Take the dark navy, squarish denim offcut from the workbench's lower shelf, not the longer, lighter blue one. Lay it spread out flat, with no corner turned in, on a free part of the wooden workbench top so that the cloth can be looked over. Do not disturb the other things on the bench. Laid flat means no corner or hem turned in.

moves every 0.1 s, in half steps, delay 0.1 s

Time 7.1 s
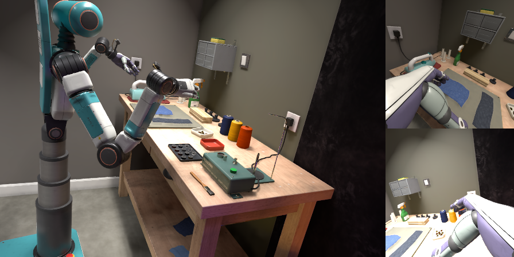C518 R496559535494554584592470526093t515490622i521603619m504605623r487605619l472601598e442615484 L419563659570566473471491405093t515510622i521397619m504395623r487394619l472399598e324591661

hold
R501504504500500498500t500504500i500497501m500496500r500496500l500498501 L494498501
R503512514496502493500t500507500i500494502m500493500r500493500l500495503 L487498505498504500500
R503524524493504487500t500510500i500491503m500490500r500490500l500493504 L479498506496506499500
R503534532492506483500t500510500i500490503m500489500r500490500l500493503 L469498510496508499500
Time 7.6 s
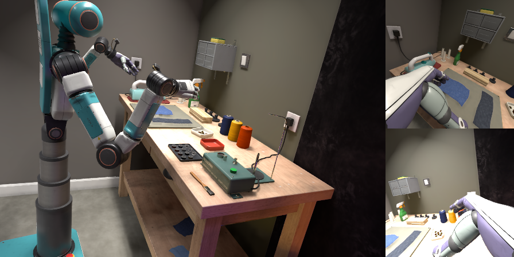C518 R497561537497555583591467525089t515496622i521599620m504600623r488600620l472598600e441616485 L417563659569566471469490405093t515510622i521397619m504395623r487394619l472399598e323591660

R500546541491508477500t500511500i500490502m500489500r500490500l501493503 L462498514494512501500
R498558547488508474500t500511500i500489501m500489500r500490500l501493503 L452498516492514502500
R491568545488508470500t500510500i500489501m500489500r500489500l500494502 L449498519490514500500
R481572539487506468500t500507500i500489500m500489500r500489500l500493502 L447498519490514500500
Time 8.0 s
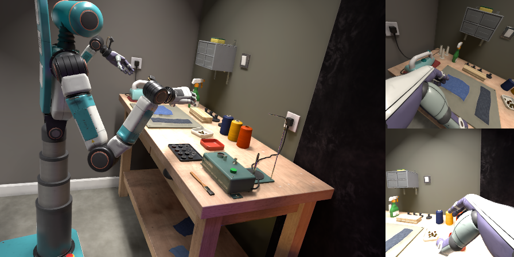C518 R497572546512561578585453524061t515509622i521585623m504586623r488586620l472589604e431623489 L408563662566564461461485409093t515510622i521397619m504395623r487394619l472399598e319595656

R469574527489500468500t500505500i500491500m500495500r500490500l500492502 L452496516492514502500
R456576515491496467500t500505500i500499500m500495500r500496500l500493502e385524467 L460498512494512501500e482500492
R444574497492492471500t500506500i500498500m500496500r500497500l500493501e383506430 L469498508496508501500e474494495
R432568479492486473500t500500499i500495500m500498500l500499500e386490415 L477498507496506501500e475490497
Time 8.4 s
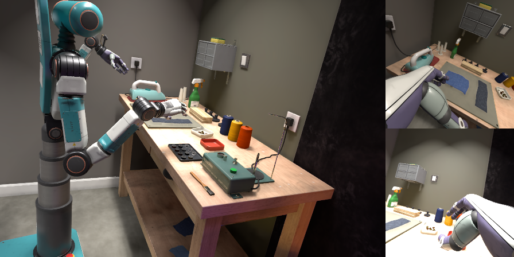C518 R490589551527562573571436528045t515517622i521577623m504577623r488576620l472580607e409631488 L398562665562561451453479414093t515510622i521397619m504395623r487394619l472398598e316598653

R429558464495480477500t501514496i499487498m500494498l500498500e395474409 L487498505e484492499
R429550453496478480500t500499500i500499500m500499500e407462409
R431544445494478481500t500499501e418454419
R434538436492478481500t499497502l501497501e424456440 L500498498
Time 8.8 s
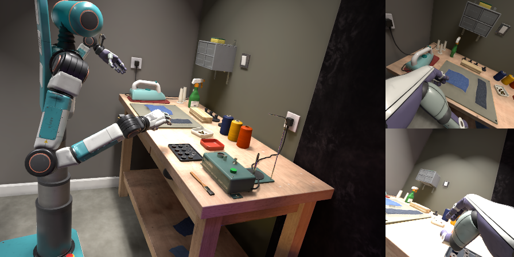C518 R474601543527561574554426540034t515522621i521570623m504573622r488575620l472577607e385626469 L396562666561561449451478416093t515510622i521397619m504395623r487394619l472398598e312597652

R442528438492478483500e435466464
R452520445493482485500t500501500l500499500
R464514454493486487500l500501500
R477510466494488491500
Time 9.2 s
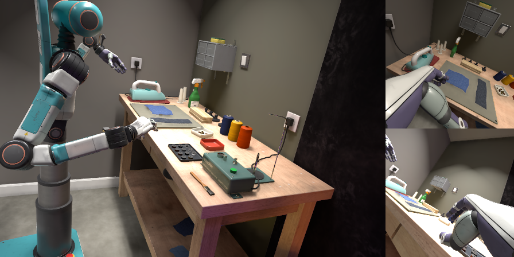C518 R462607530525562574539423551038t515521622i521574623m504574623r488575620l473575608e370618460 L396562666561561449451478415093t515510622i521397619m504395623r487394619l472398598e312597652

R488504480497492495500l500501500 L500500500
R496502491l500501500
hold
R500500500500500500500
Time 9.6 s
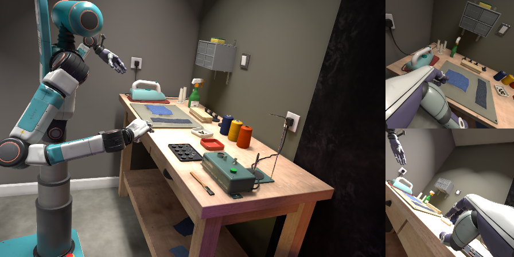C518 R460608526524563574533423554038t515521622i521574623m504574623r488575620l472576607e367616459 L396562666561561449451478415093t515510622i521397619m504395623r487394619l472398598e312597652

hold
R498500500 L500502500
R498506500e499508504 L500506500e498504502
R500514500e499518506 L500514500e498512502
R502522500e501524506 L500522500e498520502
R500528500e501530506 L500528500e498526502
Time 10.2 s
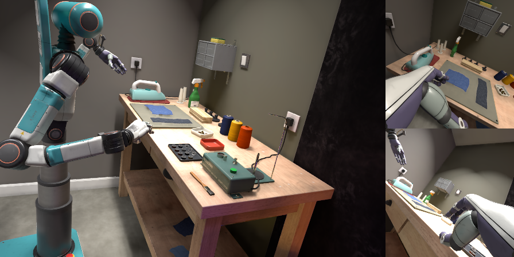C518 R460610526524563574533423554038t515521622i521574623m504574623r488575620l472576607e367618460 L396564666561561449451478415093t515510622i521397619m504395623r487394619l472398598e312598652

R500534500e499536506 L500534500e501532504
R500538500e499540506 L500538500500500502500e501538504
R500544500e498542509 L500544500e502544500
R500550500e496542511 L500550500e501550494
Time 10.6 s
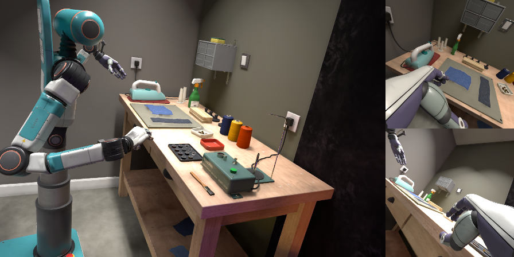C518 R460618526524563574534423554038t515521622i521574623m504574623r488575620l472576607e366626461 L396572666560562449452478415093t515510622i521397619m504395623r487394619l472398598e312606652

R500548500e498540509 L500550500e499548494
R500544500e497540507 L500544500e500544498
R500542500e499538506 L500540498e502542502
R500540500e499538506 L500540498e502542502
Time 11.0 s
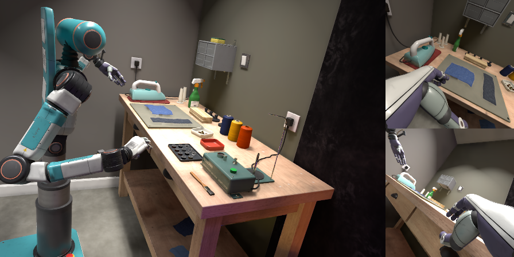C518 R460629526524563574533423554038t515521622i521574623m504574623r488575620l472576607e366635463 L396582666560562449452478415093t515510622i521397619m504395623r487394619l472398598e312616652

R500540500e499538506 L500540500e502542502
R500540500e499538506 L500542502e502542502
R500538500498500502500e499536504 L500540500e503540504
R500540500e499536504 L500540500e502542502
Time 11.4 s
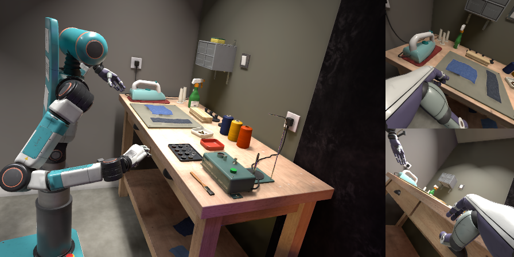C518 R460638526524563574533423554038t515521622i521574623m504574623r488575620l472576607e366644465 L396592666560562449452478415093t515510622i521397619m504395623r487394619l472398598e312626652

R500540498500500500500e497536507 L500538500e502540502
R500538498e497536507 L500538500e503540504
R500540500e497536507 L500540498e504542501
R500542500e498536509 L500540500e504542501
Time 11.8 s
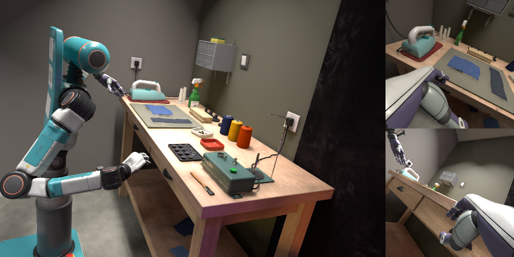C518 R460647526524563574534423554038t515521622i521574623m504574623r488575620l472576607e365652466 L396601666560562449452478415093t515510622i521397619m504395623r487394619l472398598e313635652

R500540500e499536506 L500538500e505540503
R500540500e499536506 L500542500e504542501
R500540500e500536508 L500542500e504542501
R500538500e500536508 L500538500e505540503
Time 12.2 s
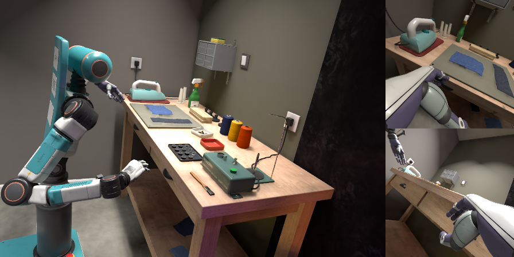C518 R460656526524563574534423554038t515521622i521574623m504574623r488575620l472576607e365660468 L396610666560562449452478415093t515510622i521397619m504395623r487394619l472398598e314645652

R498540500e498536509 L500540500e504542501
R498540500e498536509 L500540500498500500500e504542501
R500542500e500536508 L500542498e504542501
R500544500e500536508 L500542500e504544501
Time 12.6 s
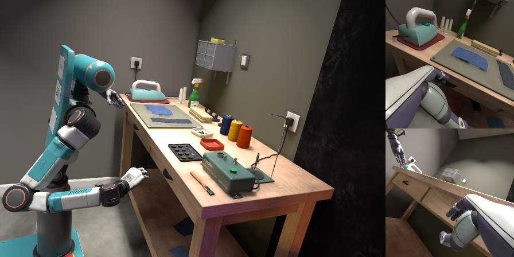C518 R460665526524563574534423554038t515521622i521574623m504574623r488575620l472576607e364668470 L397619666560561449452477415093t515510622i521397619m504395623r487394619l472398598e314654652

R500542500e500536510 L500542500e504546501
R500540500e500536510 L500542500e504544501
R500540498e500536510 L500540498e504544501
R500542500e499536513 L500542500e504544501
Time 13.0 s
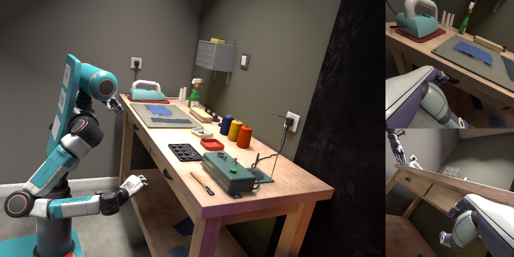C518 R460675526524563574534423554038t515521622i521574623m504574623r488575620l472576607e364676472 L397629666560561449452477416093t515510622i521397619m504395623r487394619l472398598e315664653

R500544500e499536513 L500542500e504544499
R500542500e500534512 L500542500e504544499
R500540500e500534512 L498540500e504542501
R500538500e500534512 L498538500e504542501
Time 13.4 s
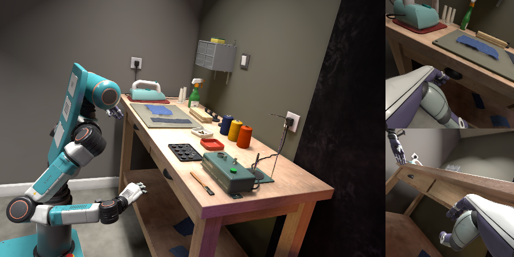C518 R460684526524563574534423554038t515521622i521574623m504574623r488575620l472576607e364683475 L397638666560561449452477416093t515510622i521397619m504395623r487394619l472398598e316674652

R500538500e500534512 L500538498e504540501
R500538500e499534515 L500538498e502542500
R498536500e499534515 L500536498e502540500
R498532500e500532512 L498530498502502500500e503536504
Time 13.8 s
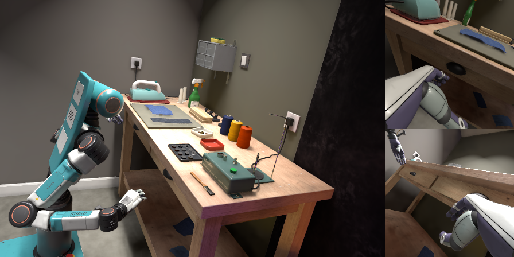C518 R460693526524563574534423554038t515521622i521574623m504574623r488575620l472576607e364691478 L396647666560561449452477415093t515510622i521397619m504395623r487394619l472398598e317683652

R500526498e502530510 L498524500e502530508
R500518498e502522508 L500518500e501522504
R500510500e500514508 L498510498e498512498
R500504500502500498500 L498504498500500498500e497504495
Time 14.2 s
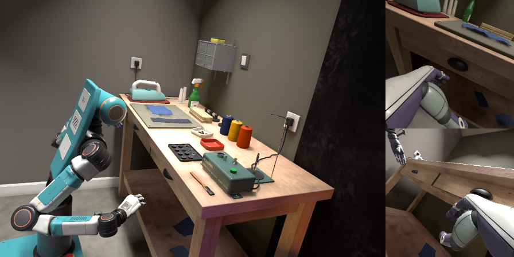C518 R460699526524563574534423554038t515521622i521574623m504574623r488575620l472576607e364697480 L396652666560562449451478416093t515510622i521397619m504395623r487394619l472398598e318690654

L500502500
R500502500500500500500
hold
hold
R511500506502496500500e519498474
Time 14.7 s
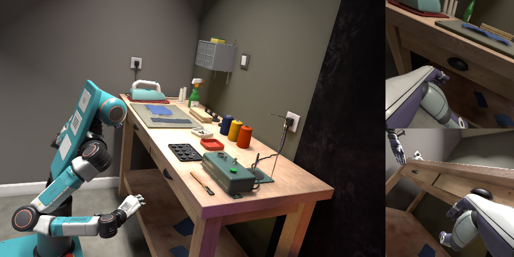C518 R460699526524562574533423554038t515521622i521574623m504574623r488575620l472576607e364698481 L396653666561561449451478416093t515510622i521397619m504395623r487394619l472398598e317690653

R527498513504490497500e542498446
R541500522505484495500e569502430
R554504534505482493500e592516440
R567514547503482493500e607536465
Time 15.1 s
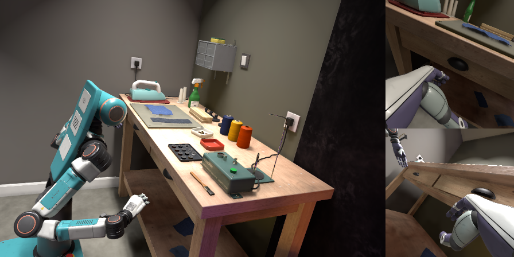C518 R465699530520560577528421554038t515521622i521574623m504574623r488575620l472576607e373698471 L395653666561561449451478416093t515510622i521397619m504395623r487394619l472398598e317690653

R575522558498486492500e616546486 L502500500
R575532564494490491500e608542500
R567538566492494489500e594534511
R561544567490498490500
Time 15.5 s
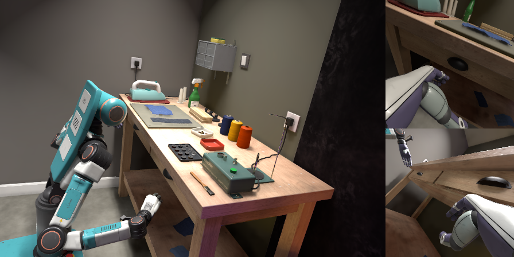C518 R481704542514560579517420558038t515521622i521574623m504574623r488575620l472576607e397707466 L396653666560561449451478416093t515510622i521397619m504395623r487394619l472398598e317690653

R557550570486500491500
R552554573483504489500
R550556571483506487500
R545560570481506486500
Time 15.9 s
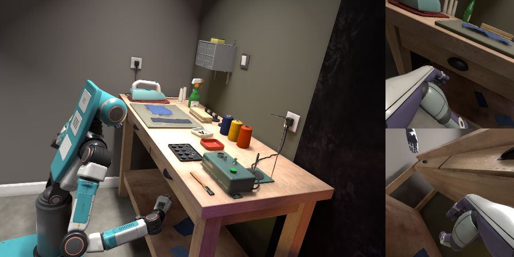C518 R494715557518566573510425565038t515521622i521574623m504574623r488575620l472576607e414713471 L396653666561561449451478416093t515510622i521397619m504395623r487394619l472398598e317690653

R543562569481508486500
R541564569481510486500 L500500500
R539566571478510484500
R537566570476510484500
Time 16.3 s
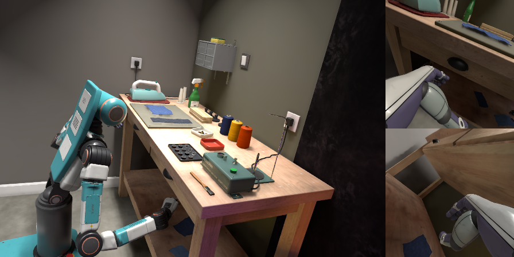C518 R505729572529573561506434575038t515521622i521574623m504574623r488575620l472576607e425717480 L396653666561561449451478416093t515510622i521397619m504395623r487394619l472398598e317690653

R535568570476510484500
R533570571476510483500
R533572569474508483500e513520583
R533572569474508485500
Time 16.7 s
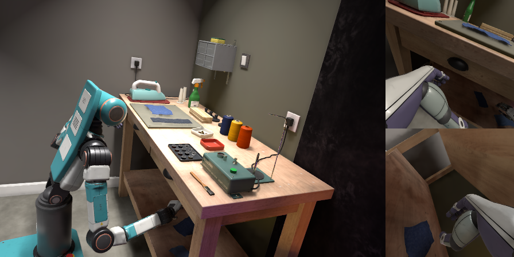C518 R514745587542579545505449586038t515521622i521574623m504574623r488575620l472576607e432721493 L396653666561561449451478416093t515510622i521397619m504395623r487394619l472398598e317690653

R533574569472508485500
R532574567471506488500e534502577
R534574564470504492500e556490564
R535568550470502502500e571480557
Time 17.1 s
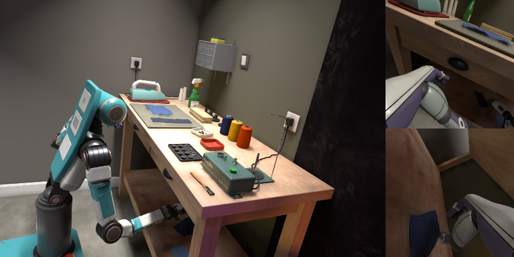C518 R522761600552581526505467594038t515521622i521574623m504574623r488575620l472576607e438723511 L396653666561561449451478416093t515510622i521397619m504395623r487394619l472398598e317690653

R532560536470498512500e576472552
R523554520475498516500e565472539
R510546508482500512500e541478530
R503536504491500508500e517488523
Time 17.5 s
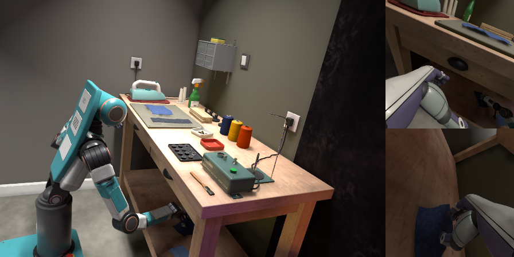C518 R529776608547588507506489599038t515521622i521574623m504574623r488575620l472576607e453718522 L396653666560561449451478416093t515510622i521397619m504395623r487394619l472398598e317690653

R499524506496498503500
R499516504
R500510502
R500510498
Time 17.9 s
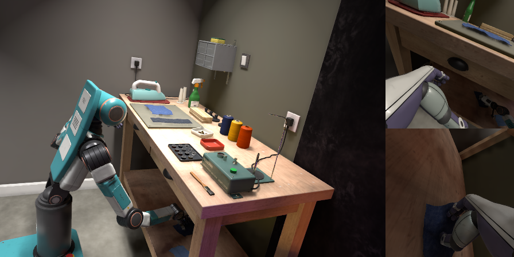C518 R529781608545589503505494600039t514520622i521574623m504574623r488575620l472576607e456716526 L396653666561561449451478416093t515510622i521397619m504395623r487394619l472398598e317690653

R498508498500500502500
R497508496t503500501
Rt504500501
R495508495
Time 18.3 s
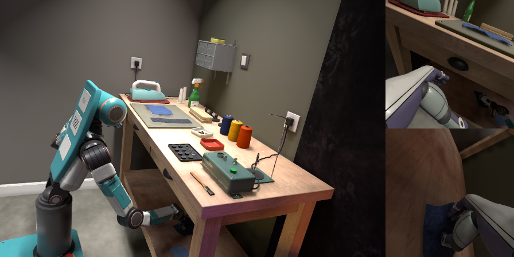C518 R529782609544590503505494600038t512521622i521574623m504574623r488575620l472576607e456716527 L396653666561561449451478416093t515510622i521397619m504395623r487394619l472398598e317690653

R488508490502500502500t505500501
R476508484504500501500
R463506477504498501500t507498501
R453506471504498501500
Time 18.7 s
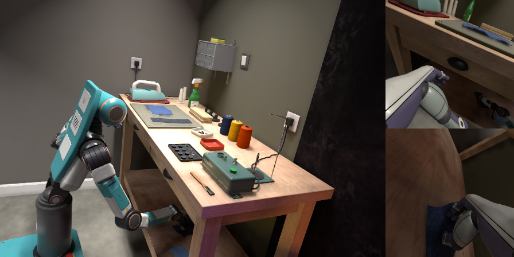C518 R526782607545589504505493600035t512524622i521574623m504574623r488575620l472576607e455717524 L396653666561561449451478416093t515510622i521397619m504395623r487394619l472398598e317690653

R449506470t508496501
R449506470502498502500t508495501
R449508470t509495501
R451508469500498502500t509494501
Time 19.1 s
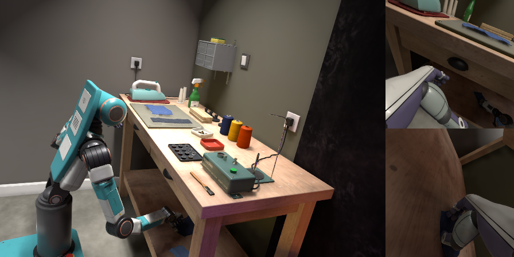C518 R516781601545589507503491600035t513524622i521574623m504574623r488575620l472576607e447721515 L396653666561561449451478416093t515510622i521397619m504395623r487394619l472398598e317690653

R458508474
R469506480500498502500t509493501
R481494490
R492478500t508493501
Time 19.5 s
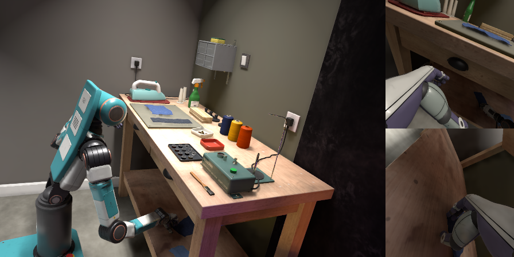C518 R509781597545589507502491600037t516522622i521574623m504574623r488575620l472576607e441722508 L396653666561561449451478416093t515510622i521397619m504395623r487394619l472398598e317690653

R505460513502498502500
R516446527505498503500t496501500
R521452543507498503500t493504500
R525464552507496503500
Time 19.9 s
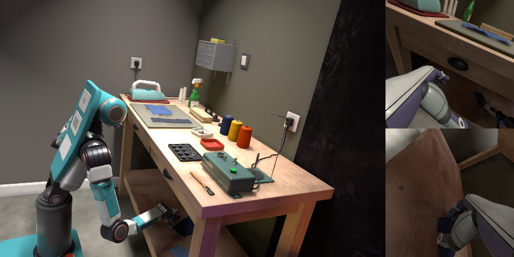C518 R511772601543590510501489599042t520518623i521574623m504574623r488575620l472576607e443722508 L396653666561561449451478416093t515510622i521397619m504395623r487394619l472398598e317690653

R528474557505496503500
R528482557505498503500e530490555
R524492546e520492549
R517496533e516492536
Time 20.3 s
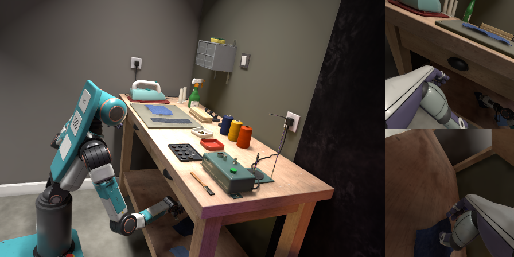C518 R517768613541590514499485599038t516521622i521574623m504574623r488575620l472576607e450720518 L396653666561561449451478416093t515510622i521397619m504395623r487394619l472398598e317690653

R508498519e510494518
R501498506e503498505
hold
hold
R508502490497500507500
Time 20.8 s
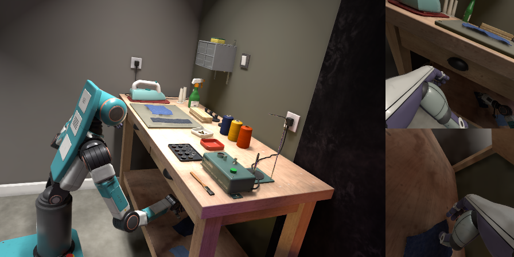C518 R519767617541590514499485599038t516521622i521574623m504574623r488575620l472576607e452718523 L396653666561561449451478416093t515510622i521397619m504395623r487394619l472398598e317690653

R519508482495502515500
R529514473492504522500
R532522469489506527500
R535530470490506529500
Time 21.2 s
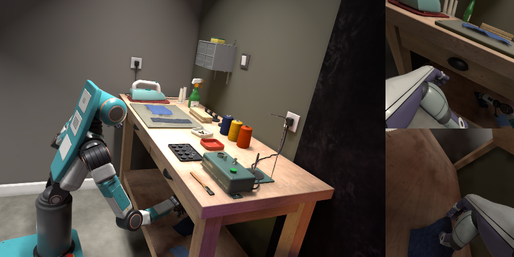C518 R522770613531594510502489599038t516521622i521574623m504574623r488575620l472576607e457716523 L396653666561561449451478416093t515510622i521397619m504395623r487394619l472398598e317690653

R529536473490506529500
R519536482492504522500
R512532487495504515500
R505526493496502509500
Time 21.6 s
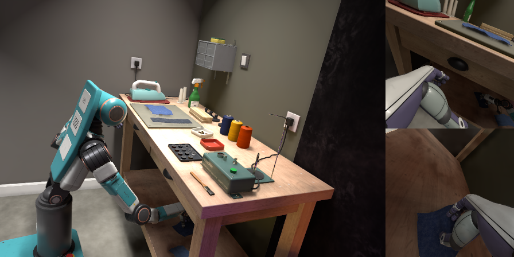C518 R528777607512599502508497600038t515521622i521574623m504574623r488575620l472576607e465710529 L396653666561561449451478416093t515510622i521397619m504395623r487394619l472398598e317690653

R502520498497502505500
R502514500
R502510498
R495510495t499501500
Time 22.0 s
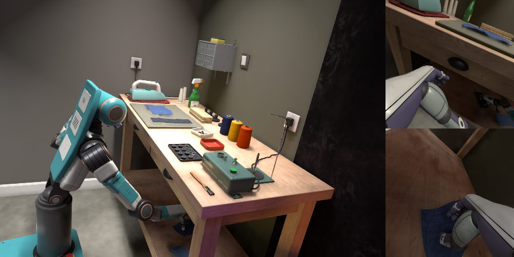C518 R528782607507600500509499600039t516521622i521574623m504574623r488575620l472576607e467708533 L396653666561561449451478416093t515510622i521397619m504395623r487394619l472398598e317690653

R490510492
R483510489
R477510486
R474508485t502497501
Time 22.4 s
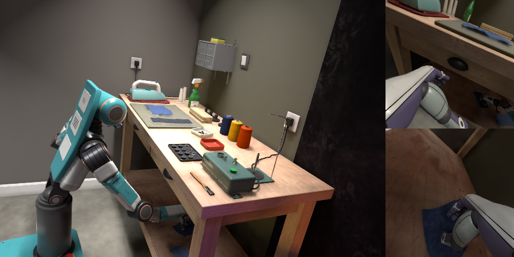C518 R527782606507600500509499600035t513524621i521574623m504574623r488575620l472576607e466709532 L396653666560561449451478416093t515510622i521397619m504395623r487394619l472398598e317690653

R474508485t502496501
R475508487t503495501
R475508487t504495501
Rt504495501
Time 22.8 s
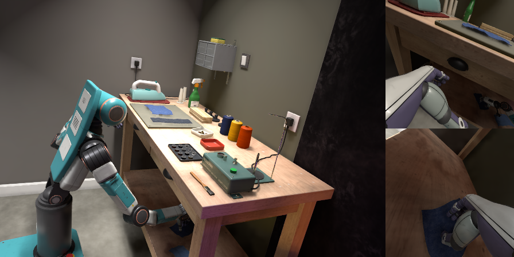C518 R523782603508600500509499600036t512523621i521574623m504574623r488575620l472576607e462712527 L396653666561561449451478416093t515510622i521397619m504395623r487394619l472398598e317690653

Rt505495501
Ri500500499
Rt505495501
hold
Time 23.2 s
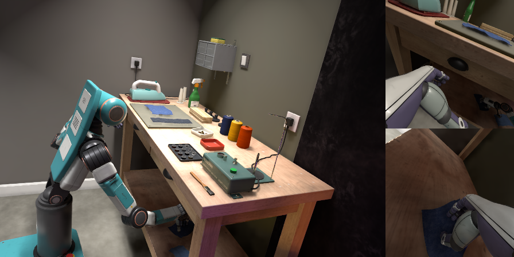C518 R521782603508600500509499600037t514522621i521574623m504574623r488575620l472576607e461713525 L396653666561561449451478416093t515510622i521397619m504395623r487394619l472398598e317690653

Rt504495501
R495508497t502498501i500502501m500499500r500498500l500499500
R493508497t501506499i500499500m500497499r500495500l500495500
R489508494t501512498i500495500m500496499
R484508491t501513497i500494499m500496499r500497500
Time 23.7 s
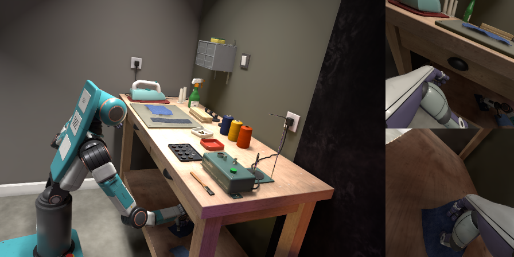C518 R521782602507600500509500600037t515522621i521575623m504573623r488573620l472574608e461713525 L396653666561561449451478416093t515510622i521397619m504395623r487394619l472398598e317690653

R477508486t501508499i500496500r500497500l500498500
R472506481t500501500m500498500r500497500l500497500
R469506480t500497501i500499500r500497500
R469506478t500496501r500497500l500497500
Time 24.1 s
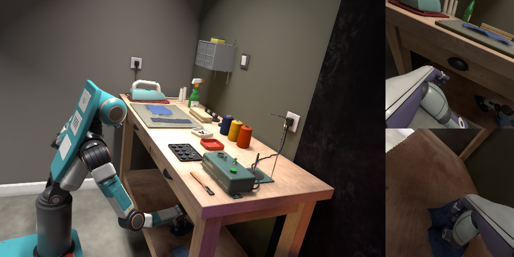C518 R517782600507600501509499600022t516533619i521571623m504569622r488568620l472570607e458715521 L396653666561561449451478416093t515510622i521397619m504395623r487394619l472398598e317690653

R469506478t500497501
R469506480t500497501
R469506480t500497501i500500501
R469506480m500500501
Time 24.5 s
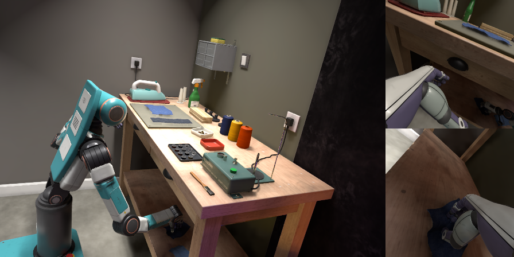C518 R511782597507600501509499600024t515530620i521571622m504568622r488565620l472567607e454718515 L396653666561561449451478416093t515510622i521397619m504395623r487394619l472398598e317690653

R474508485t500497501
R481506488t500499501i501498499m500499500r500499500l500498500
R489492494498498500500i501497499m500498500r500498500
R499474504499496496500
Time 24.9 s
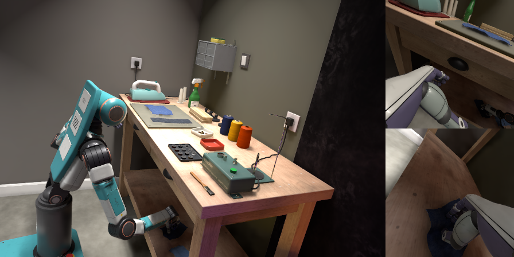C518 R506782594507600501509499600026t514529621i520572623m504568623r488565620l472567607e450719510 L395653666561561449451478416093t515510622i521397619m504395623r487394619l472398598e317690653

R509454523503492487500
R516446538506490480500t500495500i500503500m500506500r500509500l500509500
R519454553509488476500t500493500i500505500m500508500l501509500e505500523
R521464561511486473500r500509500
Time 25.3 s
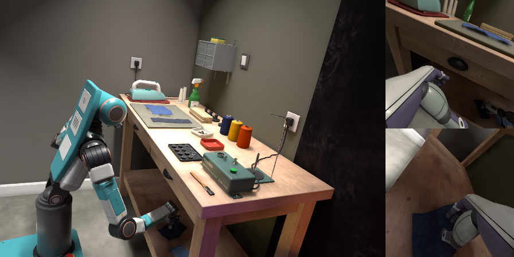C518 R508774598516599503504496600027t515527622i521570623m504568623r488566620l472568608e451719510 L396653666560561449451478416093t515510622i521397619m504395623r487394619l472398598e317690653

R524478565513488473500l500503500
R526484564513492475500l500503500
R520492555510494481500
R516496539508498488500l500501500
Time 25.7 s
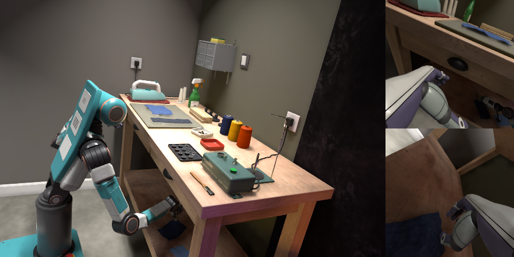C518 R514768613534593514494488599038t514521621i521574623m504574623r488574620l473576608e453718518 L396653666561561449451478416093t515510622i521397619m504395623r487394619l472398598e317690653

R508498521505500493500
R501498506502500498500
hold
hold
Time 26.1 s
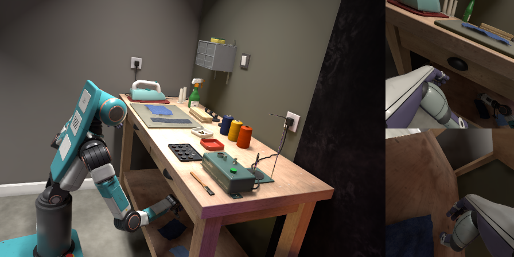C518 R517767618540590517492485599038t514521621i521574623m504574623r488574620l473576607e454718522 L396653666560561449451478416093t515510622i521397619m504395623r487394619l472398598e317690653

hold
hold
R498504500497498505500
R498510500492496512500
R498518500488494519500
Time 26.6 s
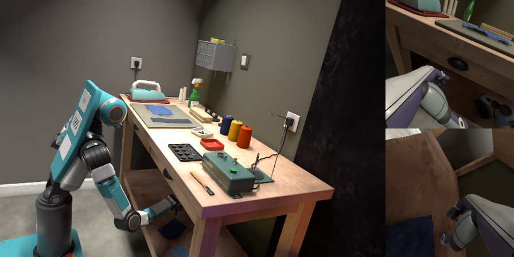C518 R516768618538591516492486599038t514521621i521574623m504574623r488574620l473576607e455717522 L396653666561561449451478416093t515510622i521397619m504395623r487394619l472398598e317690653

R498524498483492526500
R498530498481492528500
R498532500483492526500
R498530500486494521500
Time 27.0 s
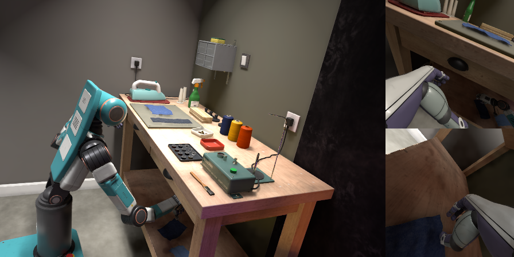C518 R515774618520598507488496599038t514521621i521574623m504574623r488574620l473576607e461713529 L396653666561561449451478416093t515510622i521397619m504395623r487394619l472398598e317690653

R498528500491498514500
R498524500494498509500
R498518500
R502512500498500500500
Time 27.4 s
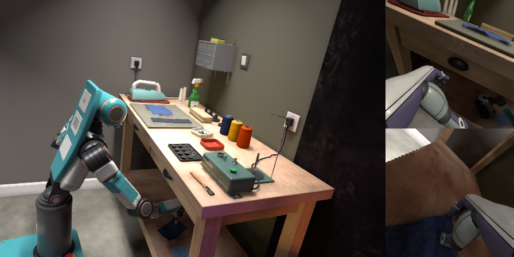C518 R514781618508600499485502599038t514521621i521574623m504574623r488574620l473576607e465708538 L396653666561561449451478416093t515510622i521397619m504395623r487394619l472398598e317690653

R504510497
hold
hold
R501506496i499500501
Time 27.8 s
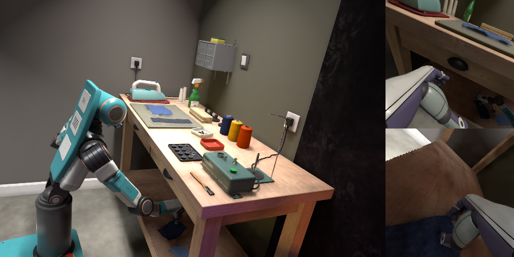C518 R514782618507600499485502599038t515521621i521574622m504574623r488574620l473576607e466708539 L396653666560561449451478416093t515510622i521397619m504395623r487394619l472398598e317690653

hold
hold
R499508496
R500510498
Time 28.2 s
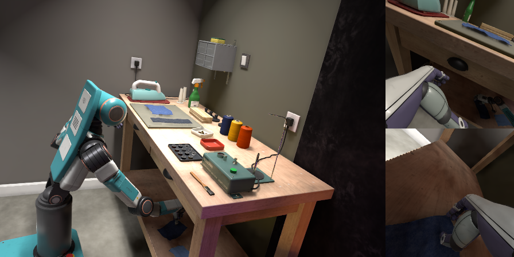C518 R515782618507600499485502599038t515521621i521574623m504574623r488574620l473576607e466708539 L396653666561561449451478416093t515510622i521397619m504395623r487394619l472398598e317690653

hold
hold
Ri500501499
R499510496496502499500
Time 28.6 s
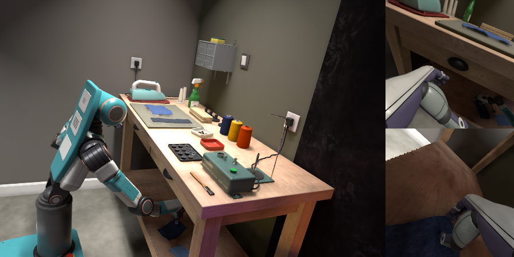C518 R515782618507600500484501599038t515521621i521573623m504574623r488574620l473576607e466707539 L396653666561561449451478416093t515510622i521397619m504395623r487394619l472398598e317690653

R499510496494500499500i500500499
R497508496494500499500
R497508496494500499500
hold
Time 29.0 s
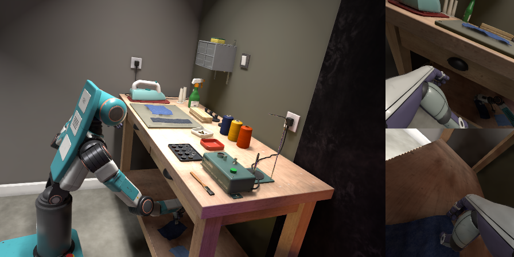C518 R515782618507600498485503599039t515521621i521575622m504574623r488574620l473576607e466707540 L396653666561561449451478416093t515510622i521397619m504395623r487394619l472398598e317691653

R498510498494500499500
Ri500499501
R499510496493500497500
R500510492491500498500
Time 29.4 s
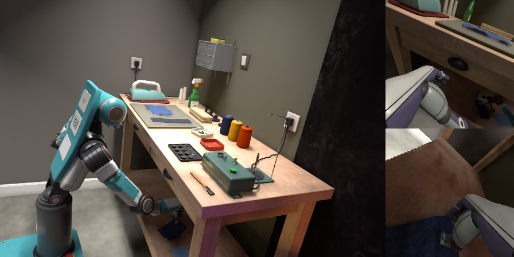C518 R515782618507600496485505599037t515521621i521573622m504574623r488574620l473576607e466707541 L396653666561561449451478416093t515510622i521397619m504395623r487394619l472398598e317690653

Ri500502500
R499512494
R499512494i499501500
hold
hold
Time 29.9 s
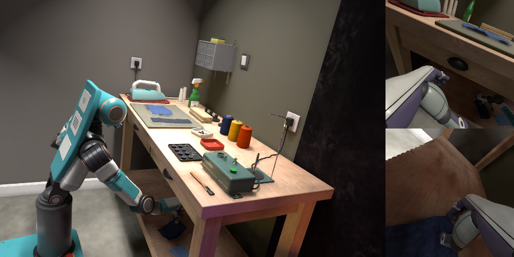C518 R515781618508599494485507599038t515521621i521573623m504574623r488574620l473576607e467706541 L396653666561561449451478416093t515510622i521397619m504395623r487394619l472398598e317690653

Ri500502500
hold
hold
hold
R498500492 L500500500
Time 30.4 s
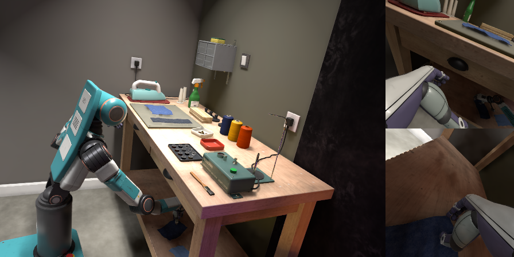C518 R515781618508599494485507599038t515521621i521573623m504574623r488574620l473576607e467706541 L396653666561561449451478416093t515510622i521397619m504395623r487394619l472398598e317690653

R498484492498500500500i500503500
R500462492504500499500 L502498500
R504442489508500498500i500499500
R504430479514500499500
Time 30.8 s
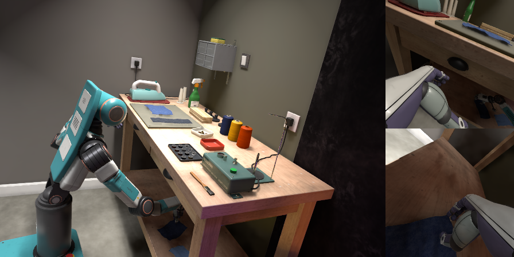C518 R515777617508600495485507599039t515521621i521576623m504574623r488574620l473576607e466708537 L396653666560561449451478416093t515510622i521397619m504395623r487394619l472398598e317690653

R504418473524500499500
R503418465531500500500
R502422461535500501500
R506430458537502500500
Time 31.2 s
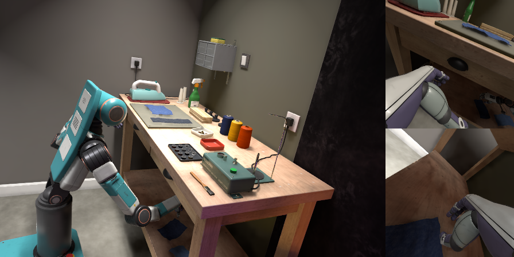C518 R515761612509599511485491598038t515521621i521574623m504574623r488574620l473576607e465711523 L396653666561561449451478416093t515510622i521397619m504395623r487394619l472398598e317690653

R508438458537502500500
R505452464531502502500 L500500500
R503468475523502501500
R501486487512500500500
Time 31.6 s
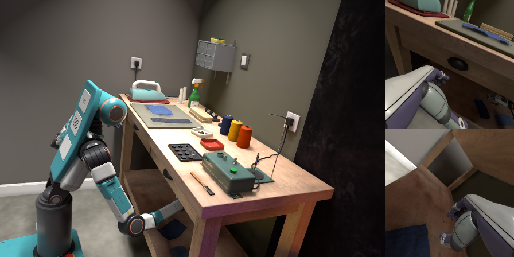C518 R516747604510593536486466593038t515521621i521574623m504574623r488575620l473576607e460714509 L396653666561561449451478416093t515510622i521397619m504395623r487394619l472398598e317690653

R501496496
hold
hold
hold
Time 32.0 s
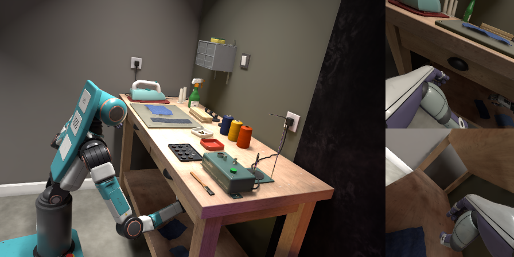C518 R517745603510591541486461591038t515521621i521574623m504574623r488575620l473576607e459714508 L396653666561561449451478416093t515510622i521397619m504395623r487394619l472398598e317690653

hold
hold
hold
hold
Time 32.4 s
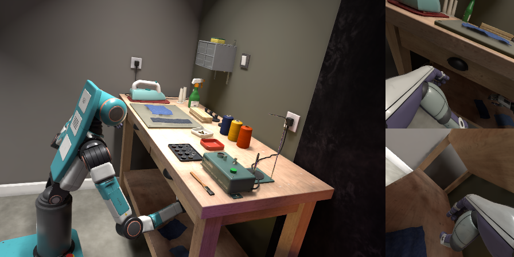C518 R517745602510591541486461591038t515521621i521574623m504574623r488575620l473576607e459714508 L396653666560561449451478416093t515510622i521397619m504395623r487394619l472398598e317690653

R500500500
hold
R498498502
hold
hold
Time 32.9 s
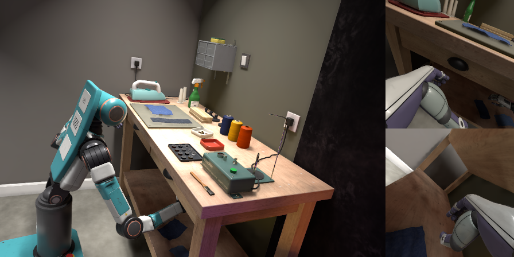C518 R517745603510591541486461591038t515521621i521574623m504574623r488575620l473576607e459714508 L396653666561561449451478416093t515510622i521397619m504395623r487394619l472398598e317691653

hold
R501500496
hold
hold
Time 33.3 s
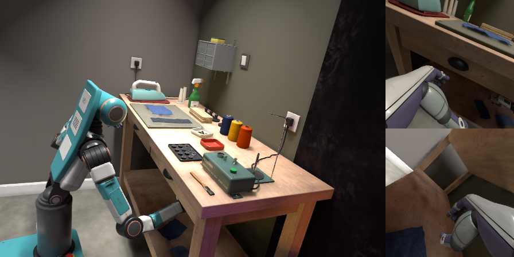C518 R517745603510591541486461591038t515521621i521574623m504574623r488575620l473576607e459714508 L396653666561561449451478416093t515510622i521397619m504395623r487394619l472398598e317691653

hold
R497512513492500502500t500501500i500499500m500499500r500499500l500499500
R495528526484500501500t501505500i500497500
R496548538476498501500t500500501i500499500
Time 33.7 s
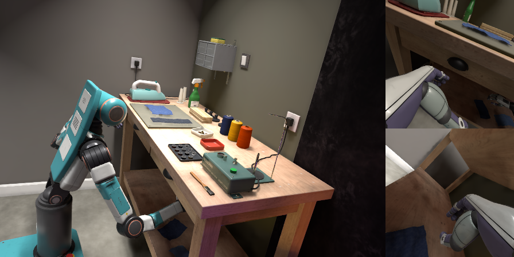C518 R516747604509592537486464592037t515522621i521574623m504574623r488574620l473576607e460714509 L396653666561561449451478416093t515510622i521397619m504395623r487394619l472398598e317690653

R494562542471498500500t501506499i500497500m500498500
R494570540469498500500t500498500i500501500m500499500
R495574534472500502500t500498500m500501500
R497576527476500501500m500501500
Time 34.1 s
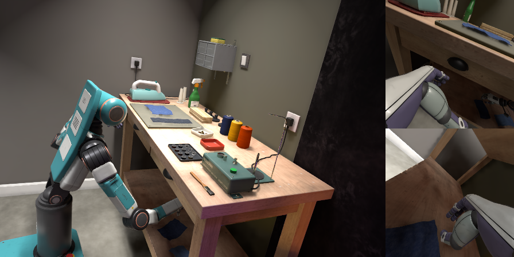C518 R515762612508598516485485598033t515524621i521572623m504572623r488574620l473575607e464712520 L396653666561561449451478416093t515510622i521397619m504395623r487394619l472398598e317690653

R496576521480500500500
R497562513484500499500 L500498498
R499548506489500498500 L502500500
R502532502496500499500 L502500500
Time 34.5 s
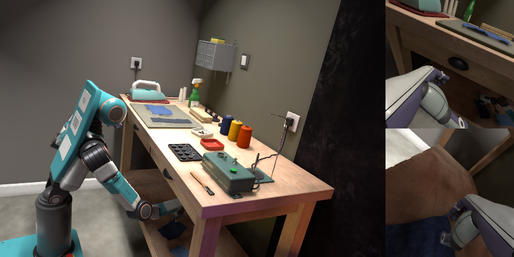C518 R514777616507600502485499599036t515522622i521573623m504573623r488574620l473575607e465709533 L396653666561561449451478416093t515510622i521397619m504395623r487394619l472398598e317690653

R502522500498500500500
R500516500 L500498500
R498510502
hold
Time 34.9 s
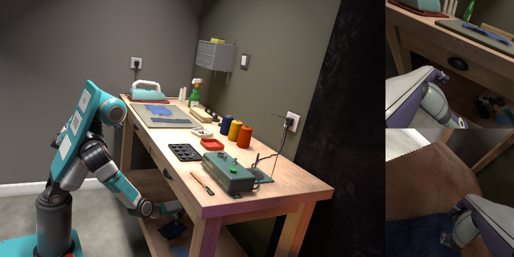C518 R515782616507600500485501599037t515521622i521573623m504573623r488574620l473575607e466708537 L396653666561561449451478416093t515510622i521397619m504395623r487394619l472398598e317690653

hold
R498506498498500500500t500502500i500499500m500499500r500497500l500495500
R498508498t500505500i500496500m500495500r500494500l500492500
R498508498498500498500r500493500l500492500
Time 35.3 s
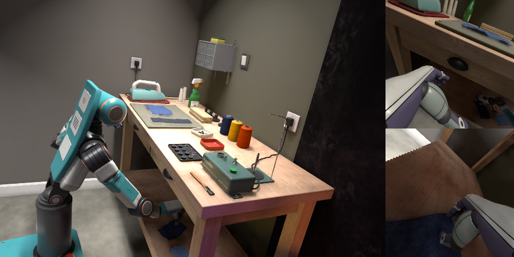C518 R515782616507600499485502599036t515522622i521572623m504573623r488572620l472572607e466708537 L396653666561561449451478416093t515510622i521397619m504395623r487394619l472398598e317690653

Rt500504500i500496500m500495500r500493500l500494500
R499508496496500501500t500504500i500495500m500495500r500493500l500494500
Rt500504500i500495500m500495500r500493499
R499508494496500499500t500504500i500493500m500495500r500493499l500496500
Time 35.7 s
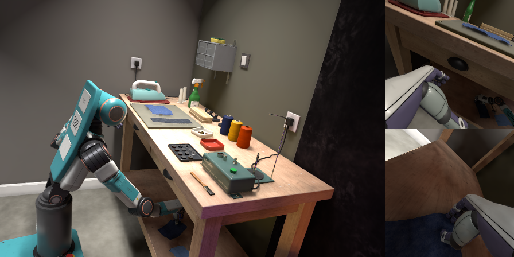C518 R515782617507600499485502599026t515526622i521569623m504566623r488563620l472564607e466708538 L396653666561561449451478416093t515510622i521397619m504395623r487394619l472398598e317690653

Rt500504500i500492499m500495500r500494500
R499510494496500499500t500504500i500492499m500495500r500496500l500497500
R499508494494500499500t500505500i500493499m500495500r500495500
Rt500505500m500495500r500495500l500497500
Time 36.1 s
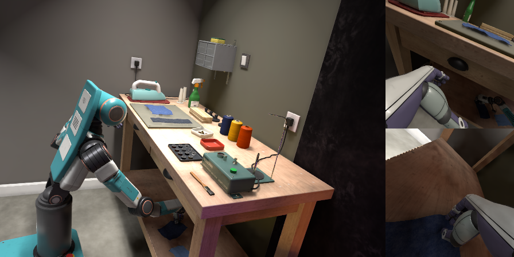C518 R515782617508600497485504599016t515531622i521564623m504560623r488556619l472560608e466708538 L396653666561561449451478416093t515510622i521397619m504395623r487394619l472398598e317690653

R499508494494500499500t500505500i500495499m500495500r500495500l500497500
R497508496494500499500t500506500i500495499m500495500r500495500l500497500
R497508496494500501500t500506500m500495500l500496499
Rt500504500i501496499m500495500l500495499
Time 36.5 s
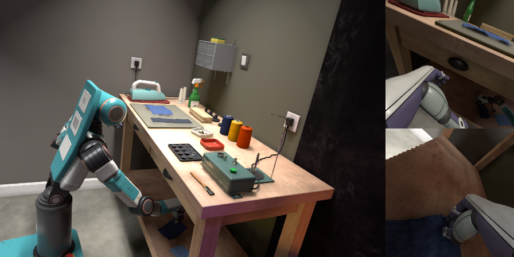C518 R515782616509599494485508599006t515535622i521557622m504553623r488549620l472556607e466707539 L396653666561561449451478416093t515510622i521397619m504395623r487394619l472398598e317690653

Rt500501499i501496499m500495500l500496499
Ri500496499m500496500l501500500
Ri500496499l500498500
Ri500495499
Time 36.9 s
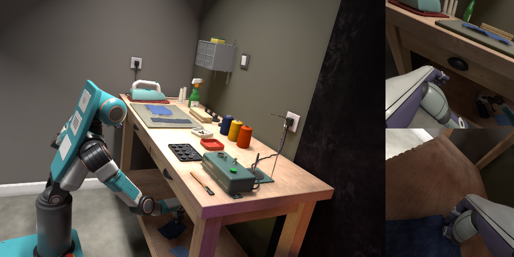C518 R515782616508599493485508599000t515535622i521553620m504548623r488548619l472553607e467707540 L396653666561561449451478416093t515510622i521397619m504395623r487394619l472398598e317690653

Rt501509498i500497499m500499499
Rt502518494i499494498m500496498
Rt503525489i499490496m501493497
R497506496t503525489 L500500500
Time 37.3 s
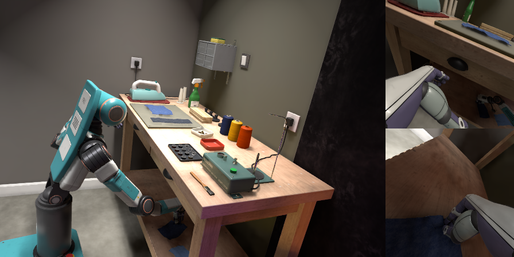C518 R515782616508599493485509599000t515538622i521550620m504547622r488548619l472550606e467707539 L396653666560561449451478416093t515510622i521397619m504395623r487394619l472398598e317690653

R498506498i498489495
Rt503525488
R496502499t503525488
R496490499i498488495
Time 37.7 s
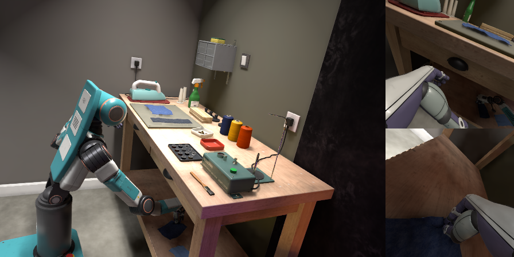C518 R515782616508599492485509599000t515538622i521550620m506547623r488548619l472550606e467707540 L396653666561561449451478416093t515510622i521397619m504395623r487394619l472398598e317690653

R497474496502500500500m499493496
R502454491506500499500
R501438485510500500500i496489495
R504424479518500500500t504519491
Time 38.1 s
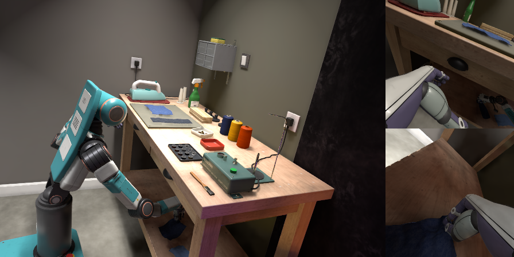C518 R515775615509599495485506599000t514544620i523547619m503546622r488548619l472550606e467708535 L396653666561561449451478416093t515510622i521397619m504395623r487394619l472398598e317690653

R504418473527500501500
R503420465533500501500m502494497
R504424460537500500500t503504499i499500500m501503499r500504500l501502500
R506430460539502500500t503502499i499501500l501503501
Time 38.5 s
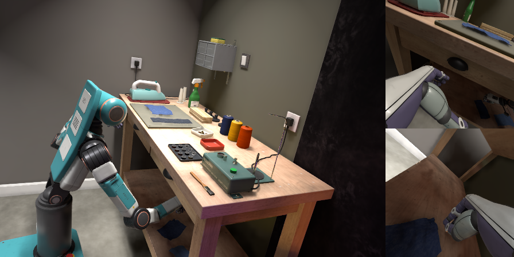C518 R516757609509598516485485598000t513544620i522548619m503547623r488548619l472550606e465711520 L396653666560561449451478416093t515510622i521397619m504395623r487394619l472398598e317690653

R505442464535502501500t503504499m501501499
R504458471527502501500t503512495i498493497m501497498
R502474481518500500500t502505498i499496498m501499499
R502488491510500500500t501500500i500499500m500499500
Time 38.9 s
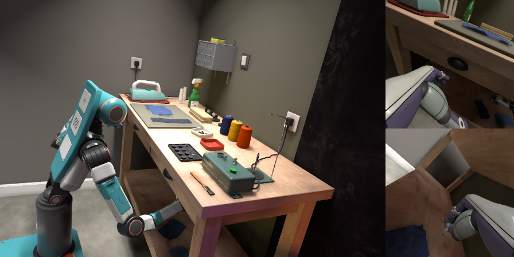C518 R517746603510592538486463592000t513545620i521552620m504550622r488552619l473553607e460714508 L396653666560561449451478416093t515510622i521397619m504395623r487394619l472398598e317690653

R500496498t501499500m499500500
L500498500
hold
Rm501500500
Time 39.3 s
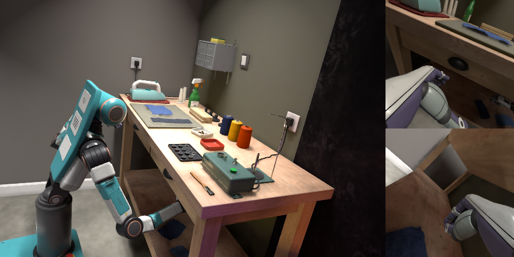C518 R517745603510591541486461591000t513543621i522552620m503551623r488552619l473553607e459714507 L396653666561561449451478416093t515510622i521397619m504395623r487394619l472398598e317690653

R500500500 L502500500
R498504502498500498500t501496501i500504501m500504501r500504501l499504501
R497508507496500499500t501485501i501515503m500516502r499514501l498513501
R496512509493500497500t501477501i502521503m500524502r500525501l499521501
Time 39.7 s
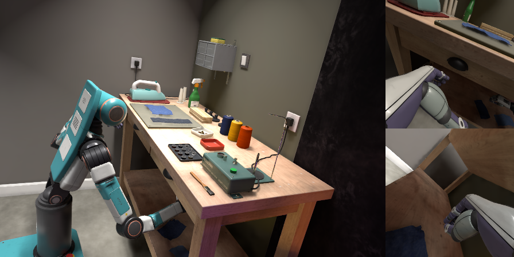C518 R517746603510591540486462591000t514541621i522554621m504554623r488554620l472556607e459714507 L396653666560561449451478416093t515510622i521397619m504395623r487394619l472398598e317690653

R495518513491500496500t500480500i500520501m500516499r500517500l501518500
R493524518489500494500t500488500i499512500m500510498r501508499l501511499
R494530520487498495500r500503499l501506499
R492532520486498493500
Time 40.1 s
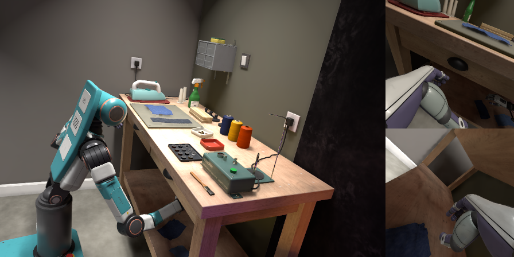C518 R516751606513594533485469594041t514519622i522576623m504574623r488574620l472576607e460714510 L396653666561561449451478416093t515510622i521397619m504395623r487394619l472398598e317690653

R492532520486500493500t501500500i499499500
R493532518487500495500t501501500
R495534517489500494500
R495534515489500494500
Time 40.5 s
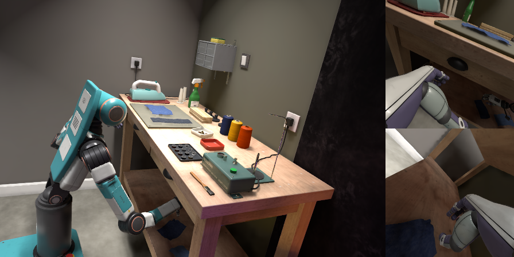C518 R515758610517596523483480596042t515519622i521576623m504576623r487576620l472578607e460714515 L396653666560561449451478416093t515510622i521397619m504395623r487394619l472398598e317690653

R493534516489498494500
R495534515491498496500
R497536513493500495500
R497532507495500497500
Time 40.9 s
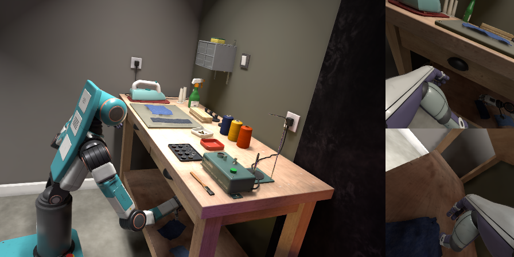C518 R514766613521597516482488598042t515519622i521576623m504576623r487576620l472578607e460714520 L396653666561561449451478416093t515510622i521397619m504395623r487394619l472398598e317690653

R496526503498500498500
R500520500498500498500
R500516500
R500508500
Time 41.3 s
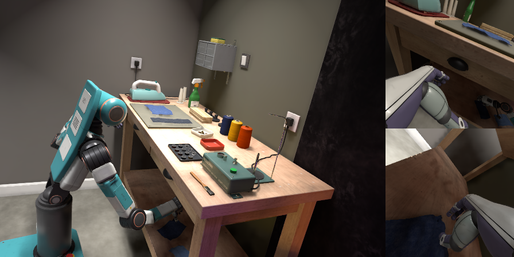C518 R514772614522597513481491598042t515519622i521576623m504576623r487576620l472578607e460714523 L396653666561561449451478416093t515510622i521397619m504395623r487394619l472398598e317690653

hold
hold
hold
hold
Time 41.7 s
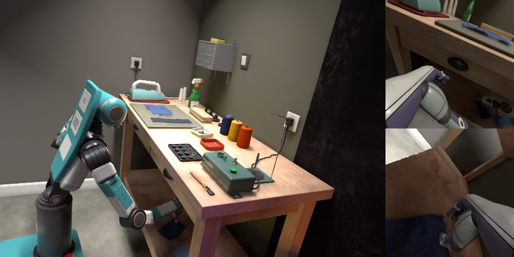C518 R514773614522597513481491598042t515519622i521576623m504576623r487576620l472578607e460714523 L396653666560561449451478416093t515510622i521397619m504395623r487394619l472398598e317690653

hold
R498496498 L500498500
hold
hold
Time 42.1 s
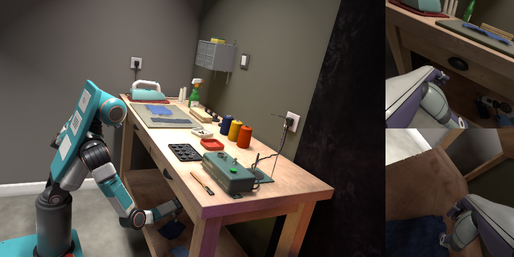C518 R513773614522597513481491598042t515519622i521576623m504576623r487576620l472578607e460715523 L396653666561561449451478416093t515510622i521397619m504395623r487394619l472398598e317690653

R504506499495500505500
R504516499490498512500
R504526501488498519500
R502532500486500519500
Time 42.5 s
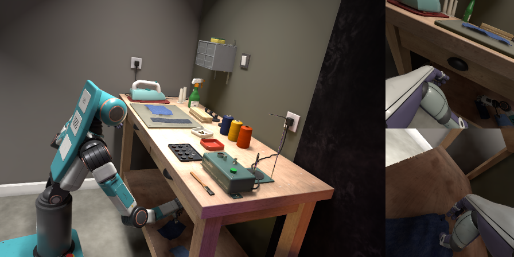C518 R514775613516598509481494598042t515519622i521576623m504576623r487576620l472578607e461713525 L396653666560561449451478416093t515510622i521397619m504395623r487394619l472398598e317690653

R500528500488500513500
R498522502493498508500 L498500498
R500516502
R500510500
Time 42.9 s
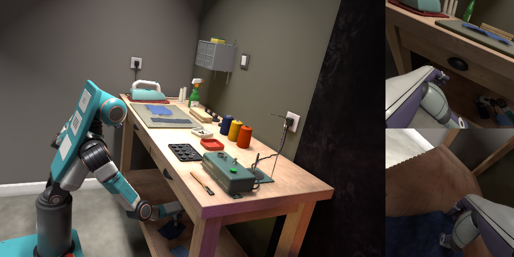C518 R514782613506600502481500598042t515519622i521576623m504576623r487576620l472578607e465710533 L396653666561561449451478416093t515510622i521397619m504395623r487394619l472398598e317690653

hold
L500498500
hold
R498504498
Rt500500501i500495500m500498500r500497500l500498500
R498506500t500504501i500492500m500495500r500494500l500495501
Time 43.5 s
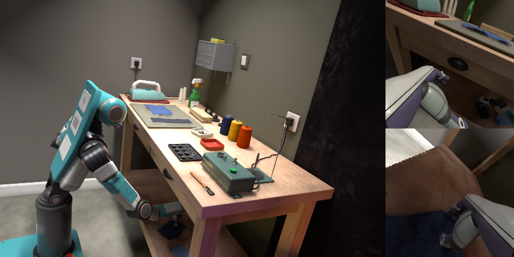C518 R514782613507600502481500598041t515520622i521576623m504576623r487576620l472578607e465709534 L396653666561561449451478416093t515510622i521397619m504395623r487394619l472398598e317690653

R500508498t500504500i500492500r500494500l500495501
Rt500505500i500492500m500495500r500494500l500493500
R497508496500500500500t500506500i500492499m500495500r500494500
R497508496i500493499m500495500r500494500l500496500
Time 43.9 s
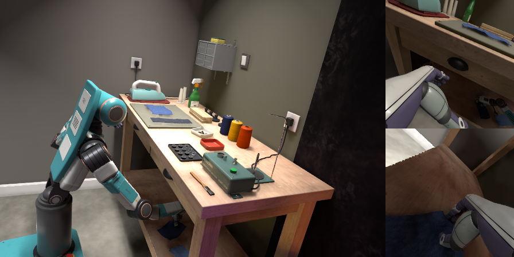C518 R514782613507600501481500598034t516520622i521567623m504571623r487569620l472572608e465709534 L396653666561561449451478416093t515510622i521397619m504395623r487394619l472398598e317690653

R498508498500500500500t500506500i500495499m500495500r500494500l500495500
R498508498498500500500t500507499m500495500r500494500l500494500
Ri500498500m500495500r500494500l500495500
R498508498500500498500t500507500m500495500r500494500l500496500
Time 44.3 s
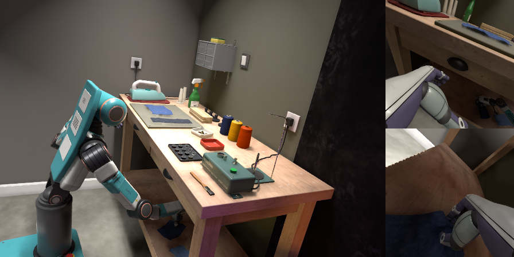C518 R514782613507600499481502598025t515522622i521559622m504564623r487562620l472565608e466709535 L396653666561561449451478416093t515510622i521397619m504395623r487394619l472398598e317690653

R498508498498500498500t500506500m500495500r500494500l500496500
R498508498496500501500t500507500i500497499m500495500r500493499l500496500
R497508496496500501500t500508499i500496499m500495500r500493499l500496500 L502500500
R499508496496500499500t500508499i500498499m500495500r500494500l500496500
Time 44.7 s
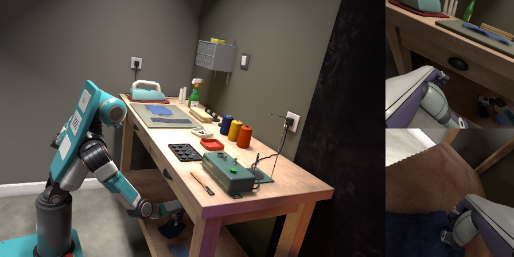C518 R514782614508600497481504598017t515525623i521558622m504557623r487554620l472560608e466709535 L396653666561561449451478416093t515510622i521397619m504395623r487394619l472398598e317690653

R500506498496500499500t501508500i500503501m500496501l500495499 L500500500
R498506498496500499500t501507500m500496501l500495499
R497506496496500499500t501507500m500496501l500495499
Rt500508499i501500500m500496500l501500500
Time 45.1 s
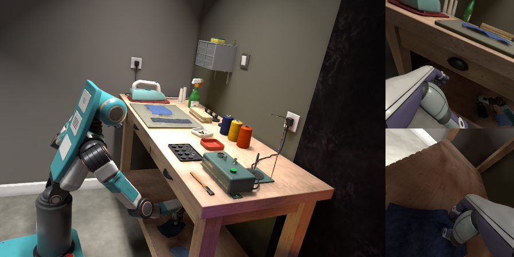C518 R514782614509599494481507598006t515533623i521558622m504551623r487548620l472554607e466708536 L396653666561561449451478416093t515510622i521397619m504395623r487394619l472398598e317690653

R498508498t500507499i501497499l501499500
Rt500507499l500498500
Rt500502500i500503501
Rt500502499
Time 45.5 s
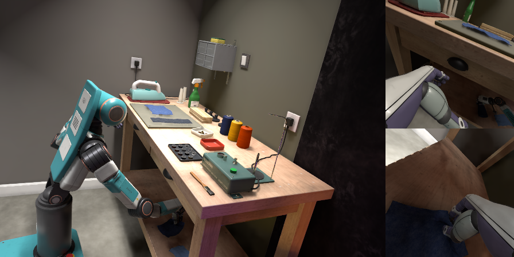C518 R514782614509599493481508598000t515537623i522555621m504548623r487548620l472552607e466708536 L396653666561561449451478416093t515510622i521397619m504395623r487394619l472398598e317690653

hold
Ri500499500
R497506496i500496499
R497494496i500496499
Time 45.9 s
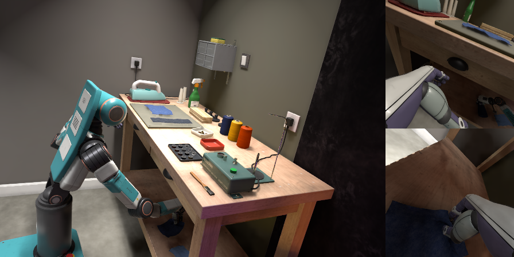C518 R514782614509599493481508598001t515536623i521557622m504547623r487548620l472550606e466708536 L396653666561561449451478416093t515510622i521397619m504395623r487394619l472398598e317690653

R499480494i500495499
R501458494504502501500i500495499
R503442493508502500500i500495499 L500498500
R503428487516500501500t501508497i500497499m501498498
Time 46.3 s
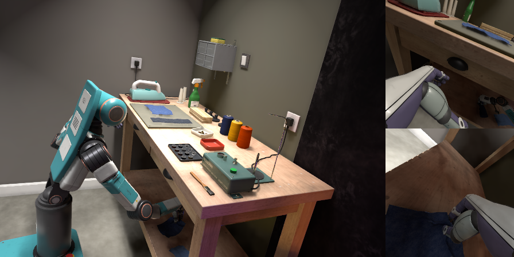C518 R514776612508600495482507598000t515537622i521551620m504548623r487548620l472550606e466709533 L396653666560561449451478416093t515510622i521397619m504395623r487394619l472398598e317690653

R506418480525500501500t502519493i499493497m501495497
R507418474531502502500t503528487i498488495m501492496 L498500500
R506422470535504501500t504529486i498487494m501491496
R507430466539504500500t504528486e472518443
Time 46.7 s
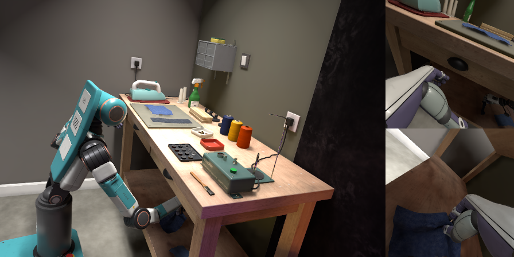C518 R515758609509599514483487598000t514539622i519552620m504548623r487548620l472550606e465711520 L396653666561561449451478416093t515510622i521397619m504395623r487394619l472398598e317690653

R507438466537504500500i502486494
R506454472531504500500
R506468480522504499500
R502484491
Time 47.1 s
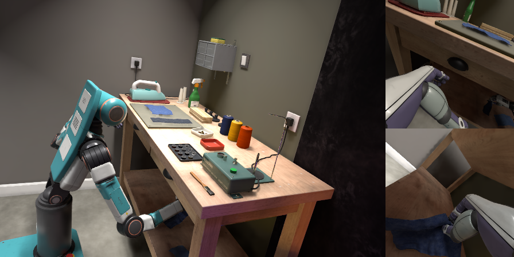C518 R516746603510592538485464592000t516538622i518552620m507549624r487548620l472550606e460714509 L396653666561561449451478416093t515510622i521397619m504395623r487394619l472398598e317690653

hold
hold
hold
hold
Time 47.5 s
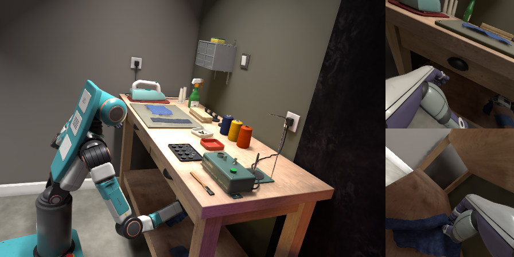C518 R517745603510591540486461591000t516538622i518552620m507549624r487548620l472550606e459715508 L396653666561561449451478416093t515510622i521397619m504395623r487394619l472398598e317690653

R500500500
R500500500 L500498500
hold
R500500500 L500500500
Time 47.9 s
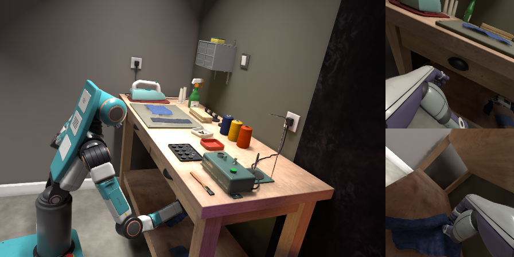C518 R516745603510591540486461591000t516538622i518552620m507549624r487548620l472550606e459715508 L396653666561561449451478416093t515510622i521397619m504395623r487394619l472398598e317690653

R500500498 L502500498
hold
hold
R500498500
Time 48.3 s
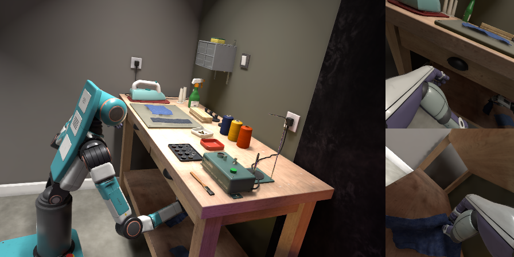C518 R516745603510591540486461591000t516538622i518552620m507549624r487548620l472550606e458715508 L396653666560561449451478416093t515510622i521397619m504395623r487394619l472398598e317690653

L498498500
hold
hold
hold
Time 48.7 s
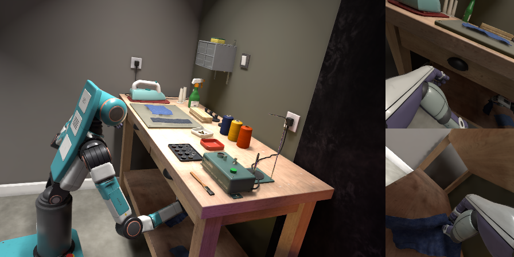C518 R517745603510591540486461591000t516538622i518552620m507549624r487548620l472550606e459715508 L396653666561561449451478416093t515510622i521397619m504395623r487394619l472398598e317690653

R494498499497504496500
R489496494492508491500
R481494490485512485500
R475494489479516480500
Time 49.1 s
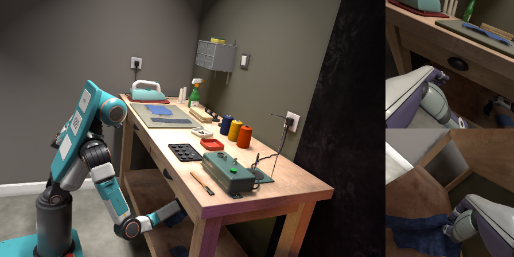C518 R515745602516592536488466593000t516538622i518552620m507549624r487548620l472550606e457715507 L396653666561561449451478416093t515510622i521397619m504395623r487394619l472398598e317690653

R471492488477518478500
R471492488477516478500
R470492486477516478500
R469494486477516476500
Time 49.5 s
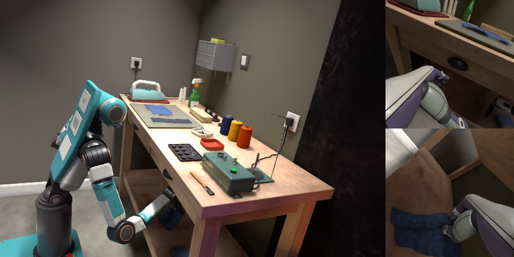C518 R510743598534593516497484599000t516538622i518552620m507549624r487548620l472550606e451717502 L396653666560561449451478416093t515510622i521397619m504395623r487394619l472398598e317690653

R466496483477514476500
R463496479475514479500
R461494478475514477500
R454494475475514477500
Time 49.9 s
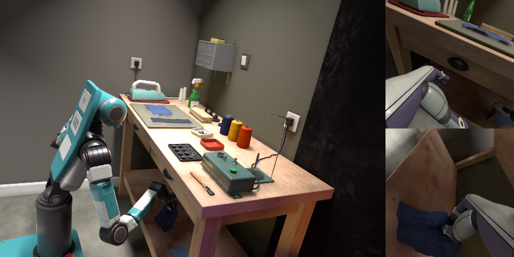C518 R502742593550586495507502600000t516538622i518552620m507549624r487548620l472550606e443721503 L396653666561561449451478416093t515510622i521397619m504395623r487394619l472398598e317690653

R444496469475514477500
R437498462477514476500
R426498456481512475500
R416500450487512476500
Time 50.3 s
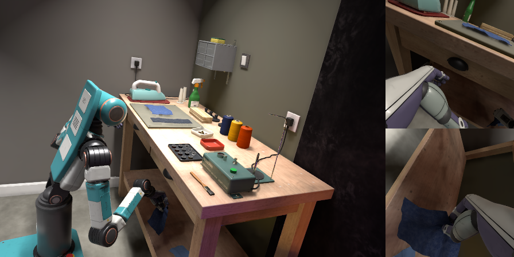C518 R490741585563574475518517597000t516538622i518552620m507549624r487548620l472550606e432724502 L396653666560561449451478416093t515510622i521397619m504395623r487394619l472398598e317690653

R411502447498510480500
R411504447507508482500
R411506445515508485500
R413506447524506487500
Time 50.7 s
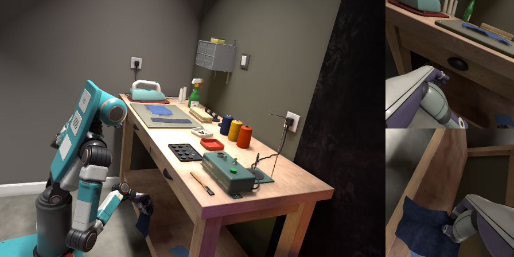C518 R470741574571564471528512595000t516538622i518552620m507549624r487548620l472550606e413722490 L396653666560561449451478416093t515510622i521397619m504395623r487394619l472398598e317690653

R420506451531502490500
R428508458533500491500
R442508465529498494500e463440430
R455506473526498497500
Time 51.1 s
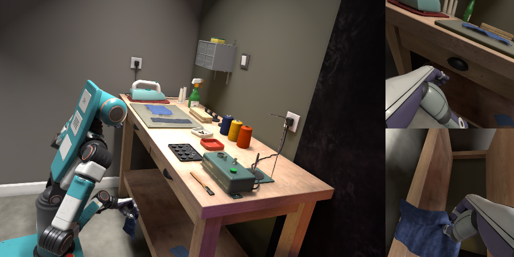C518 R453743564575564485529488595000t516538622i518552620m507549624r487548620l472550606e395709470 L396653666560561449451478416093t515510622i521397619m504395623r487394619l472398598e317690653

R469504480520498498500 L500500500
R481504488512498500500
R492502493506500501500 L502498500
R497500496
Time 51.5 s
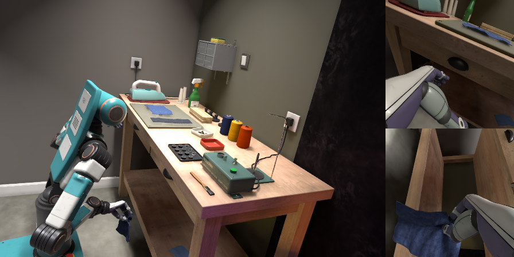C518 R447744561576565495527476593000t516538622i518552620m507549624r487548620l472550606e392701461 L396653666560561449451478416093t515510622i521397619m504395623r487394619l472398598e317690653

hold
L500500498
hold
hold
R500500502
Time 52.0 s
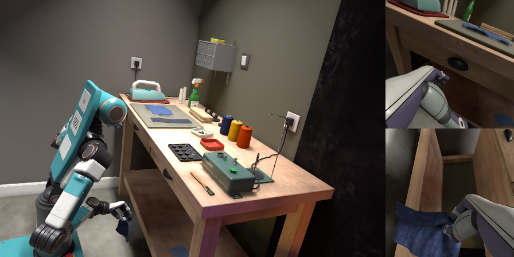C518 R447744561576565495527476593000t516538622i518552620m507549624r487548620l472550606e392700461 L396653666560561449451478416093t515510622i521397619m504395623r487394619l472398598e317690653

hold
hold
R500498500 L500498500
R500494500 L498494500
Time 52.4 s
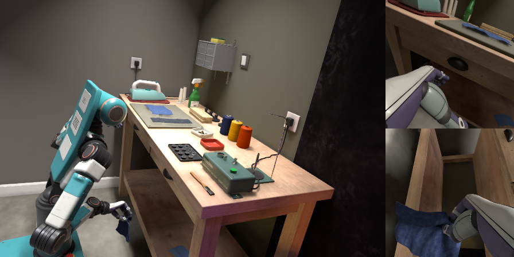C518 R447744561576565495527476593000t516538622i518552620m507549624r487548620l472550606e392700461 L396653666561561449451478416093t515510622i521397619m504395623r487394619l472398598e317690653

R500486498e486488501 L498486498e496488501
R500480500500500498500e480482504 L500480500e493478497
R500476500e482478504 L498474500e493472495
R502472502e484476503 L498470500e493468497
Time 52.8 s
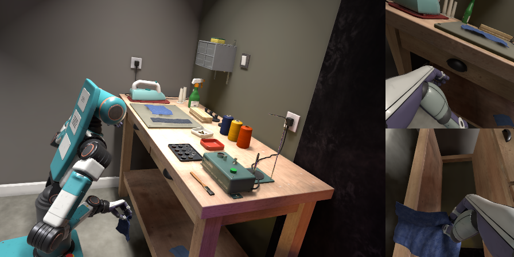C518 R447741561576564494528475593000t516538622i518552620m507549624r487548620l472550606e390698461 L396650666561561449451478416093t515510622i521397619m504395623r487394619l472398598e316687653

R500464502e484472503 L498464498e491462498
R500458500502500500500e484466501 L500458498502500500500e489456498
R500452498e482464500 L500452498e490450502
R500448498e482464500 L498448498e491448508
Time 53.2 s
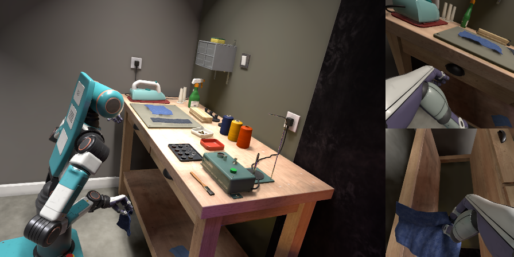C518 R447733561577564495527475593000t516538622i518552620m507549624r487548620l472550606e386692462 L396642666561561449451479416093t515510622i521397619m504395623r487394619l472398598e315679653

R500450498e486466501 L500450500e493450506
R500454500e488466502 L500454500e494454501
R500456500e488466502 L500456500e492454500
R500458498e490466502 L500456500e492454500
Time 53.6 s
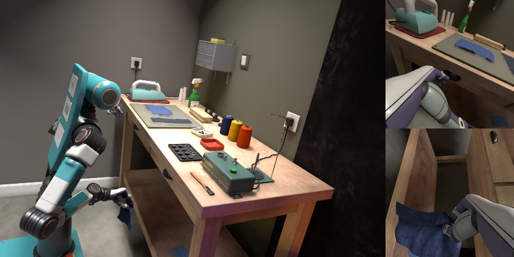C518 R448722561577564495527475593000t516538622i518552620m507549624r487548620l472550606e383684462 L395631666561561449451479416093t515510622i521397619m504395623r487394619l472398598e313667654

R498458500e492466502 L500458498e493456497
R498458500e492466502 L500458498e493456497
R500456500e492466502 L498458500e493456497
R500456500e492466502 L498456500e494454499
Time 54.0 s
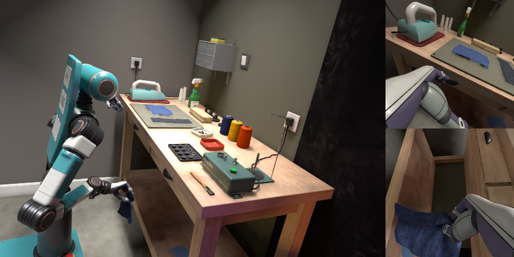C518 R447713561577564495527475593000t516538622i518552620m507549624r487548620l472550606e381676462 L396622666561561449451479416093t515510622i521397619m504395623r487394619l472398598e311657654

R500460500e492466502 L500458500e493456497
R500458498e492464502 L502456500e494454499
R500454498e492464502 L502454500e494452501
R500458498e492464502 L502458500e494456499
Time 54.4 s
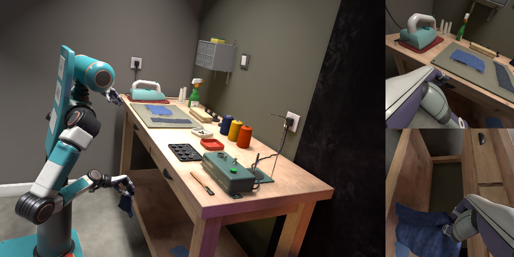C518 R447703561577564495527475593000t516538622i518552620m507549624r487548620l472550606e379669463 L395612666561561449451479416093t515510622i521397619m504395623r487394619l472398598e310647654

R500460500e494466501 L500462498e493458495
R500458500e494466501 L498458498e493456497
R500458500e494466501 L498458500e496456499
R498460500e494466501 L498460500e496458499
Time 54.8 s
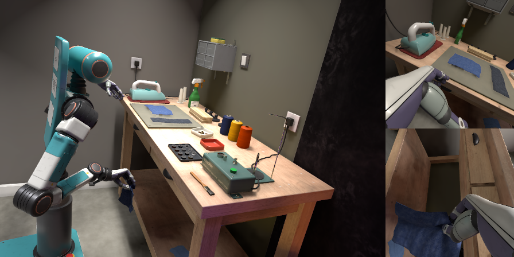C518 R447694561577564495527475593000t516538622i518552620m507549624r487548620l472550606e378661463 L395603666561561449451479416093t515510622i521397619m504395623r487394619l472398598e309636654

R498460500e495466503 L500460500e496460499
R500460500e495466503 L500460500e496458499
R500458500e494466501 L500456500e496456499
R500458500e494464501 L500458500e496458499
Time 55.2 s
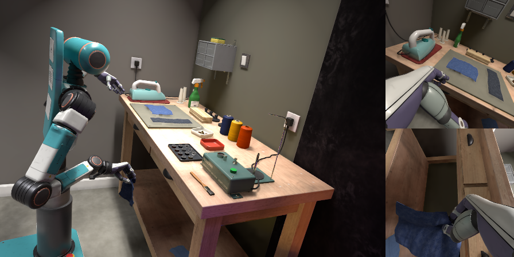C518 R447685561577564495527475593000t516538622i518552620m507549624r487548620l472550606e377653464 L395594666561561449451479416093t515510622i521397619m504395623r487394619l472398598e308627654

R500458498e494464501 L500458500e496456499
R500460498e494464501 L498460498e496458499
R500462498e495464503 L498462498e495460497
R500462500e495464503 L502462500e498460498
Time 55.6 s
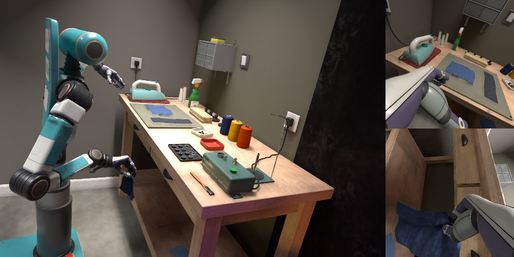C518 R447676561577564495527475593000t516538622i518552620m507549624r487548620l472550606e375645464 L395585666561561449451479416093t515510622i521397619m504395623r487394619l472398598e307617654

R498460502e496466503 L500458500e498458500
R498458502e496466503 L498458500e496458501
R500462500e495466503 L500464500e498460498
R500464498e495464503 L500464500e498462498
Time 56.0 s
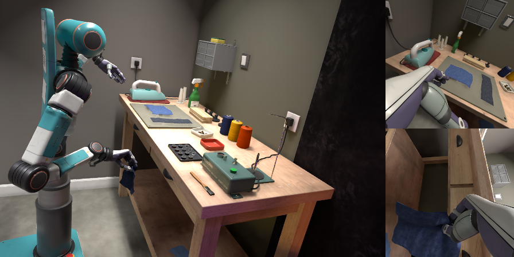C518 R447668561577564495527475593000t516538622i518552620m507549624r487548620l472550606e374638464 L396576666561561449451479416093t515510622i521397619m504395623r487394619l472398598e306608653

R500462498e495464503 L500460500e498460498
R500458498e493464504 L502460500e498456500
R500462498e493464504 L502464500e498460498
R500462500e495464503 L500462500e498462498
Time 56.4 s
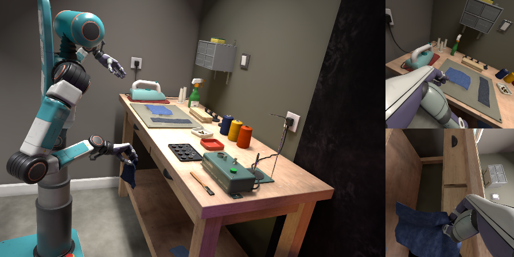C518 R447659561577564495527475593000t516538622i518552620m507549624r487548620l472550606e373630465 L396568666561561449451479416093t515510622i521397619m504395623r487394619l472398598e306599653

R500460500e495464505 L500460500498500500500e500460500
R500460500498500502500e493464506 L500460500e500460500
R500464500e491462506 L500462500e498462498
R498468500500500500500e489460504 L500468500e497464495
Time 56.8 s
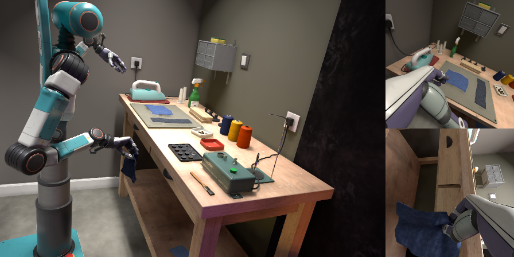C518 R447651561576564495527475593000t516538622i518552620m507549624r487548620l472550606e372622466 L396560666560561449451478416093t515510622i521397619m504395623r487394619l472398598e305590653

R498474498e487462505 L500474498e498470492
R500480498e489474504 L500480498e499478496
R500484500e489486506 L500486500e500486500
Re491494506 L500492500e502492502
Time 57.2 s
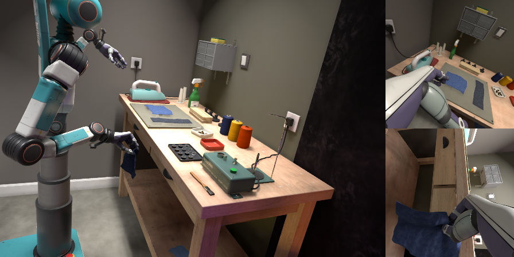C518 R447645561576564495527475593000t516538622i518552620m507549624r487548620l472550606e369614467 L396554666560561449451478416093t515510622i521397619m504395623r487394619l472398598e305584652

hold
L498496498
hold
L500498500
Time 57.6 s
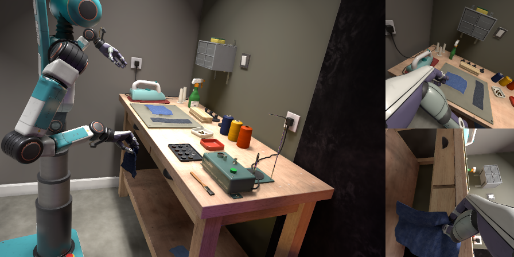C518 R447644561576564495527475593000t516538622i518552620m507549624r487548620l472550606e368613467 L395553666561561449451478416093t515510622i521397619m504395623r487394619l472398598e305583652

L502498500
L502498500
hold
hold
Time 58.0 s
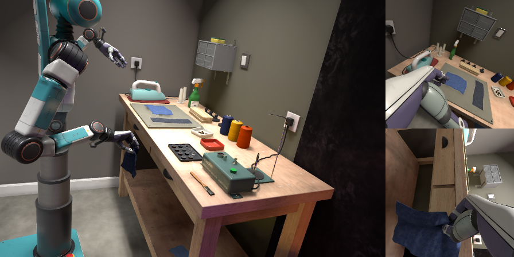C518 R447644561576564495527475593000t516538622i518552620m507549624r487548620l472550606e368613467 L396553666560561449451478416093t515510622i521397619m504395623r487394619l472398598e305583652

hold
hold
hold
R497490495504498499500
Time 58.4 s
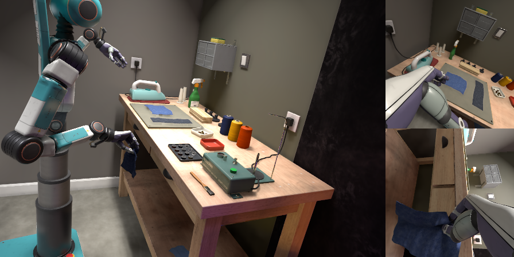C518 R447644561576564495527475593000t516538622i518552620m507549624r487548620l472550606e368613467 L396553666560561449451478416093t515510622i521397619m504395623r487394619l472398598e305583652

R496480489510496498500
R496470482516494499500
R496460480522494497500
R497448478528494498500
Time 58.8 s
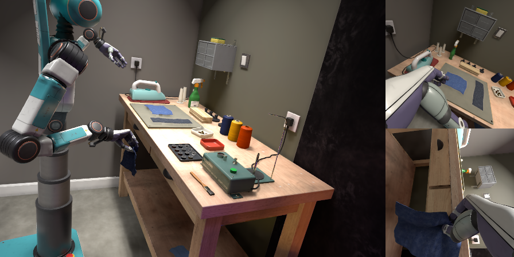C518 R447640559577564501525469592000t516538622i518552620m507549624r487548620l472550606e367611463 L396553666561561449451478416093t515510622i521397619m504395623r487394619l472398598e305583652

R502440479533496501500
R509438486534502505500
R520440496532510508500
R529450510527518513500
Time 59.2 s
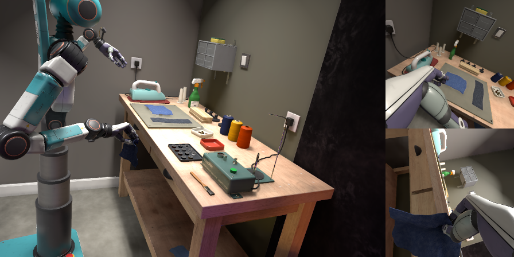C518 R447628555576563518524448582000t516538622i518552620m507549624r487548620l472550606e363605457 L396553666560561449451478416093t515510622i521397619m504395623r487394619l472398598e305583652

R534462524522524516500
R537472529516526517500
R537482531512528518500e522544575
R537488531510530518500e528542576
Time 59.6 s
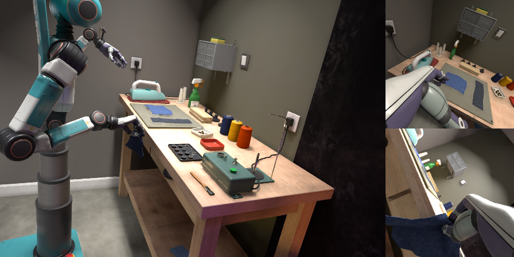C518 R454619559571568517542439567000t516538622i518552620m507548624r487548620l472550606e363612468 L396553666561561449451478416093t515510622i521397619m504395623r487394619l472398598e305583652

R536492527510530518500e531536579
R536494525512530516500e530530577
R536496525512528516500e535526572
R544498524507520515500e562524552
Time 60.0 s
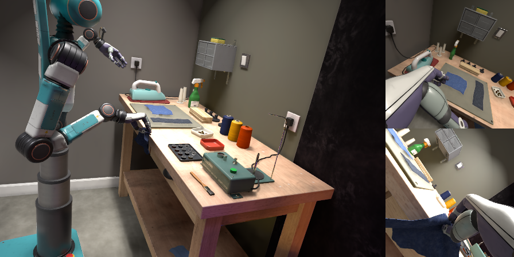C518 R462618565564576507564441550000t516538622i518552620m507548624r487548620l472550606e370620485 L396553666561561449451478416093t515510622i521397619m504395623r487394619l472398598e305583652

R552498526504510509500e592520528
R561498528503502505500e612512507
R568498531500496502500e624502497
R570496532498492502500e616494498
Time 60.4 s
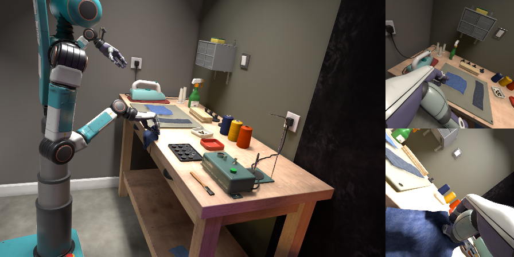C518 R473618571559581505573445541000t516538622i518552620m507548624r487548620l472550606e389624493 L396553666561561449451478416093t515510622i521397619m504395623r487394619l472398598e305583652

R570496530498492502500e590490512
R570498530500494502500e570490522
R568498533500494500500
R566498531500492500500
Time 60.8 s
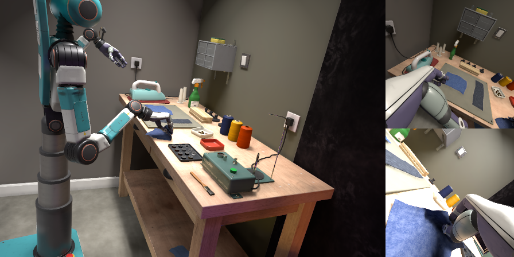C518 R489618578557582507572446545000t516538622i518552620m507548624r487548620l472550606e410622495 L396553666561561449451478416093t515510622i521397619m504395623r487394619l472398598e305583652

R563498528500492502500
R554496523500494500500 L498498498
R548498523500496500500
R536502517
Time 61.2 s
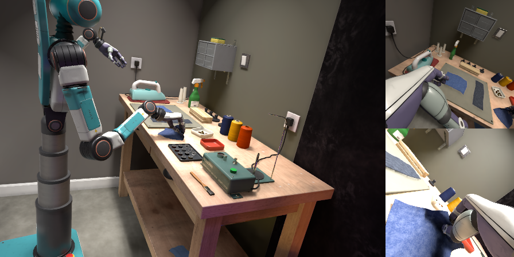C518 R503617585556582510569447549000t516538622i518552620m507549624r487548620l472550606e421619500 L395553666561561449451478416093t515510622i521397619m504395623r487394619l472398598e305583652

R520504508500498500500
R504504499499498504500
R495502495498498509500
R491506494495496515500
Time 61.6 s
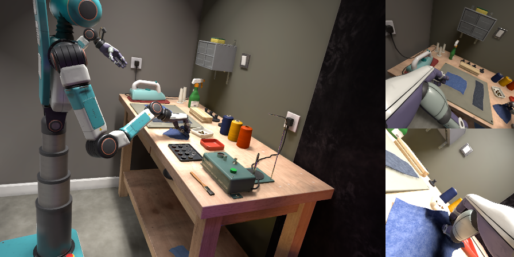C518 R508618587555583510570448550000t516538622i518552620m507549624r487548620l472550606e425618502 L396553666560561449451478416093t515510622i521397619m504395623r487394619l472398598e305583652

R488510492494494522500
R490512492493494526500
R494514493492496530500
R497510496492496532500
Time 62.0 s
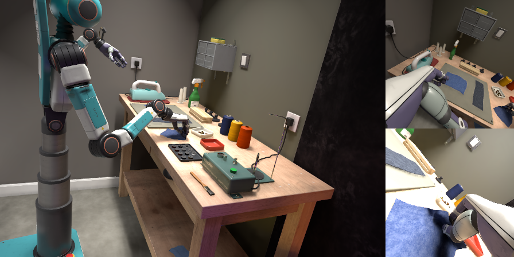C518 R505621586541591508574461554000t516538622i518552620m507549624r487548620l472550606e429616501 L396553666560561449451478416093t515510622i521397619m504395623r487394619l472398598e305583652

R500506498492496532500
R500502498493498526500
R500502498494500520500
Re515490503
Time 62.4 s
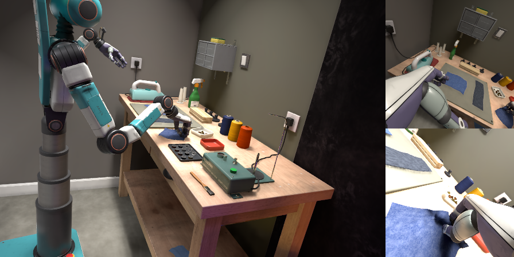C518 R504623585520598504580482558000t516538622i518552620m507549624r487548620l472550606e435613505 L396553666561561449451478416093t515510622i521397619m504395623r487394619l472398598e305583652

hold
hold
hold
R503504504492500512500t502528486
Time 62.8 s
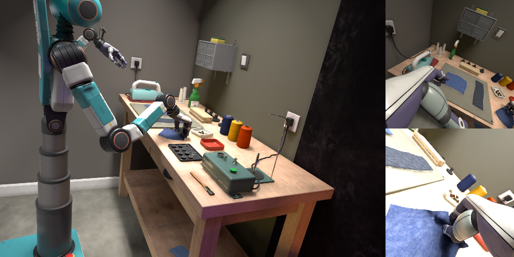C518 R504623585515599502580486558000t516538622i518552620m507549624r487548620l472550606e437612505 L396553666561561449451478416093t515510622i521397619m504395623r487394619l472398598e305583652

R505506505484500522500t501516492i503496498m497500498r499508501l498508502
R505506505487500517500t499492499i502514503m497517501r499523503l497523502
R505504503t499474500i501525503m499533500r498532500l500531499
R504500501t499467501i501531501m499536500r501527498
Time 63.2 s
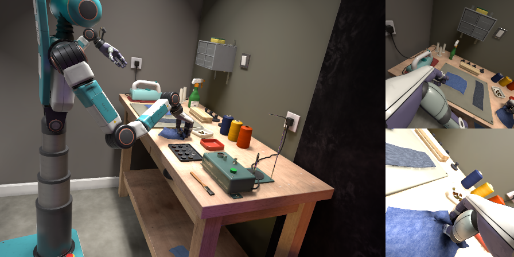C518 R505623586505600495581499559000t516540621i520556621m505552623r486558621l470560608e441608510 L396553666561561449451478416093t515510622i521397619m504395623r487394619l472398598e305583652

R502502500t499470499i501520500m499527498
R505504503t499480498m499513498r502507499l502507498
R505502505t500488498m500501499
R503500504m500497500
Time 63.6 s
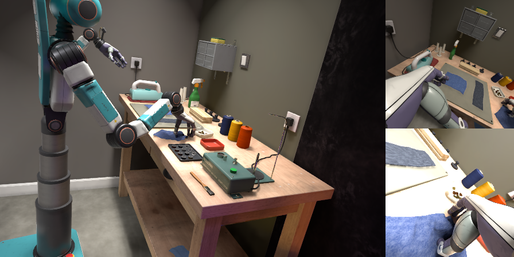C518 R506624585504600494581500558067t515505621i521585623m504588622r487585620l472584606e442608511 L396553666560561449451478416093t515510622i521397619m504395623r487394619l472398598e305583652

R503498504t501499500m500496501l500501500 L500498498
R505498503t500507502
R505500503t500509502
R504500501t500509501
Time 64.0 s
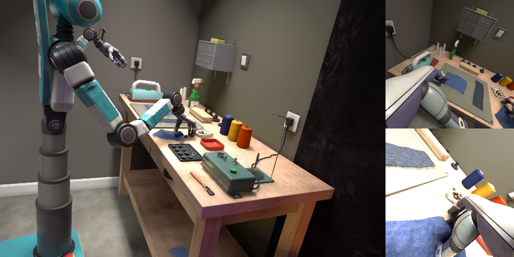C518 R506624587504600494581500559069t515501621i521585623m504585623r488586620l472587605e442607512 L396553666561561449451478416093t515510622i521397619m504395623r487394619l472398598e305583652

Rt500508500
R504502501t500506500
R505502503
hold
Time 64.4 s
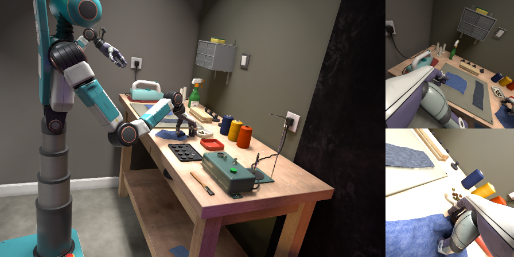C518 R507623587504600494581500559060t515510622i521585623m504585623r488586620l472587605e443607513 L396553666561561449451478416093t515510622i521397619m504395623r487394619l472398598e305583652

R502502502t501503500
R505502503
R505502503
R505502503t501501501
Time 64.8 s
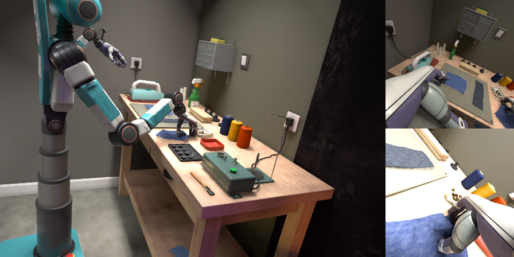C518 R508623588504600494581500559059t515511622i521585623m504585623r488586620l472587605e443607513 L396553666561561449451478416093t515510622i521397619m504395623r487394619l472398598e305583652

hold
R502502502
Rt501501500
hold
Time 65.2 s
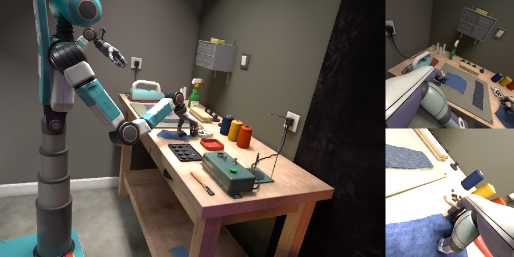C518 R509623588504600494581500559060t515510622i521585623m504585623r488586620l472587605e444606514 L396553666561561449451478416093t515510622i521397619m504395623r487394619l472398598e305583652

hold
R500492498
R498480498500500498500t502501500
R498466498498500492500t501500500
R496458499497500486500t500499500
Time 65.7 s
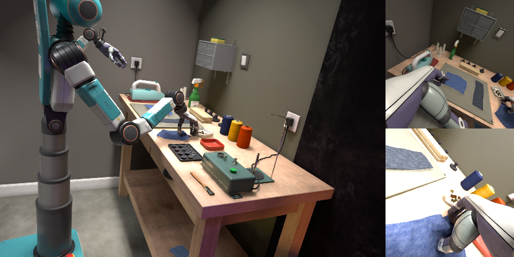C518 R509621588505600494581500559059t516511622i521585623m504585623r488586620l472587605e444606514 L396553666560561449451478416093t515510622i521397619m504395623r487394619l472398598e305583652

R493456497496500480500t499499500 L498498498
R496462499493502477500
R498474498494502481500
R498482498495502487500
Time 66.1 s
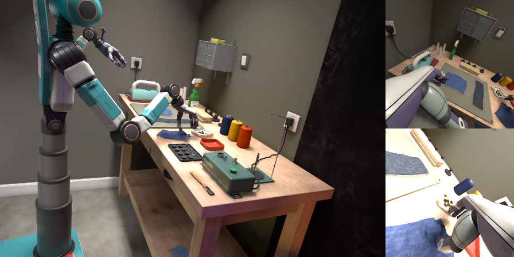C518 R508613588518598490581491558060t515511622i521585623m504585623r488586620l472587605e445605514 L396553666560561449451478416093t515510622i521397619m504395623r487394619l472398598e305583652

R498492498496502493500
R500498500499500496500
hold
R498498500 L498500498
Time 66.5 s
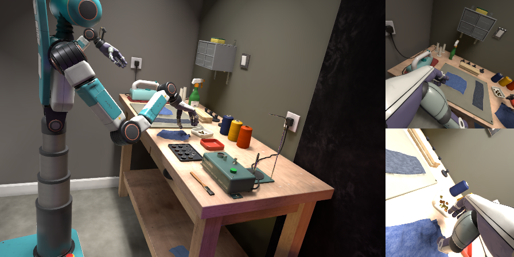C518 R508610588525596488580486558060t515510622i521585623m504585623r488586620l472587605e445605513 L396553666560561449451478416093t515510622i521397619m504395623r487394619l472398598e305583652

R498498500500500502500
R498502498503500505500
R499508494504500511500
R498518490508502519500
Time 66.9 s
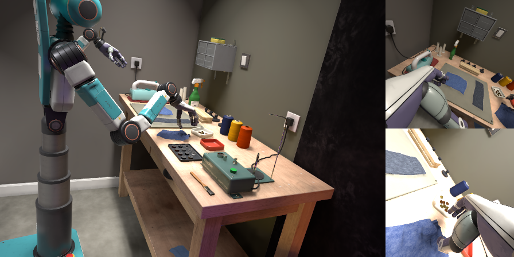C518 R508610588523597489581487558060t515510622i521585623m504585623r488586620l472587605e445605513 L396553666561561449451478416093t515510622i521397619m504395623r487394619l472398598e305583652

R496528489511502524500
R496540491508502521500
R498544492507502515500
R499536496
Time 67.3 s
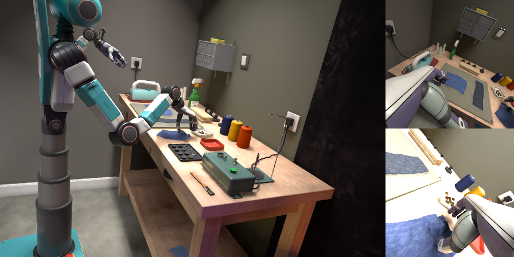C518 R507617586508600495583496556060t515510622i521585623m504585623r488586620l472587605e443607512 L396553666560561449451478416093t515510622i521397619m504395623r487394619l472398598e305583652

R498526498500500502500
R498516500
R500508500
R500506498
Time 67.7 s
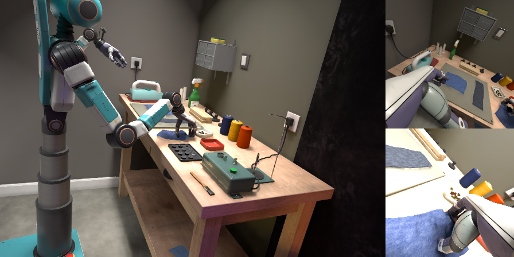C518 R507623586505600497583498556060t515510622i521585623m504585623r488586620l472587605e441608511 L396553666560561449451478416093t515510622i521397619m504395623r487394619l472398598e305583652

hold
R500506498 L502500500
R500506500t499499500
Rt499498500i500501500m500501500r500501500l500501500 L500498500
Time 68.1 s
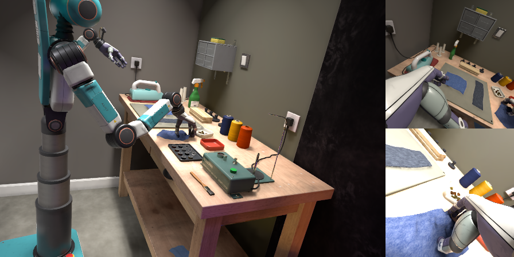C518 R507623585505600497583498556060t515511622i521585623m504585623r488586620l472587605e441608511 L396553666560561449451478416093t515510622i521397619m504395623r487394619l472398598e305583652

R500504500t499493500i500504500m500505500r500504500l500504499
R500504500500500500500t499489500i500507499m500508500r500508500l500507498
R498504498t500485500i500509499m500510500r500510500l500508497
R497504496t501483499i500509498m500510500r500509499l500507497
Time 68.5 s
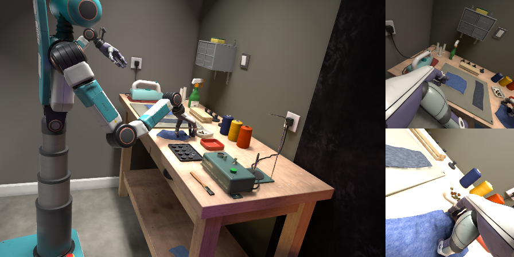C518 R507623586504600496583498556069t514506622i521590623m504590623r488590620l472590604e442608512 L396553666561561449451478416093t515510622i521397619m504395623r487394619l472398598e305583652

R499504496500500500500t501487499r500506499
Rt501492499
L500500500
R498500498500500500500t501500500
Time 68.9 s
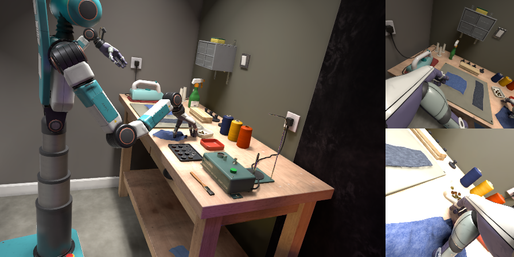C518 R507624585504600496583499556093t515489621i521598621m504599623r487599619l472597601e441608511 L396553666560561449451478416093t515510622i521397619m504395623r487394619l472398598e305583652

Rt501502500
Rt501504501
R500500500500500500500t501505501
R500500500t501505501
Rt501505501
Rt500504500
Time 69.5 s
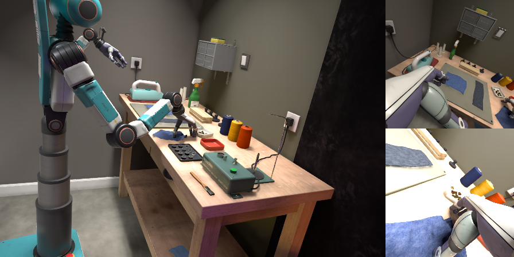C518 R506624585503600496583500556092t515492622i521598621m504599623r487599619l472597601e442608511 L396553666561561449451478416093t515510622i521397619m504395623r487394619l472398598e305583652

Rt500504500
Rt500504500
hold
hold
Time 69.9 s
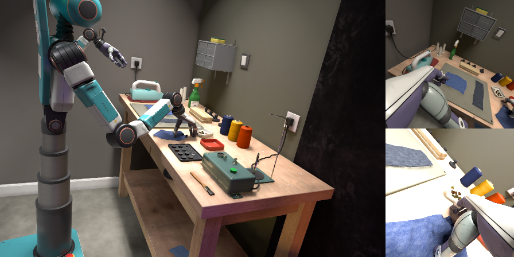C518 R506623585503600496583500556088t515496622i521598621m504599623r487599619l472597601e442608512 L396553666560561449451478416093t515510622i521397619m504395623r487394619l472398598e305583652

R500494500t500504500i500498500m500499499r500497500l500499501
R500486500t500506500i500495501m500496500r500493500l500496502
R500480500t500508500i500492502m500492500r500491500l500494503
R500480498t500509500i500493502m500490500r500490500l500492503
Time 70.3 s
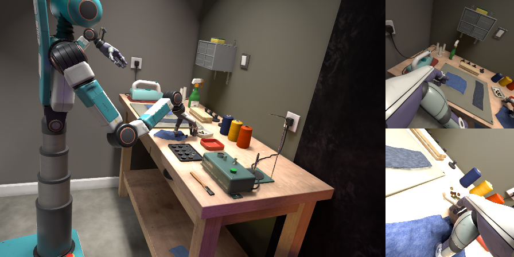C518 R507622585503600496583500556080t515501622i521595621m504597623r488594619l472594602e442608512 L396553666560561449451478416093t515510622i521397619m504395623r487394619l472398598e305583652

R498480498t500510500i500492501m500489500r500490500l500491503
R498480498500502500500t499509500i500491500m500489500r500489500l500491503
R500482498498502500500t499507500i500490500m500489500r500489500l500493502
R500480498498502498500t500505500i500490500m500490500r500495500l500493502
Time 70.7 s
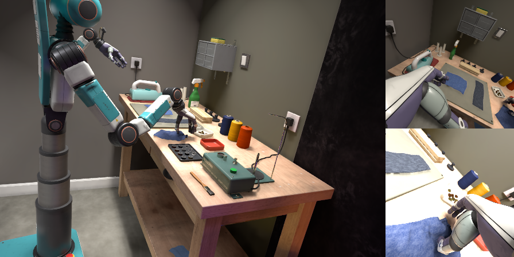C518 R506618585503600496583500555056t515512622i521583623m504583623r488581619l472583606e443607513 L396553666560561449451478416093t515510622i521397619m504395623r487394619l472398598e305583652

R500480498498504498500t500505500m500495500r500495500l500497501
R497484496498506500500t500506500i500495500m500496500l500496501
R495496497498506500500t500499500i500498500
R493506495498506498500t501508498i500493499m500495499
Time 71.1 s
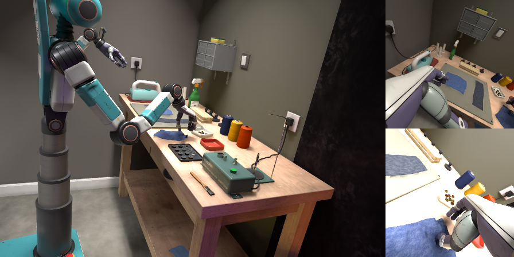C518 R506614584503600494585500552041t515519622i521575623m504575623r488575619l472578607e444606514 L396553666560561449451478416093t515510622i521397619m504395623r487394619l472398598e305583652

R491512498t500498500i500499500m500499500
R494516499498502500500t500501500i500501500m500501500
R498516498t500505500i500499500m500499500
R497516496t500502500i500501500m500501500
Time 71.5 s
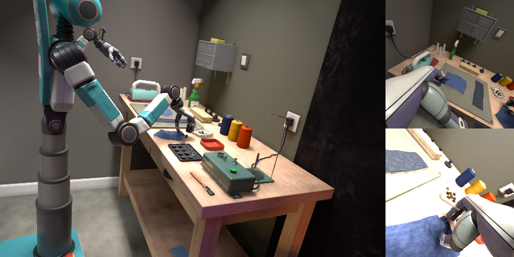C518 R505617584503600492587501550038t515520622i521573623m504573623r488574619l472576607e443607514 L396553666560561449451478416093t515510622i521397619m504395623r487394619l472398598e305583652

R497518496
R497518496
R498518498
R498516498
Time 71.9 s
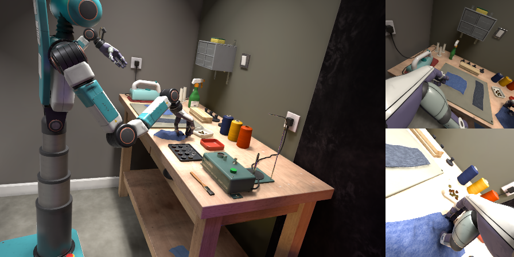C518 R504621584503600492586501550037t515522621i521573623m504574623r488574619l472576607e441608512 L396553666560561449451478416093t515510622i521397619m504395623r487394619l472398598e305583652

R495512497
R498508498
R500506502
hold
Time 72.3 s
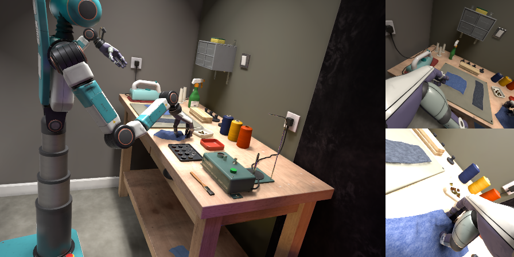C518 R504623583504600492587501550038t515521621i521573623m504574623r488574619l472576607e440609511 L396553666560561449451478416093t515510622i521397619m504395623r487394619l472398598e305583652

hold
Rt500500501i500501501
Rt501497501i500504501m500503500r500503500l500502500
R500504500t501493501i500508500m500506500r500506500l500506499
R502506500500502498500t501489500i500513499m500509500r500509500l500508498
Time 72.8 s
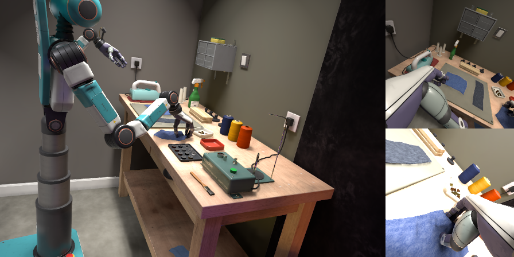C518 R504623583504600492586501550039t514520622i521574623m504575623r488575619l472577607e440609512 L396553666561561449451478416093t515510622i521397619m504395623r487394619l472398598e305583652

R502508500t501484500i500516499m500510500r500510500l501509498
R502508500500500500500t501483499i500511499m500508500r500508500l500507498
R502506502t502484499i500502500m500505500
R502506502t502489499
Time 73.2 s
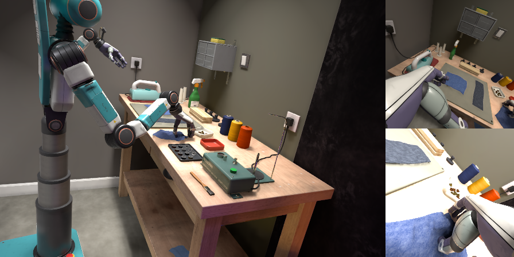C518 R505623584504600492587500550065t514509622i521591622m504586623r488586619l472587605e440609512 L396553666561561449451478416093t515510622i521397619m504395623r487394619l472398598e305583652

Ri500497501
R500504502t501498500
R502504502t501501501
R502504502t501503501
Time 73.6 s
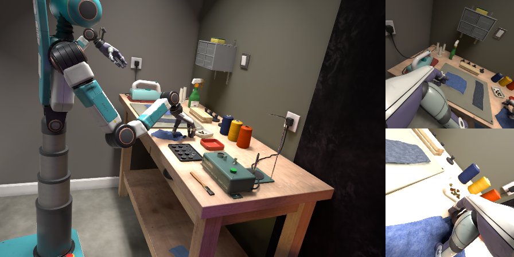C518 R505624584504600492587500550074t515499620i521588623m504588623r488588619l472589604e441609512 L396553666560561449451478416093t515510622i521397619m504395623r487394619l472398598e305583652

Rt501505501
Rt501506501
Rt501507501
R502506500t501506500
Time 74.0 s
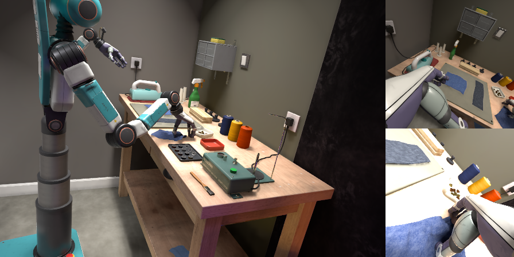C518 R505623584504600492587501550072t515501622i521588623m504588623r488588619l472589604e441608513 L396553666561561449451478416093t515510622i521397619m504395623r487394619l472398598e305583652

Rt501506500
Rt501506499
Rt502505500
R500506500t502504500 L502500500
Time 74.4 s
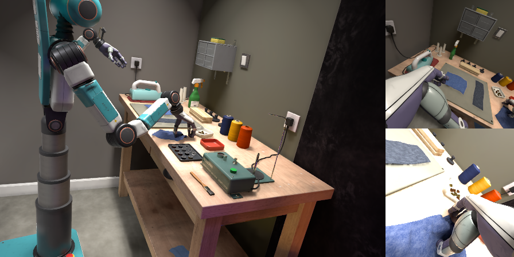C518 R505623584504600492587501550067t515506622i521588623m504588623r488588619l472589604e441608513 L395553666561561449451478416093t515510622i521397619m504395623r487394619l472398598e305583652

R502506498 L504500499
R502504498
R502496500
R498484500
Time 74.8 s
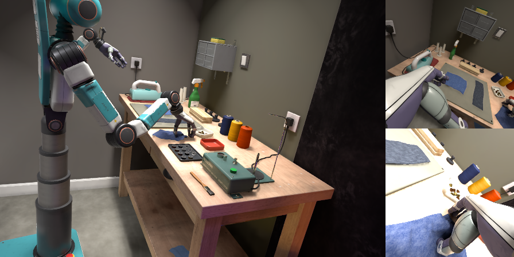C518 R505623584504600492587501550065t516508622i521588623m504588623r488588619l472589604e441608513 L396553666560561449451478416093t515510622i521397619m504395623r487394619l472398598e305583652

R490470502502500500500t500500501
R480462502504502501500t499498500
R470472502505504503500
R463492500505504503500t499498500
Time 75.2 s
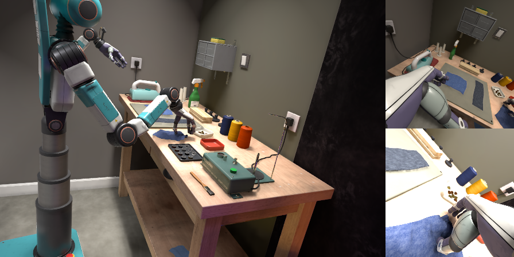C518 R503618585504600494587500549064t516509622i521588623m504588623r488588619l472589604e442608514 L396553666560561449451478416093t515510622i521397619m504395623r487394619l472398598e305583652

R467510497505502503500
R474520495502502502500 L500498500
R482522493
R489520496
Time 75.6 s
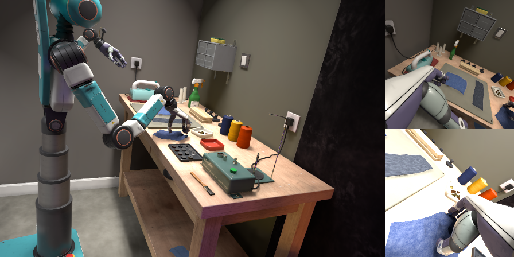C518 R497619584502600496588500547066t515507622i521588623m504588623r488588619l472589604e437611512 L396553666560561449451478416093t515510622i521397619m504395623r487394619l472398598e305583652

R493516495
R493514495
R495510497
R498508498
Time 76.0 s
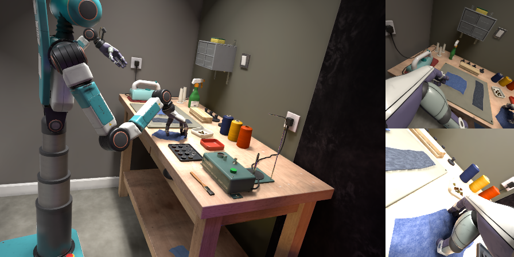C518 R494623583502600496588500547066t515507622i521588623m504588623r488588619l472589604e435613510 L396553666560561449451478416093t515510622i521397619m504395623r487394619l472398598e305583652

hold
hold
R502506502t500495500i500503499m500504500r500504500l500503499
R507506505t500492500i500506499m500506500r500506500l500505498
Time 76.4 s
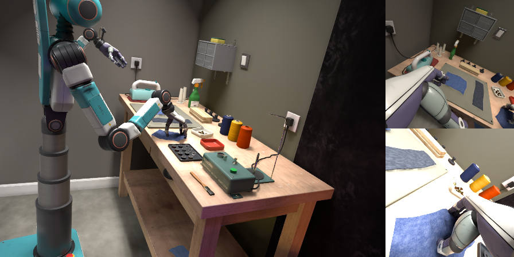C518 R494623583501600496588500547066t515507622i521588623m504588623r488588619l472589604e434613510 L396553666561561449451478416093t515510622i521397619m504395623r487394619l472398598e305583652

R512506508t500491500i500505499
R514504509m500504500r500503500 L500500500
R515504511t501496500
R515504511
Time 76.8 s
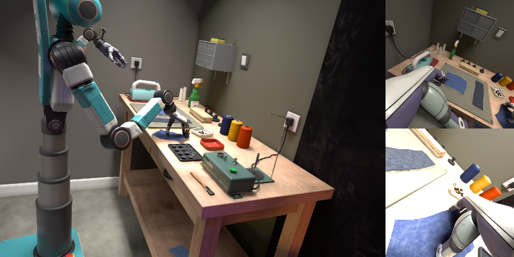C518 R497623585501600496588501547080t514498622i521594622m504592623r487594619l472593603e436612512 L396553666561561449451478416093t515510622i521397619m504395623r487394619l472398598e305583652

R512504510t502500500m500504500
R509504506t501504500i500498500m500499500r500497500l500498501
Rt501512501i500495501m500497500r500494500l500495502
R502504500t501520500i500490502m500493500r500494500
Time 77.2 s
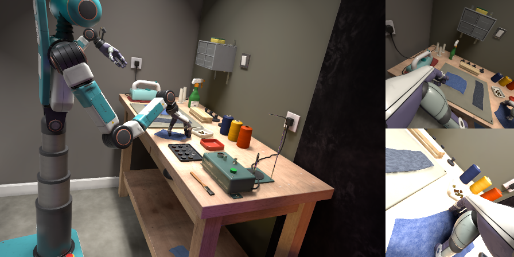C518 R499623587501600496588500547078t515499622i521592622m504592623r487593619l472592603e437611514 L396553666560561449451478416093t515510622i521397619m504395623r487394619l472398598e305583652

R502504502t501515500i500493501r500493500l500494502
Rt501508500r500494500 L500500500
R500506500t500501500m500497500r500495500l501495501
Rt500499500r500496500
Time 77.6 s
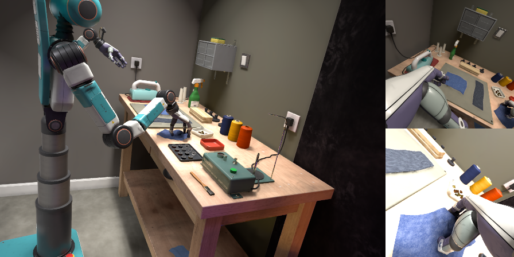C518 R499623587501600496588501547059t515511622i521585623m504585623r487584619l472586605e437610514 L396553666561561449451478416093t515510622i521397619m504395623r487394619l472398598e305583652

Rm500498500r500496500l500497501
Rm500498500r500496500l500497501
R499502496i500499500m500498500
R499484496500498498500t501499500r500498500
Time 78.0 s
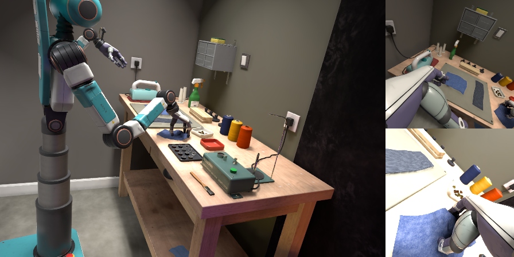C518 R500623587501600496588500547058t514511622i521585623m504583623r488580619l472581607e438611514 L396553666561561449451478416093t515510622i521397619m504395623r487394619l472398598e305583652

R499462496497496495500l500499500
R501442494491490488500t500498500i500503500m500504500r500508500l500507498
R500434490488484480500t500495500i500506499m500508500r500512500l500509497
R500442488485480477500t500492500i500509499m500511500r500513500l500511496e530482479
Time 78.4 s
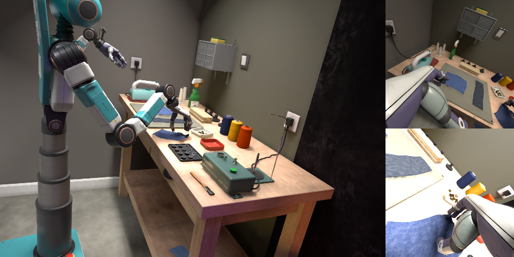C518 R500614586509599492585497552061t515509622i521586623m504584623r487583620l472584606e440609514 L396553666560561449451478416093t515510622i521397619m504395623r487394619l472398598e305583652

R501456485485480477500i500507499r500509500l500507498
R501466485487480476500l500503499
R499468486488482474500
R499472486490482473500l500501500
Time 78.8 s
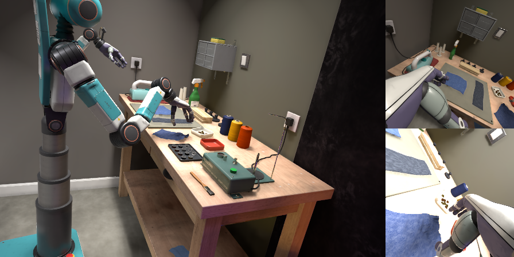C518 R501605583529594484575488565077t515502622i521593622m504594623r487594620l472592603e446606509 L396553666560561449451478416093t515510622i521397619m504395623r487394619l472398598e305583652

R499476486490482473500
R499482486493484477500
R501484487496488480500l500501500
R500488492497492484500
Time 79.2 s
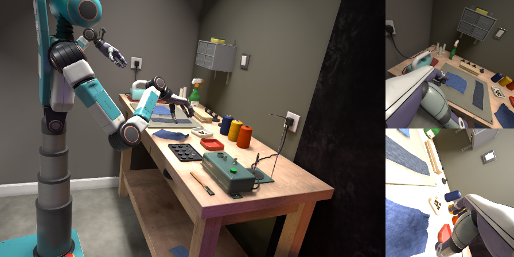C518 R501599580548586484563479575077t515501622i521593622m504594623r487595620l472593603e447605501 L396553666560561449451478416093t515510622i521397619m504395623r487394619l472398598e305583652

R499494494498494490500
R499496496
R500498498500500498500
hold
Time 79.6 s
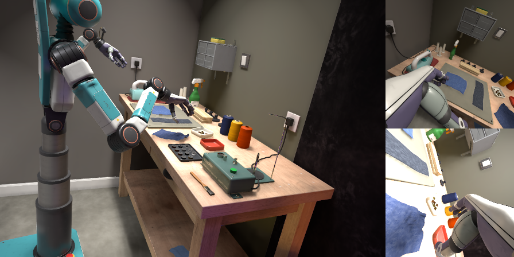C518 R501598579554583484559476577077t515501622i521593622m504594623r487595620l472594602e447604497 L396553666560561449451478416093t515510622i521397619m504395623r487394619l472398598e305583652

R500500500
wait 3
R502498498
hold
hold
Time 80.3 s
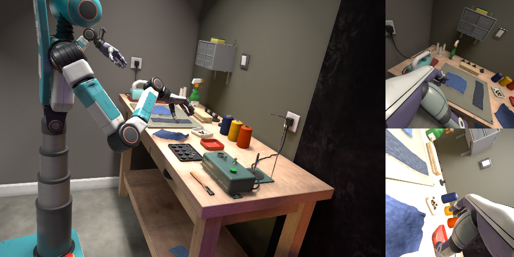C518 R502598578555582484559476577077t515501622i521593622m504594623r487595620l472594602e447604497 L396553666560561449451478416093t515510622i521397619m504395623r487394619l472398598e305583652

hold
L498498498
R500502502500502502500t500503500i500497501m500496500r500497500l500497501
R505508505500508508500t500507500i500493501m500493500r500494500l500494502
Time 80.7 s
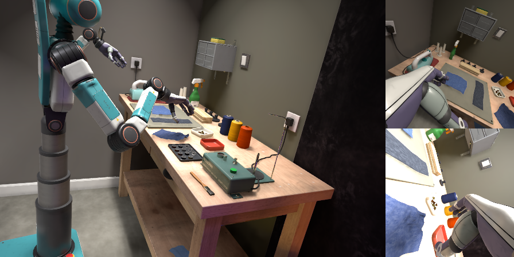C518 R502598578554582484559476577077t515502622i521593622m504594623r487595620l472594602e447604497 L395553666561561449451478416093t515510622i521397619m504395623r487394619l472398598e305583652

R508512509503514514500t500510500i500490501m500490500r500491500l500492503
R507516515506520519500t500510500i500489500m500490500r500490500
R508522517506524521500t500508500i500490500m500489500r500489500l500494502
R510526516506526521500t500506500i500490500m500489500r500489500l500493502
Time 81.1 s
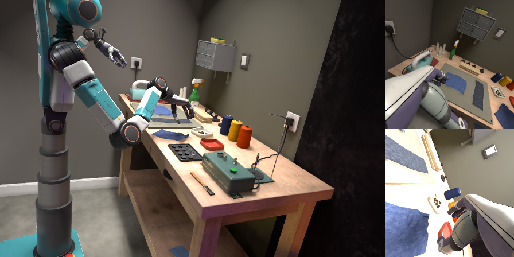C518 R503601581542589481571482568054t515512622i521581623m504582623r487584620l472586605e447605504 L396553666560561449451478416093t515510622i521397619m504395623r487394619l472398598e305583652

R509528514506524521500t500505500i500490500m500489500r500489500l500491502
R509528512508522519500t500506500i500489500m500490500r500489500l501490501
R508530511510522516500t500507500i500495500m500495500r500494500l501490501
R508530509509520514500t500507500i500496500m500496500r500495500l500496500
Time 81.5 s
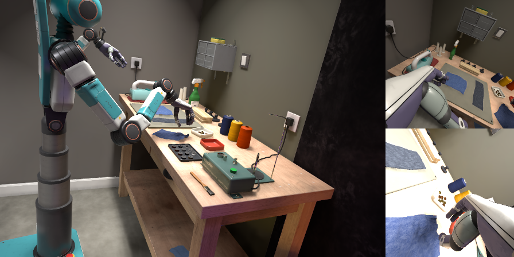C518 R505608584524595480584490553034t515520622i521568623m504568623r487570620l473574608e445605513 L396553666561561449451478416093t515510622i521397619m504395623r487394619l472398598e305583652

R508530509507518513500t500508500r500498500l500496500
R508532507506516511500t500504500m500499500e498500509
R505530505506512509500t500501500e505496497
R505528503506510507500t500505498i500497499m500498499e507496492
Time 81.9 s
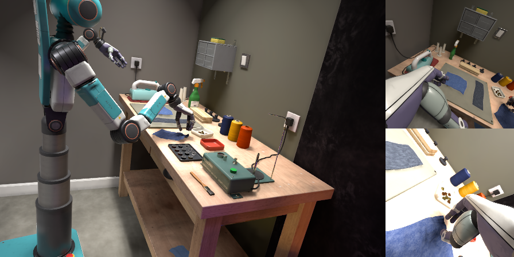C518 R506615586512598483591496541024t515527622i521566623m504566623r488567620l473569608e444606518 L396553666561561449451478416093t515510622i521397619m504395623r487394619l472398598e305583652

R505524503505508505500t500502500i501500500m500500499e503498495
R504522501503504504500i500501500m500501500
R502518502502502502500m500501501
R502516500502502502500 L498498498
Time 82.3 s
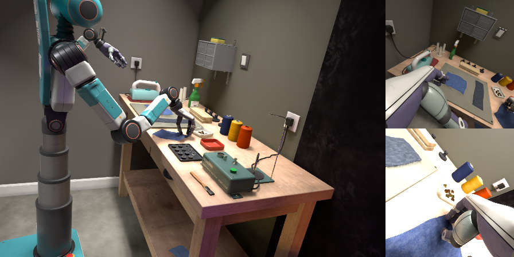C518 R507621586508599485593498537022t515529622i521566623m504566622r488567620l473569608e445605517 L396553666560561449451478416093t515510622i521397619m504395623r487394619l472398598e305583652

R502514502
R503510504
R501506504500500500500
hold
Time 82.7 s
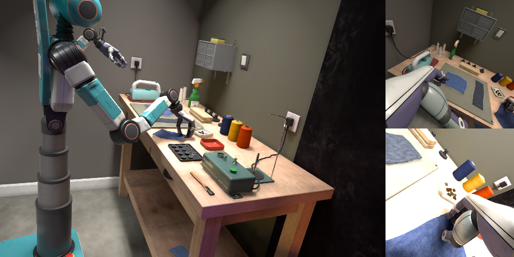C518 R507623587507599486593499536023t514528622i521566623m504566623r488567620l473569608e444606517 L396553666561561449451478416093t515510622i521397619m504395623r487394619l472398598e305583652

hold
Rt502502500
Rt503503500
R502504498t504499500i500504500m500504500r500503500l500504500
R504504499t504497500i500505500m500505500r500505500l500505500
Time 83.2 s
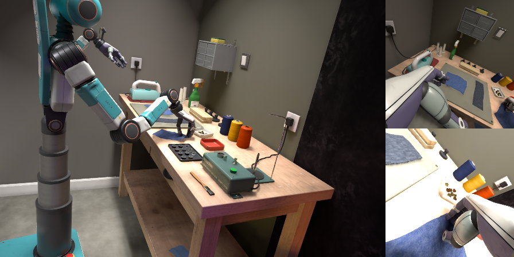C518 R507623587507599486593499536024t513528622i521566623m504566623r488567620l473569608e444605517 L396553666561561449451478416093t515510622i521397619m504395623r487394619l472398598e305583652

R509504502t504496499l500503500
R509504506l500502500
R509504506t503499500
R509504504
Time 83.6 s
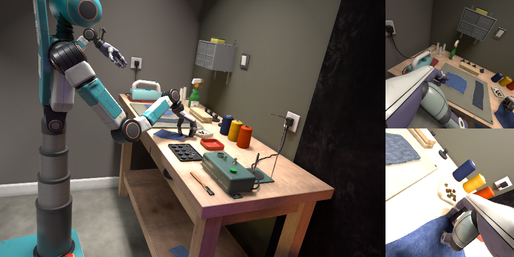C518 R509623588507599486593499536033t515523621i521571623m504571623r487572620l472573608e445605518 L396553666561561449451478416093t515510622i521397619m504395623r487394619l472398598e305583652

R507504503
R504504501t501505499i500499500m500498499r500497500l500497500
Rt501511498i500496500m500496499r500494500l500494500
Rt501517496i500493499m500495499
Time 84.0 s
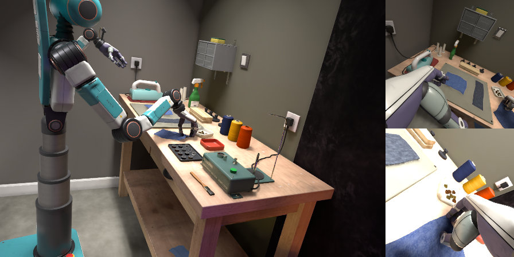C518 R510623588506599486593499536032t515523621i521570623m504570623r487570620l472572608e445604519 L396553666561561449451478416093t515510622i521397619m504395623r487394619l472398598e305583652

Ri500493499m500496499r500496500l500496500
Rt500505499i500495499m500497499r500497500l500496500
Rt500498501i500498500m500498500r500497500
Rt499495502i500501500r500497500l500497500
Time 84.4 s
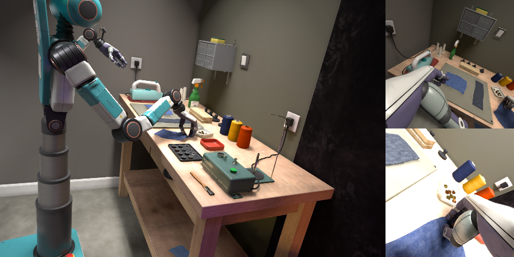C518 R511623589507599486593498536013t516537618i521564622m504565622r488564620l472566608e445604519 L396553666560561449451478416093t515510622i521397619m504395623r487394619l472398598e305583652

R498490498t499494502i500503501m500502501r500501500l500501500
R495470497498496498500t499485503i500512502m500512502r500512501l499512500
R492446493494490491500t500476502i500521500m500522501r500519501l498520498
R487436486488482484500t500476501i500521499m500521500r500522500l499520497 L498498498
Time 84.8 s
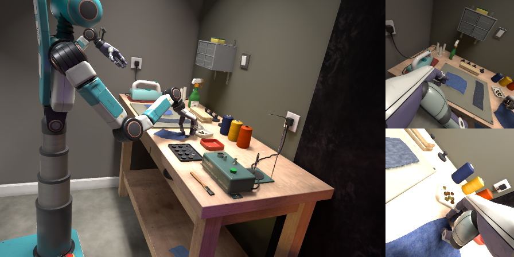C518 R510619588509598485592498538032t515525622i521573624m504572623r487570620l471572608e446604519 L396553666561561449451478416093t515510622i521397619m504395623r487394619l472398598e305583652

R485440485486476481500m500514499r500516499l501513497
R484452483485476479500l502508497 L504500499
R482460481487476478500m500502500r500504499
R482468481489476476500l500502499
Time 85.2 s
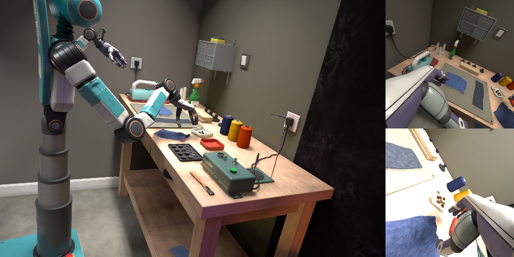C518 R507607585527594478583488554070t515505622i521590623m504590623r487590620l472590604e449602514 L396553666560561449451478416093t515510622i521397619m504395623r487394619l472398598e305583652

R482472481491476475500
R480476482491476475500
R481478486493478477500
R483484487494482481500
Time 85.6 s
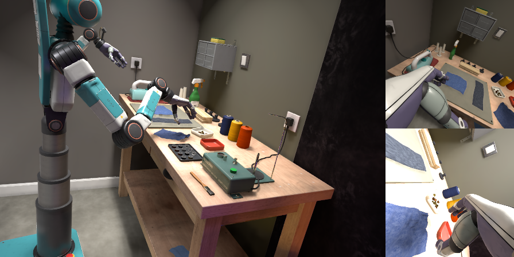C518 R504601581548585479569478569070t515505622i521590623m504590623r487591619l472591604e450602504 L396553666560561449451478416093t515510622i521397619m504395623r487394619l472398598e305583652

R489488488497486484500
R492492489498490488500
R494494493498494492500
hold
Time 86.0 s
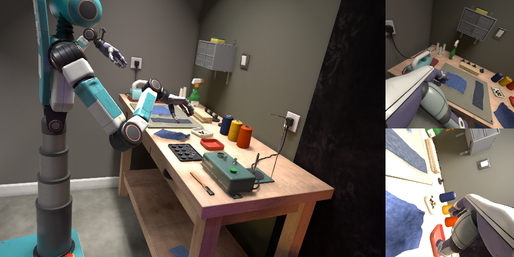C518 R502598579559578482559473576070t515505622i521590623m504590623r487591619l472591604e449602496 L396553666560561449451478416093t515510622i521397619m504395623r487394619l472398598e305583652

hold
hold
hold
hold
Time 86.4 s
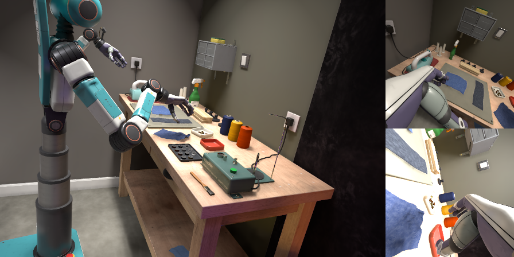C518 R502598579560578482558473577070t515505622i521590623m504590623r487591619l472591604e449602495 L396553666561561449451478416093t515510622i521397619m504395623r487394619l472398598e305583652

hold
R498498498 L498498498
hold
hold
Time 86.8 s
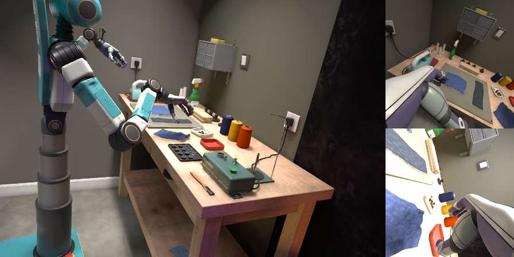C518 R502598578560578482558473577070t515505622i521590623m504590623r487591619l472591604e449602495 L396553666560561449451478416093t515510622i521397619m504395623r487394619l472398598e305583652

hold
hold
hold
hold
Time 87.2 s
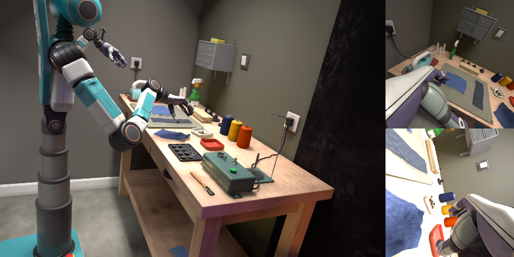C518 R502598578560578482558473577070t515505622i521590623m504590623r487591619l472591604e449602495 L396553666560561449451478416093t515510622i521397619m504395623r487394619l472398598e305583652

hold
hold
hold
hold
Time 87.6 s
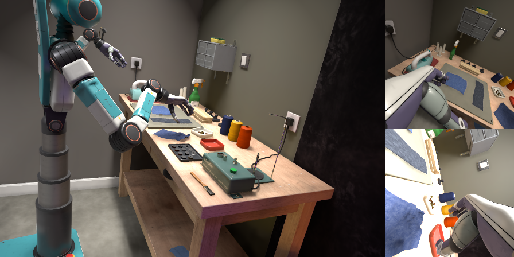C518 R502598578560578482558473577070t515505622i521590623m504590623r487591619l472591604e449602495 L396553666561561449451478416093t515510622i521397619m504395623r487394619l472398598e305583652

done
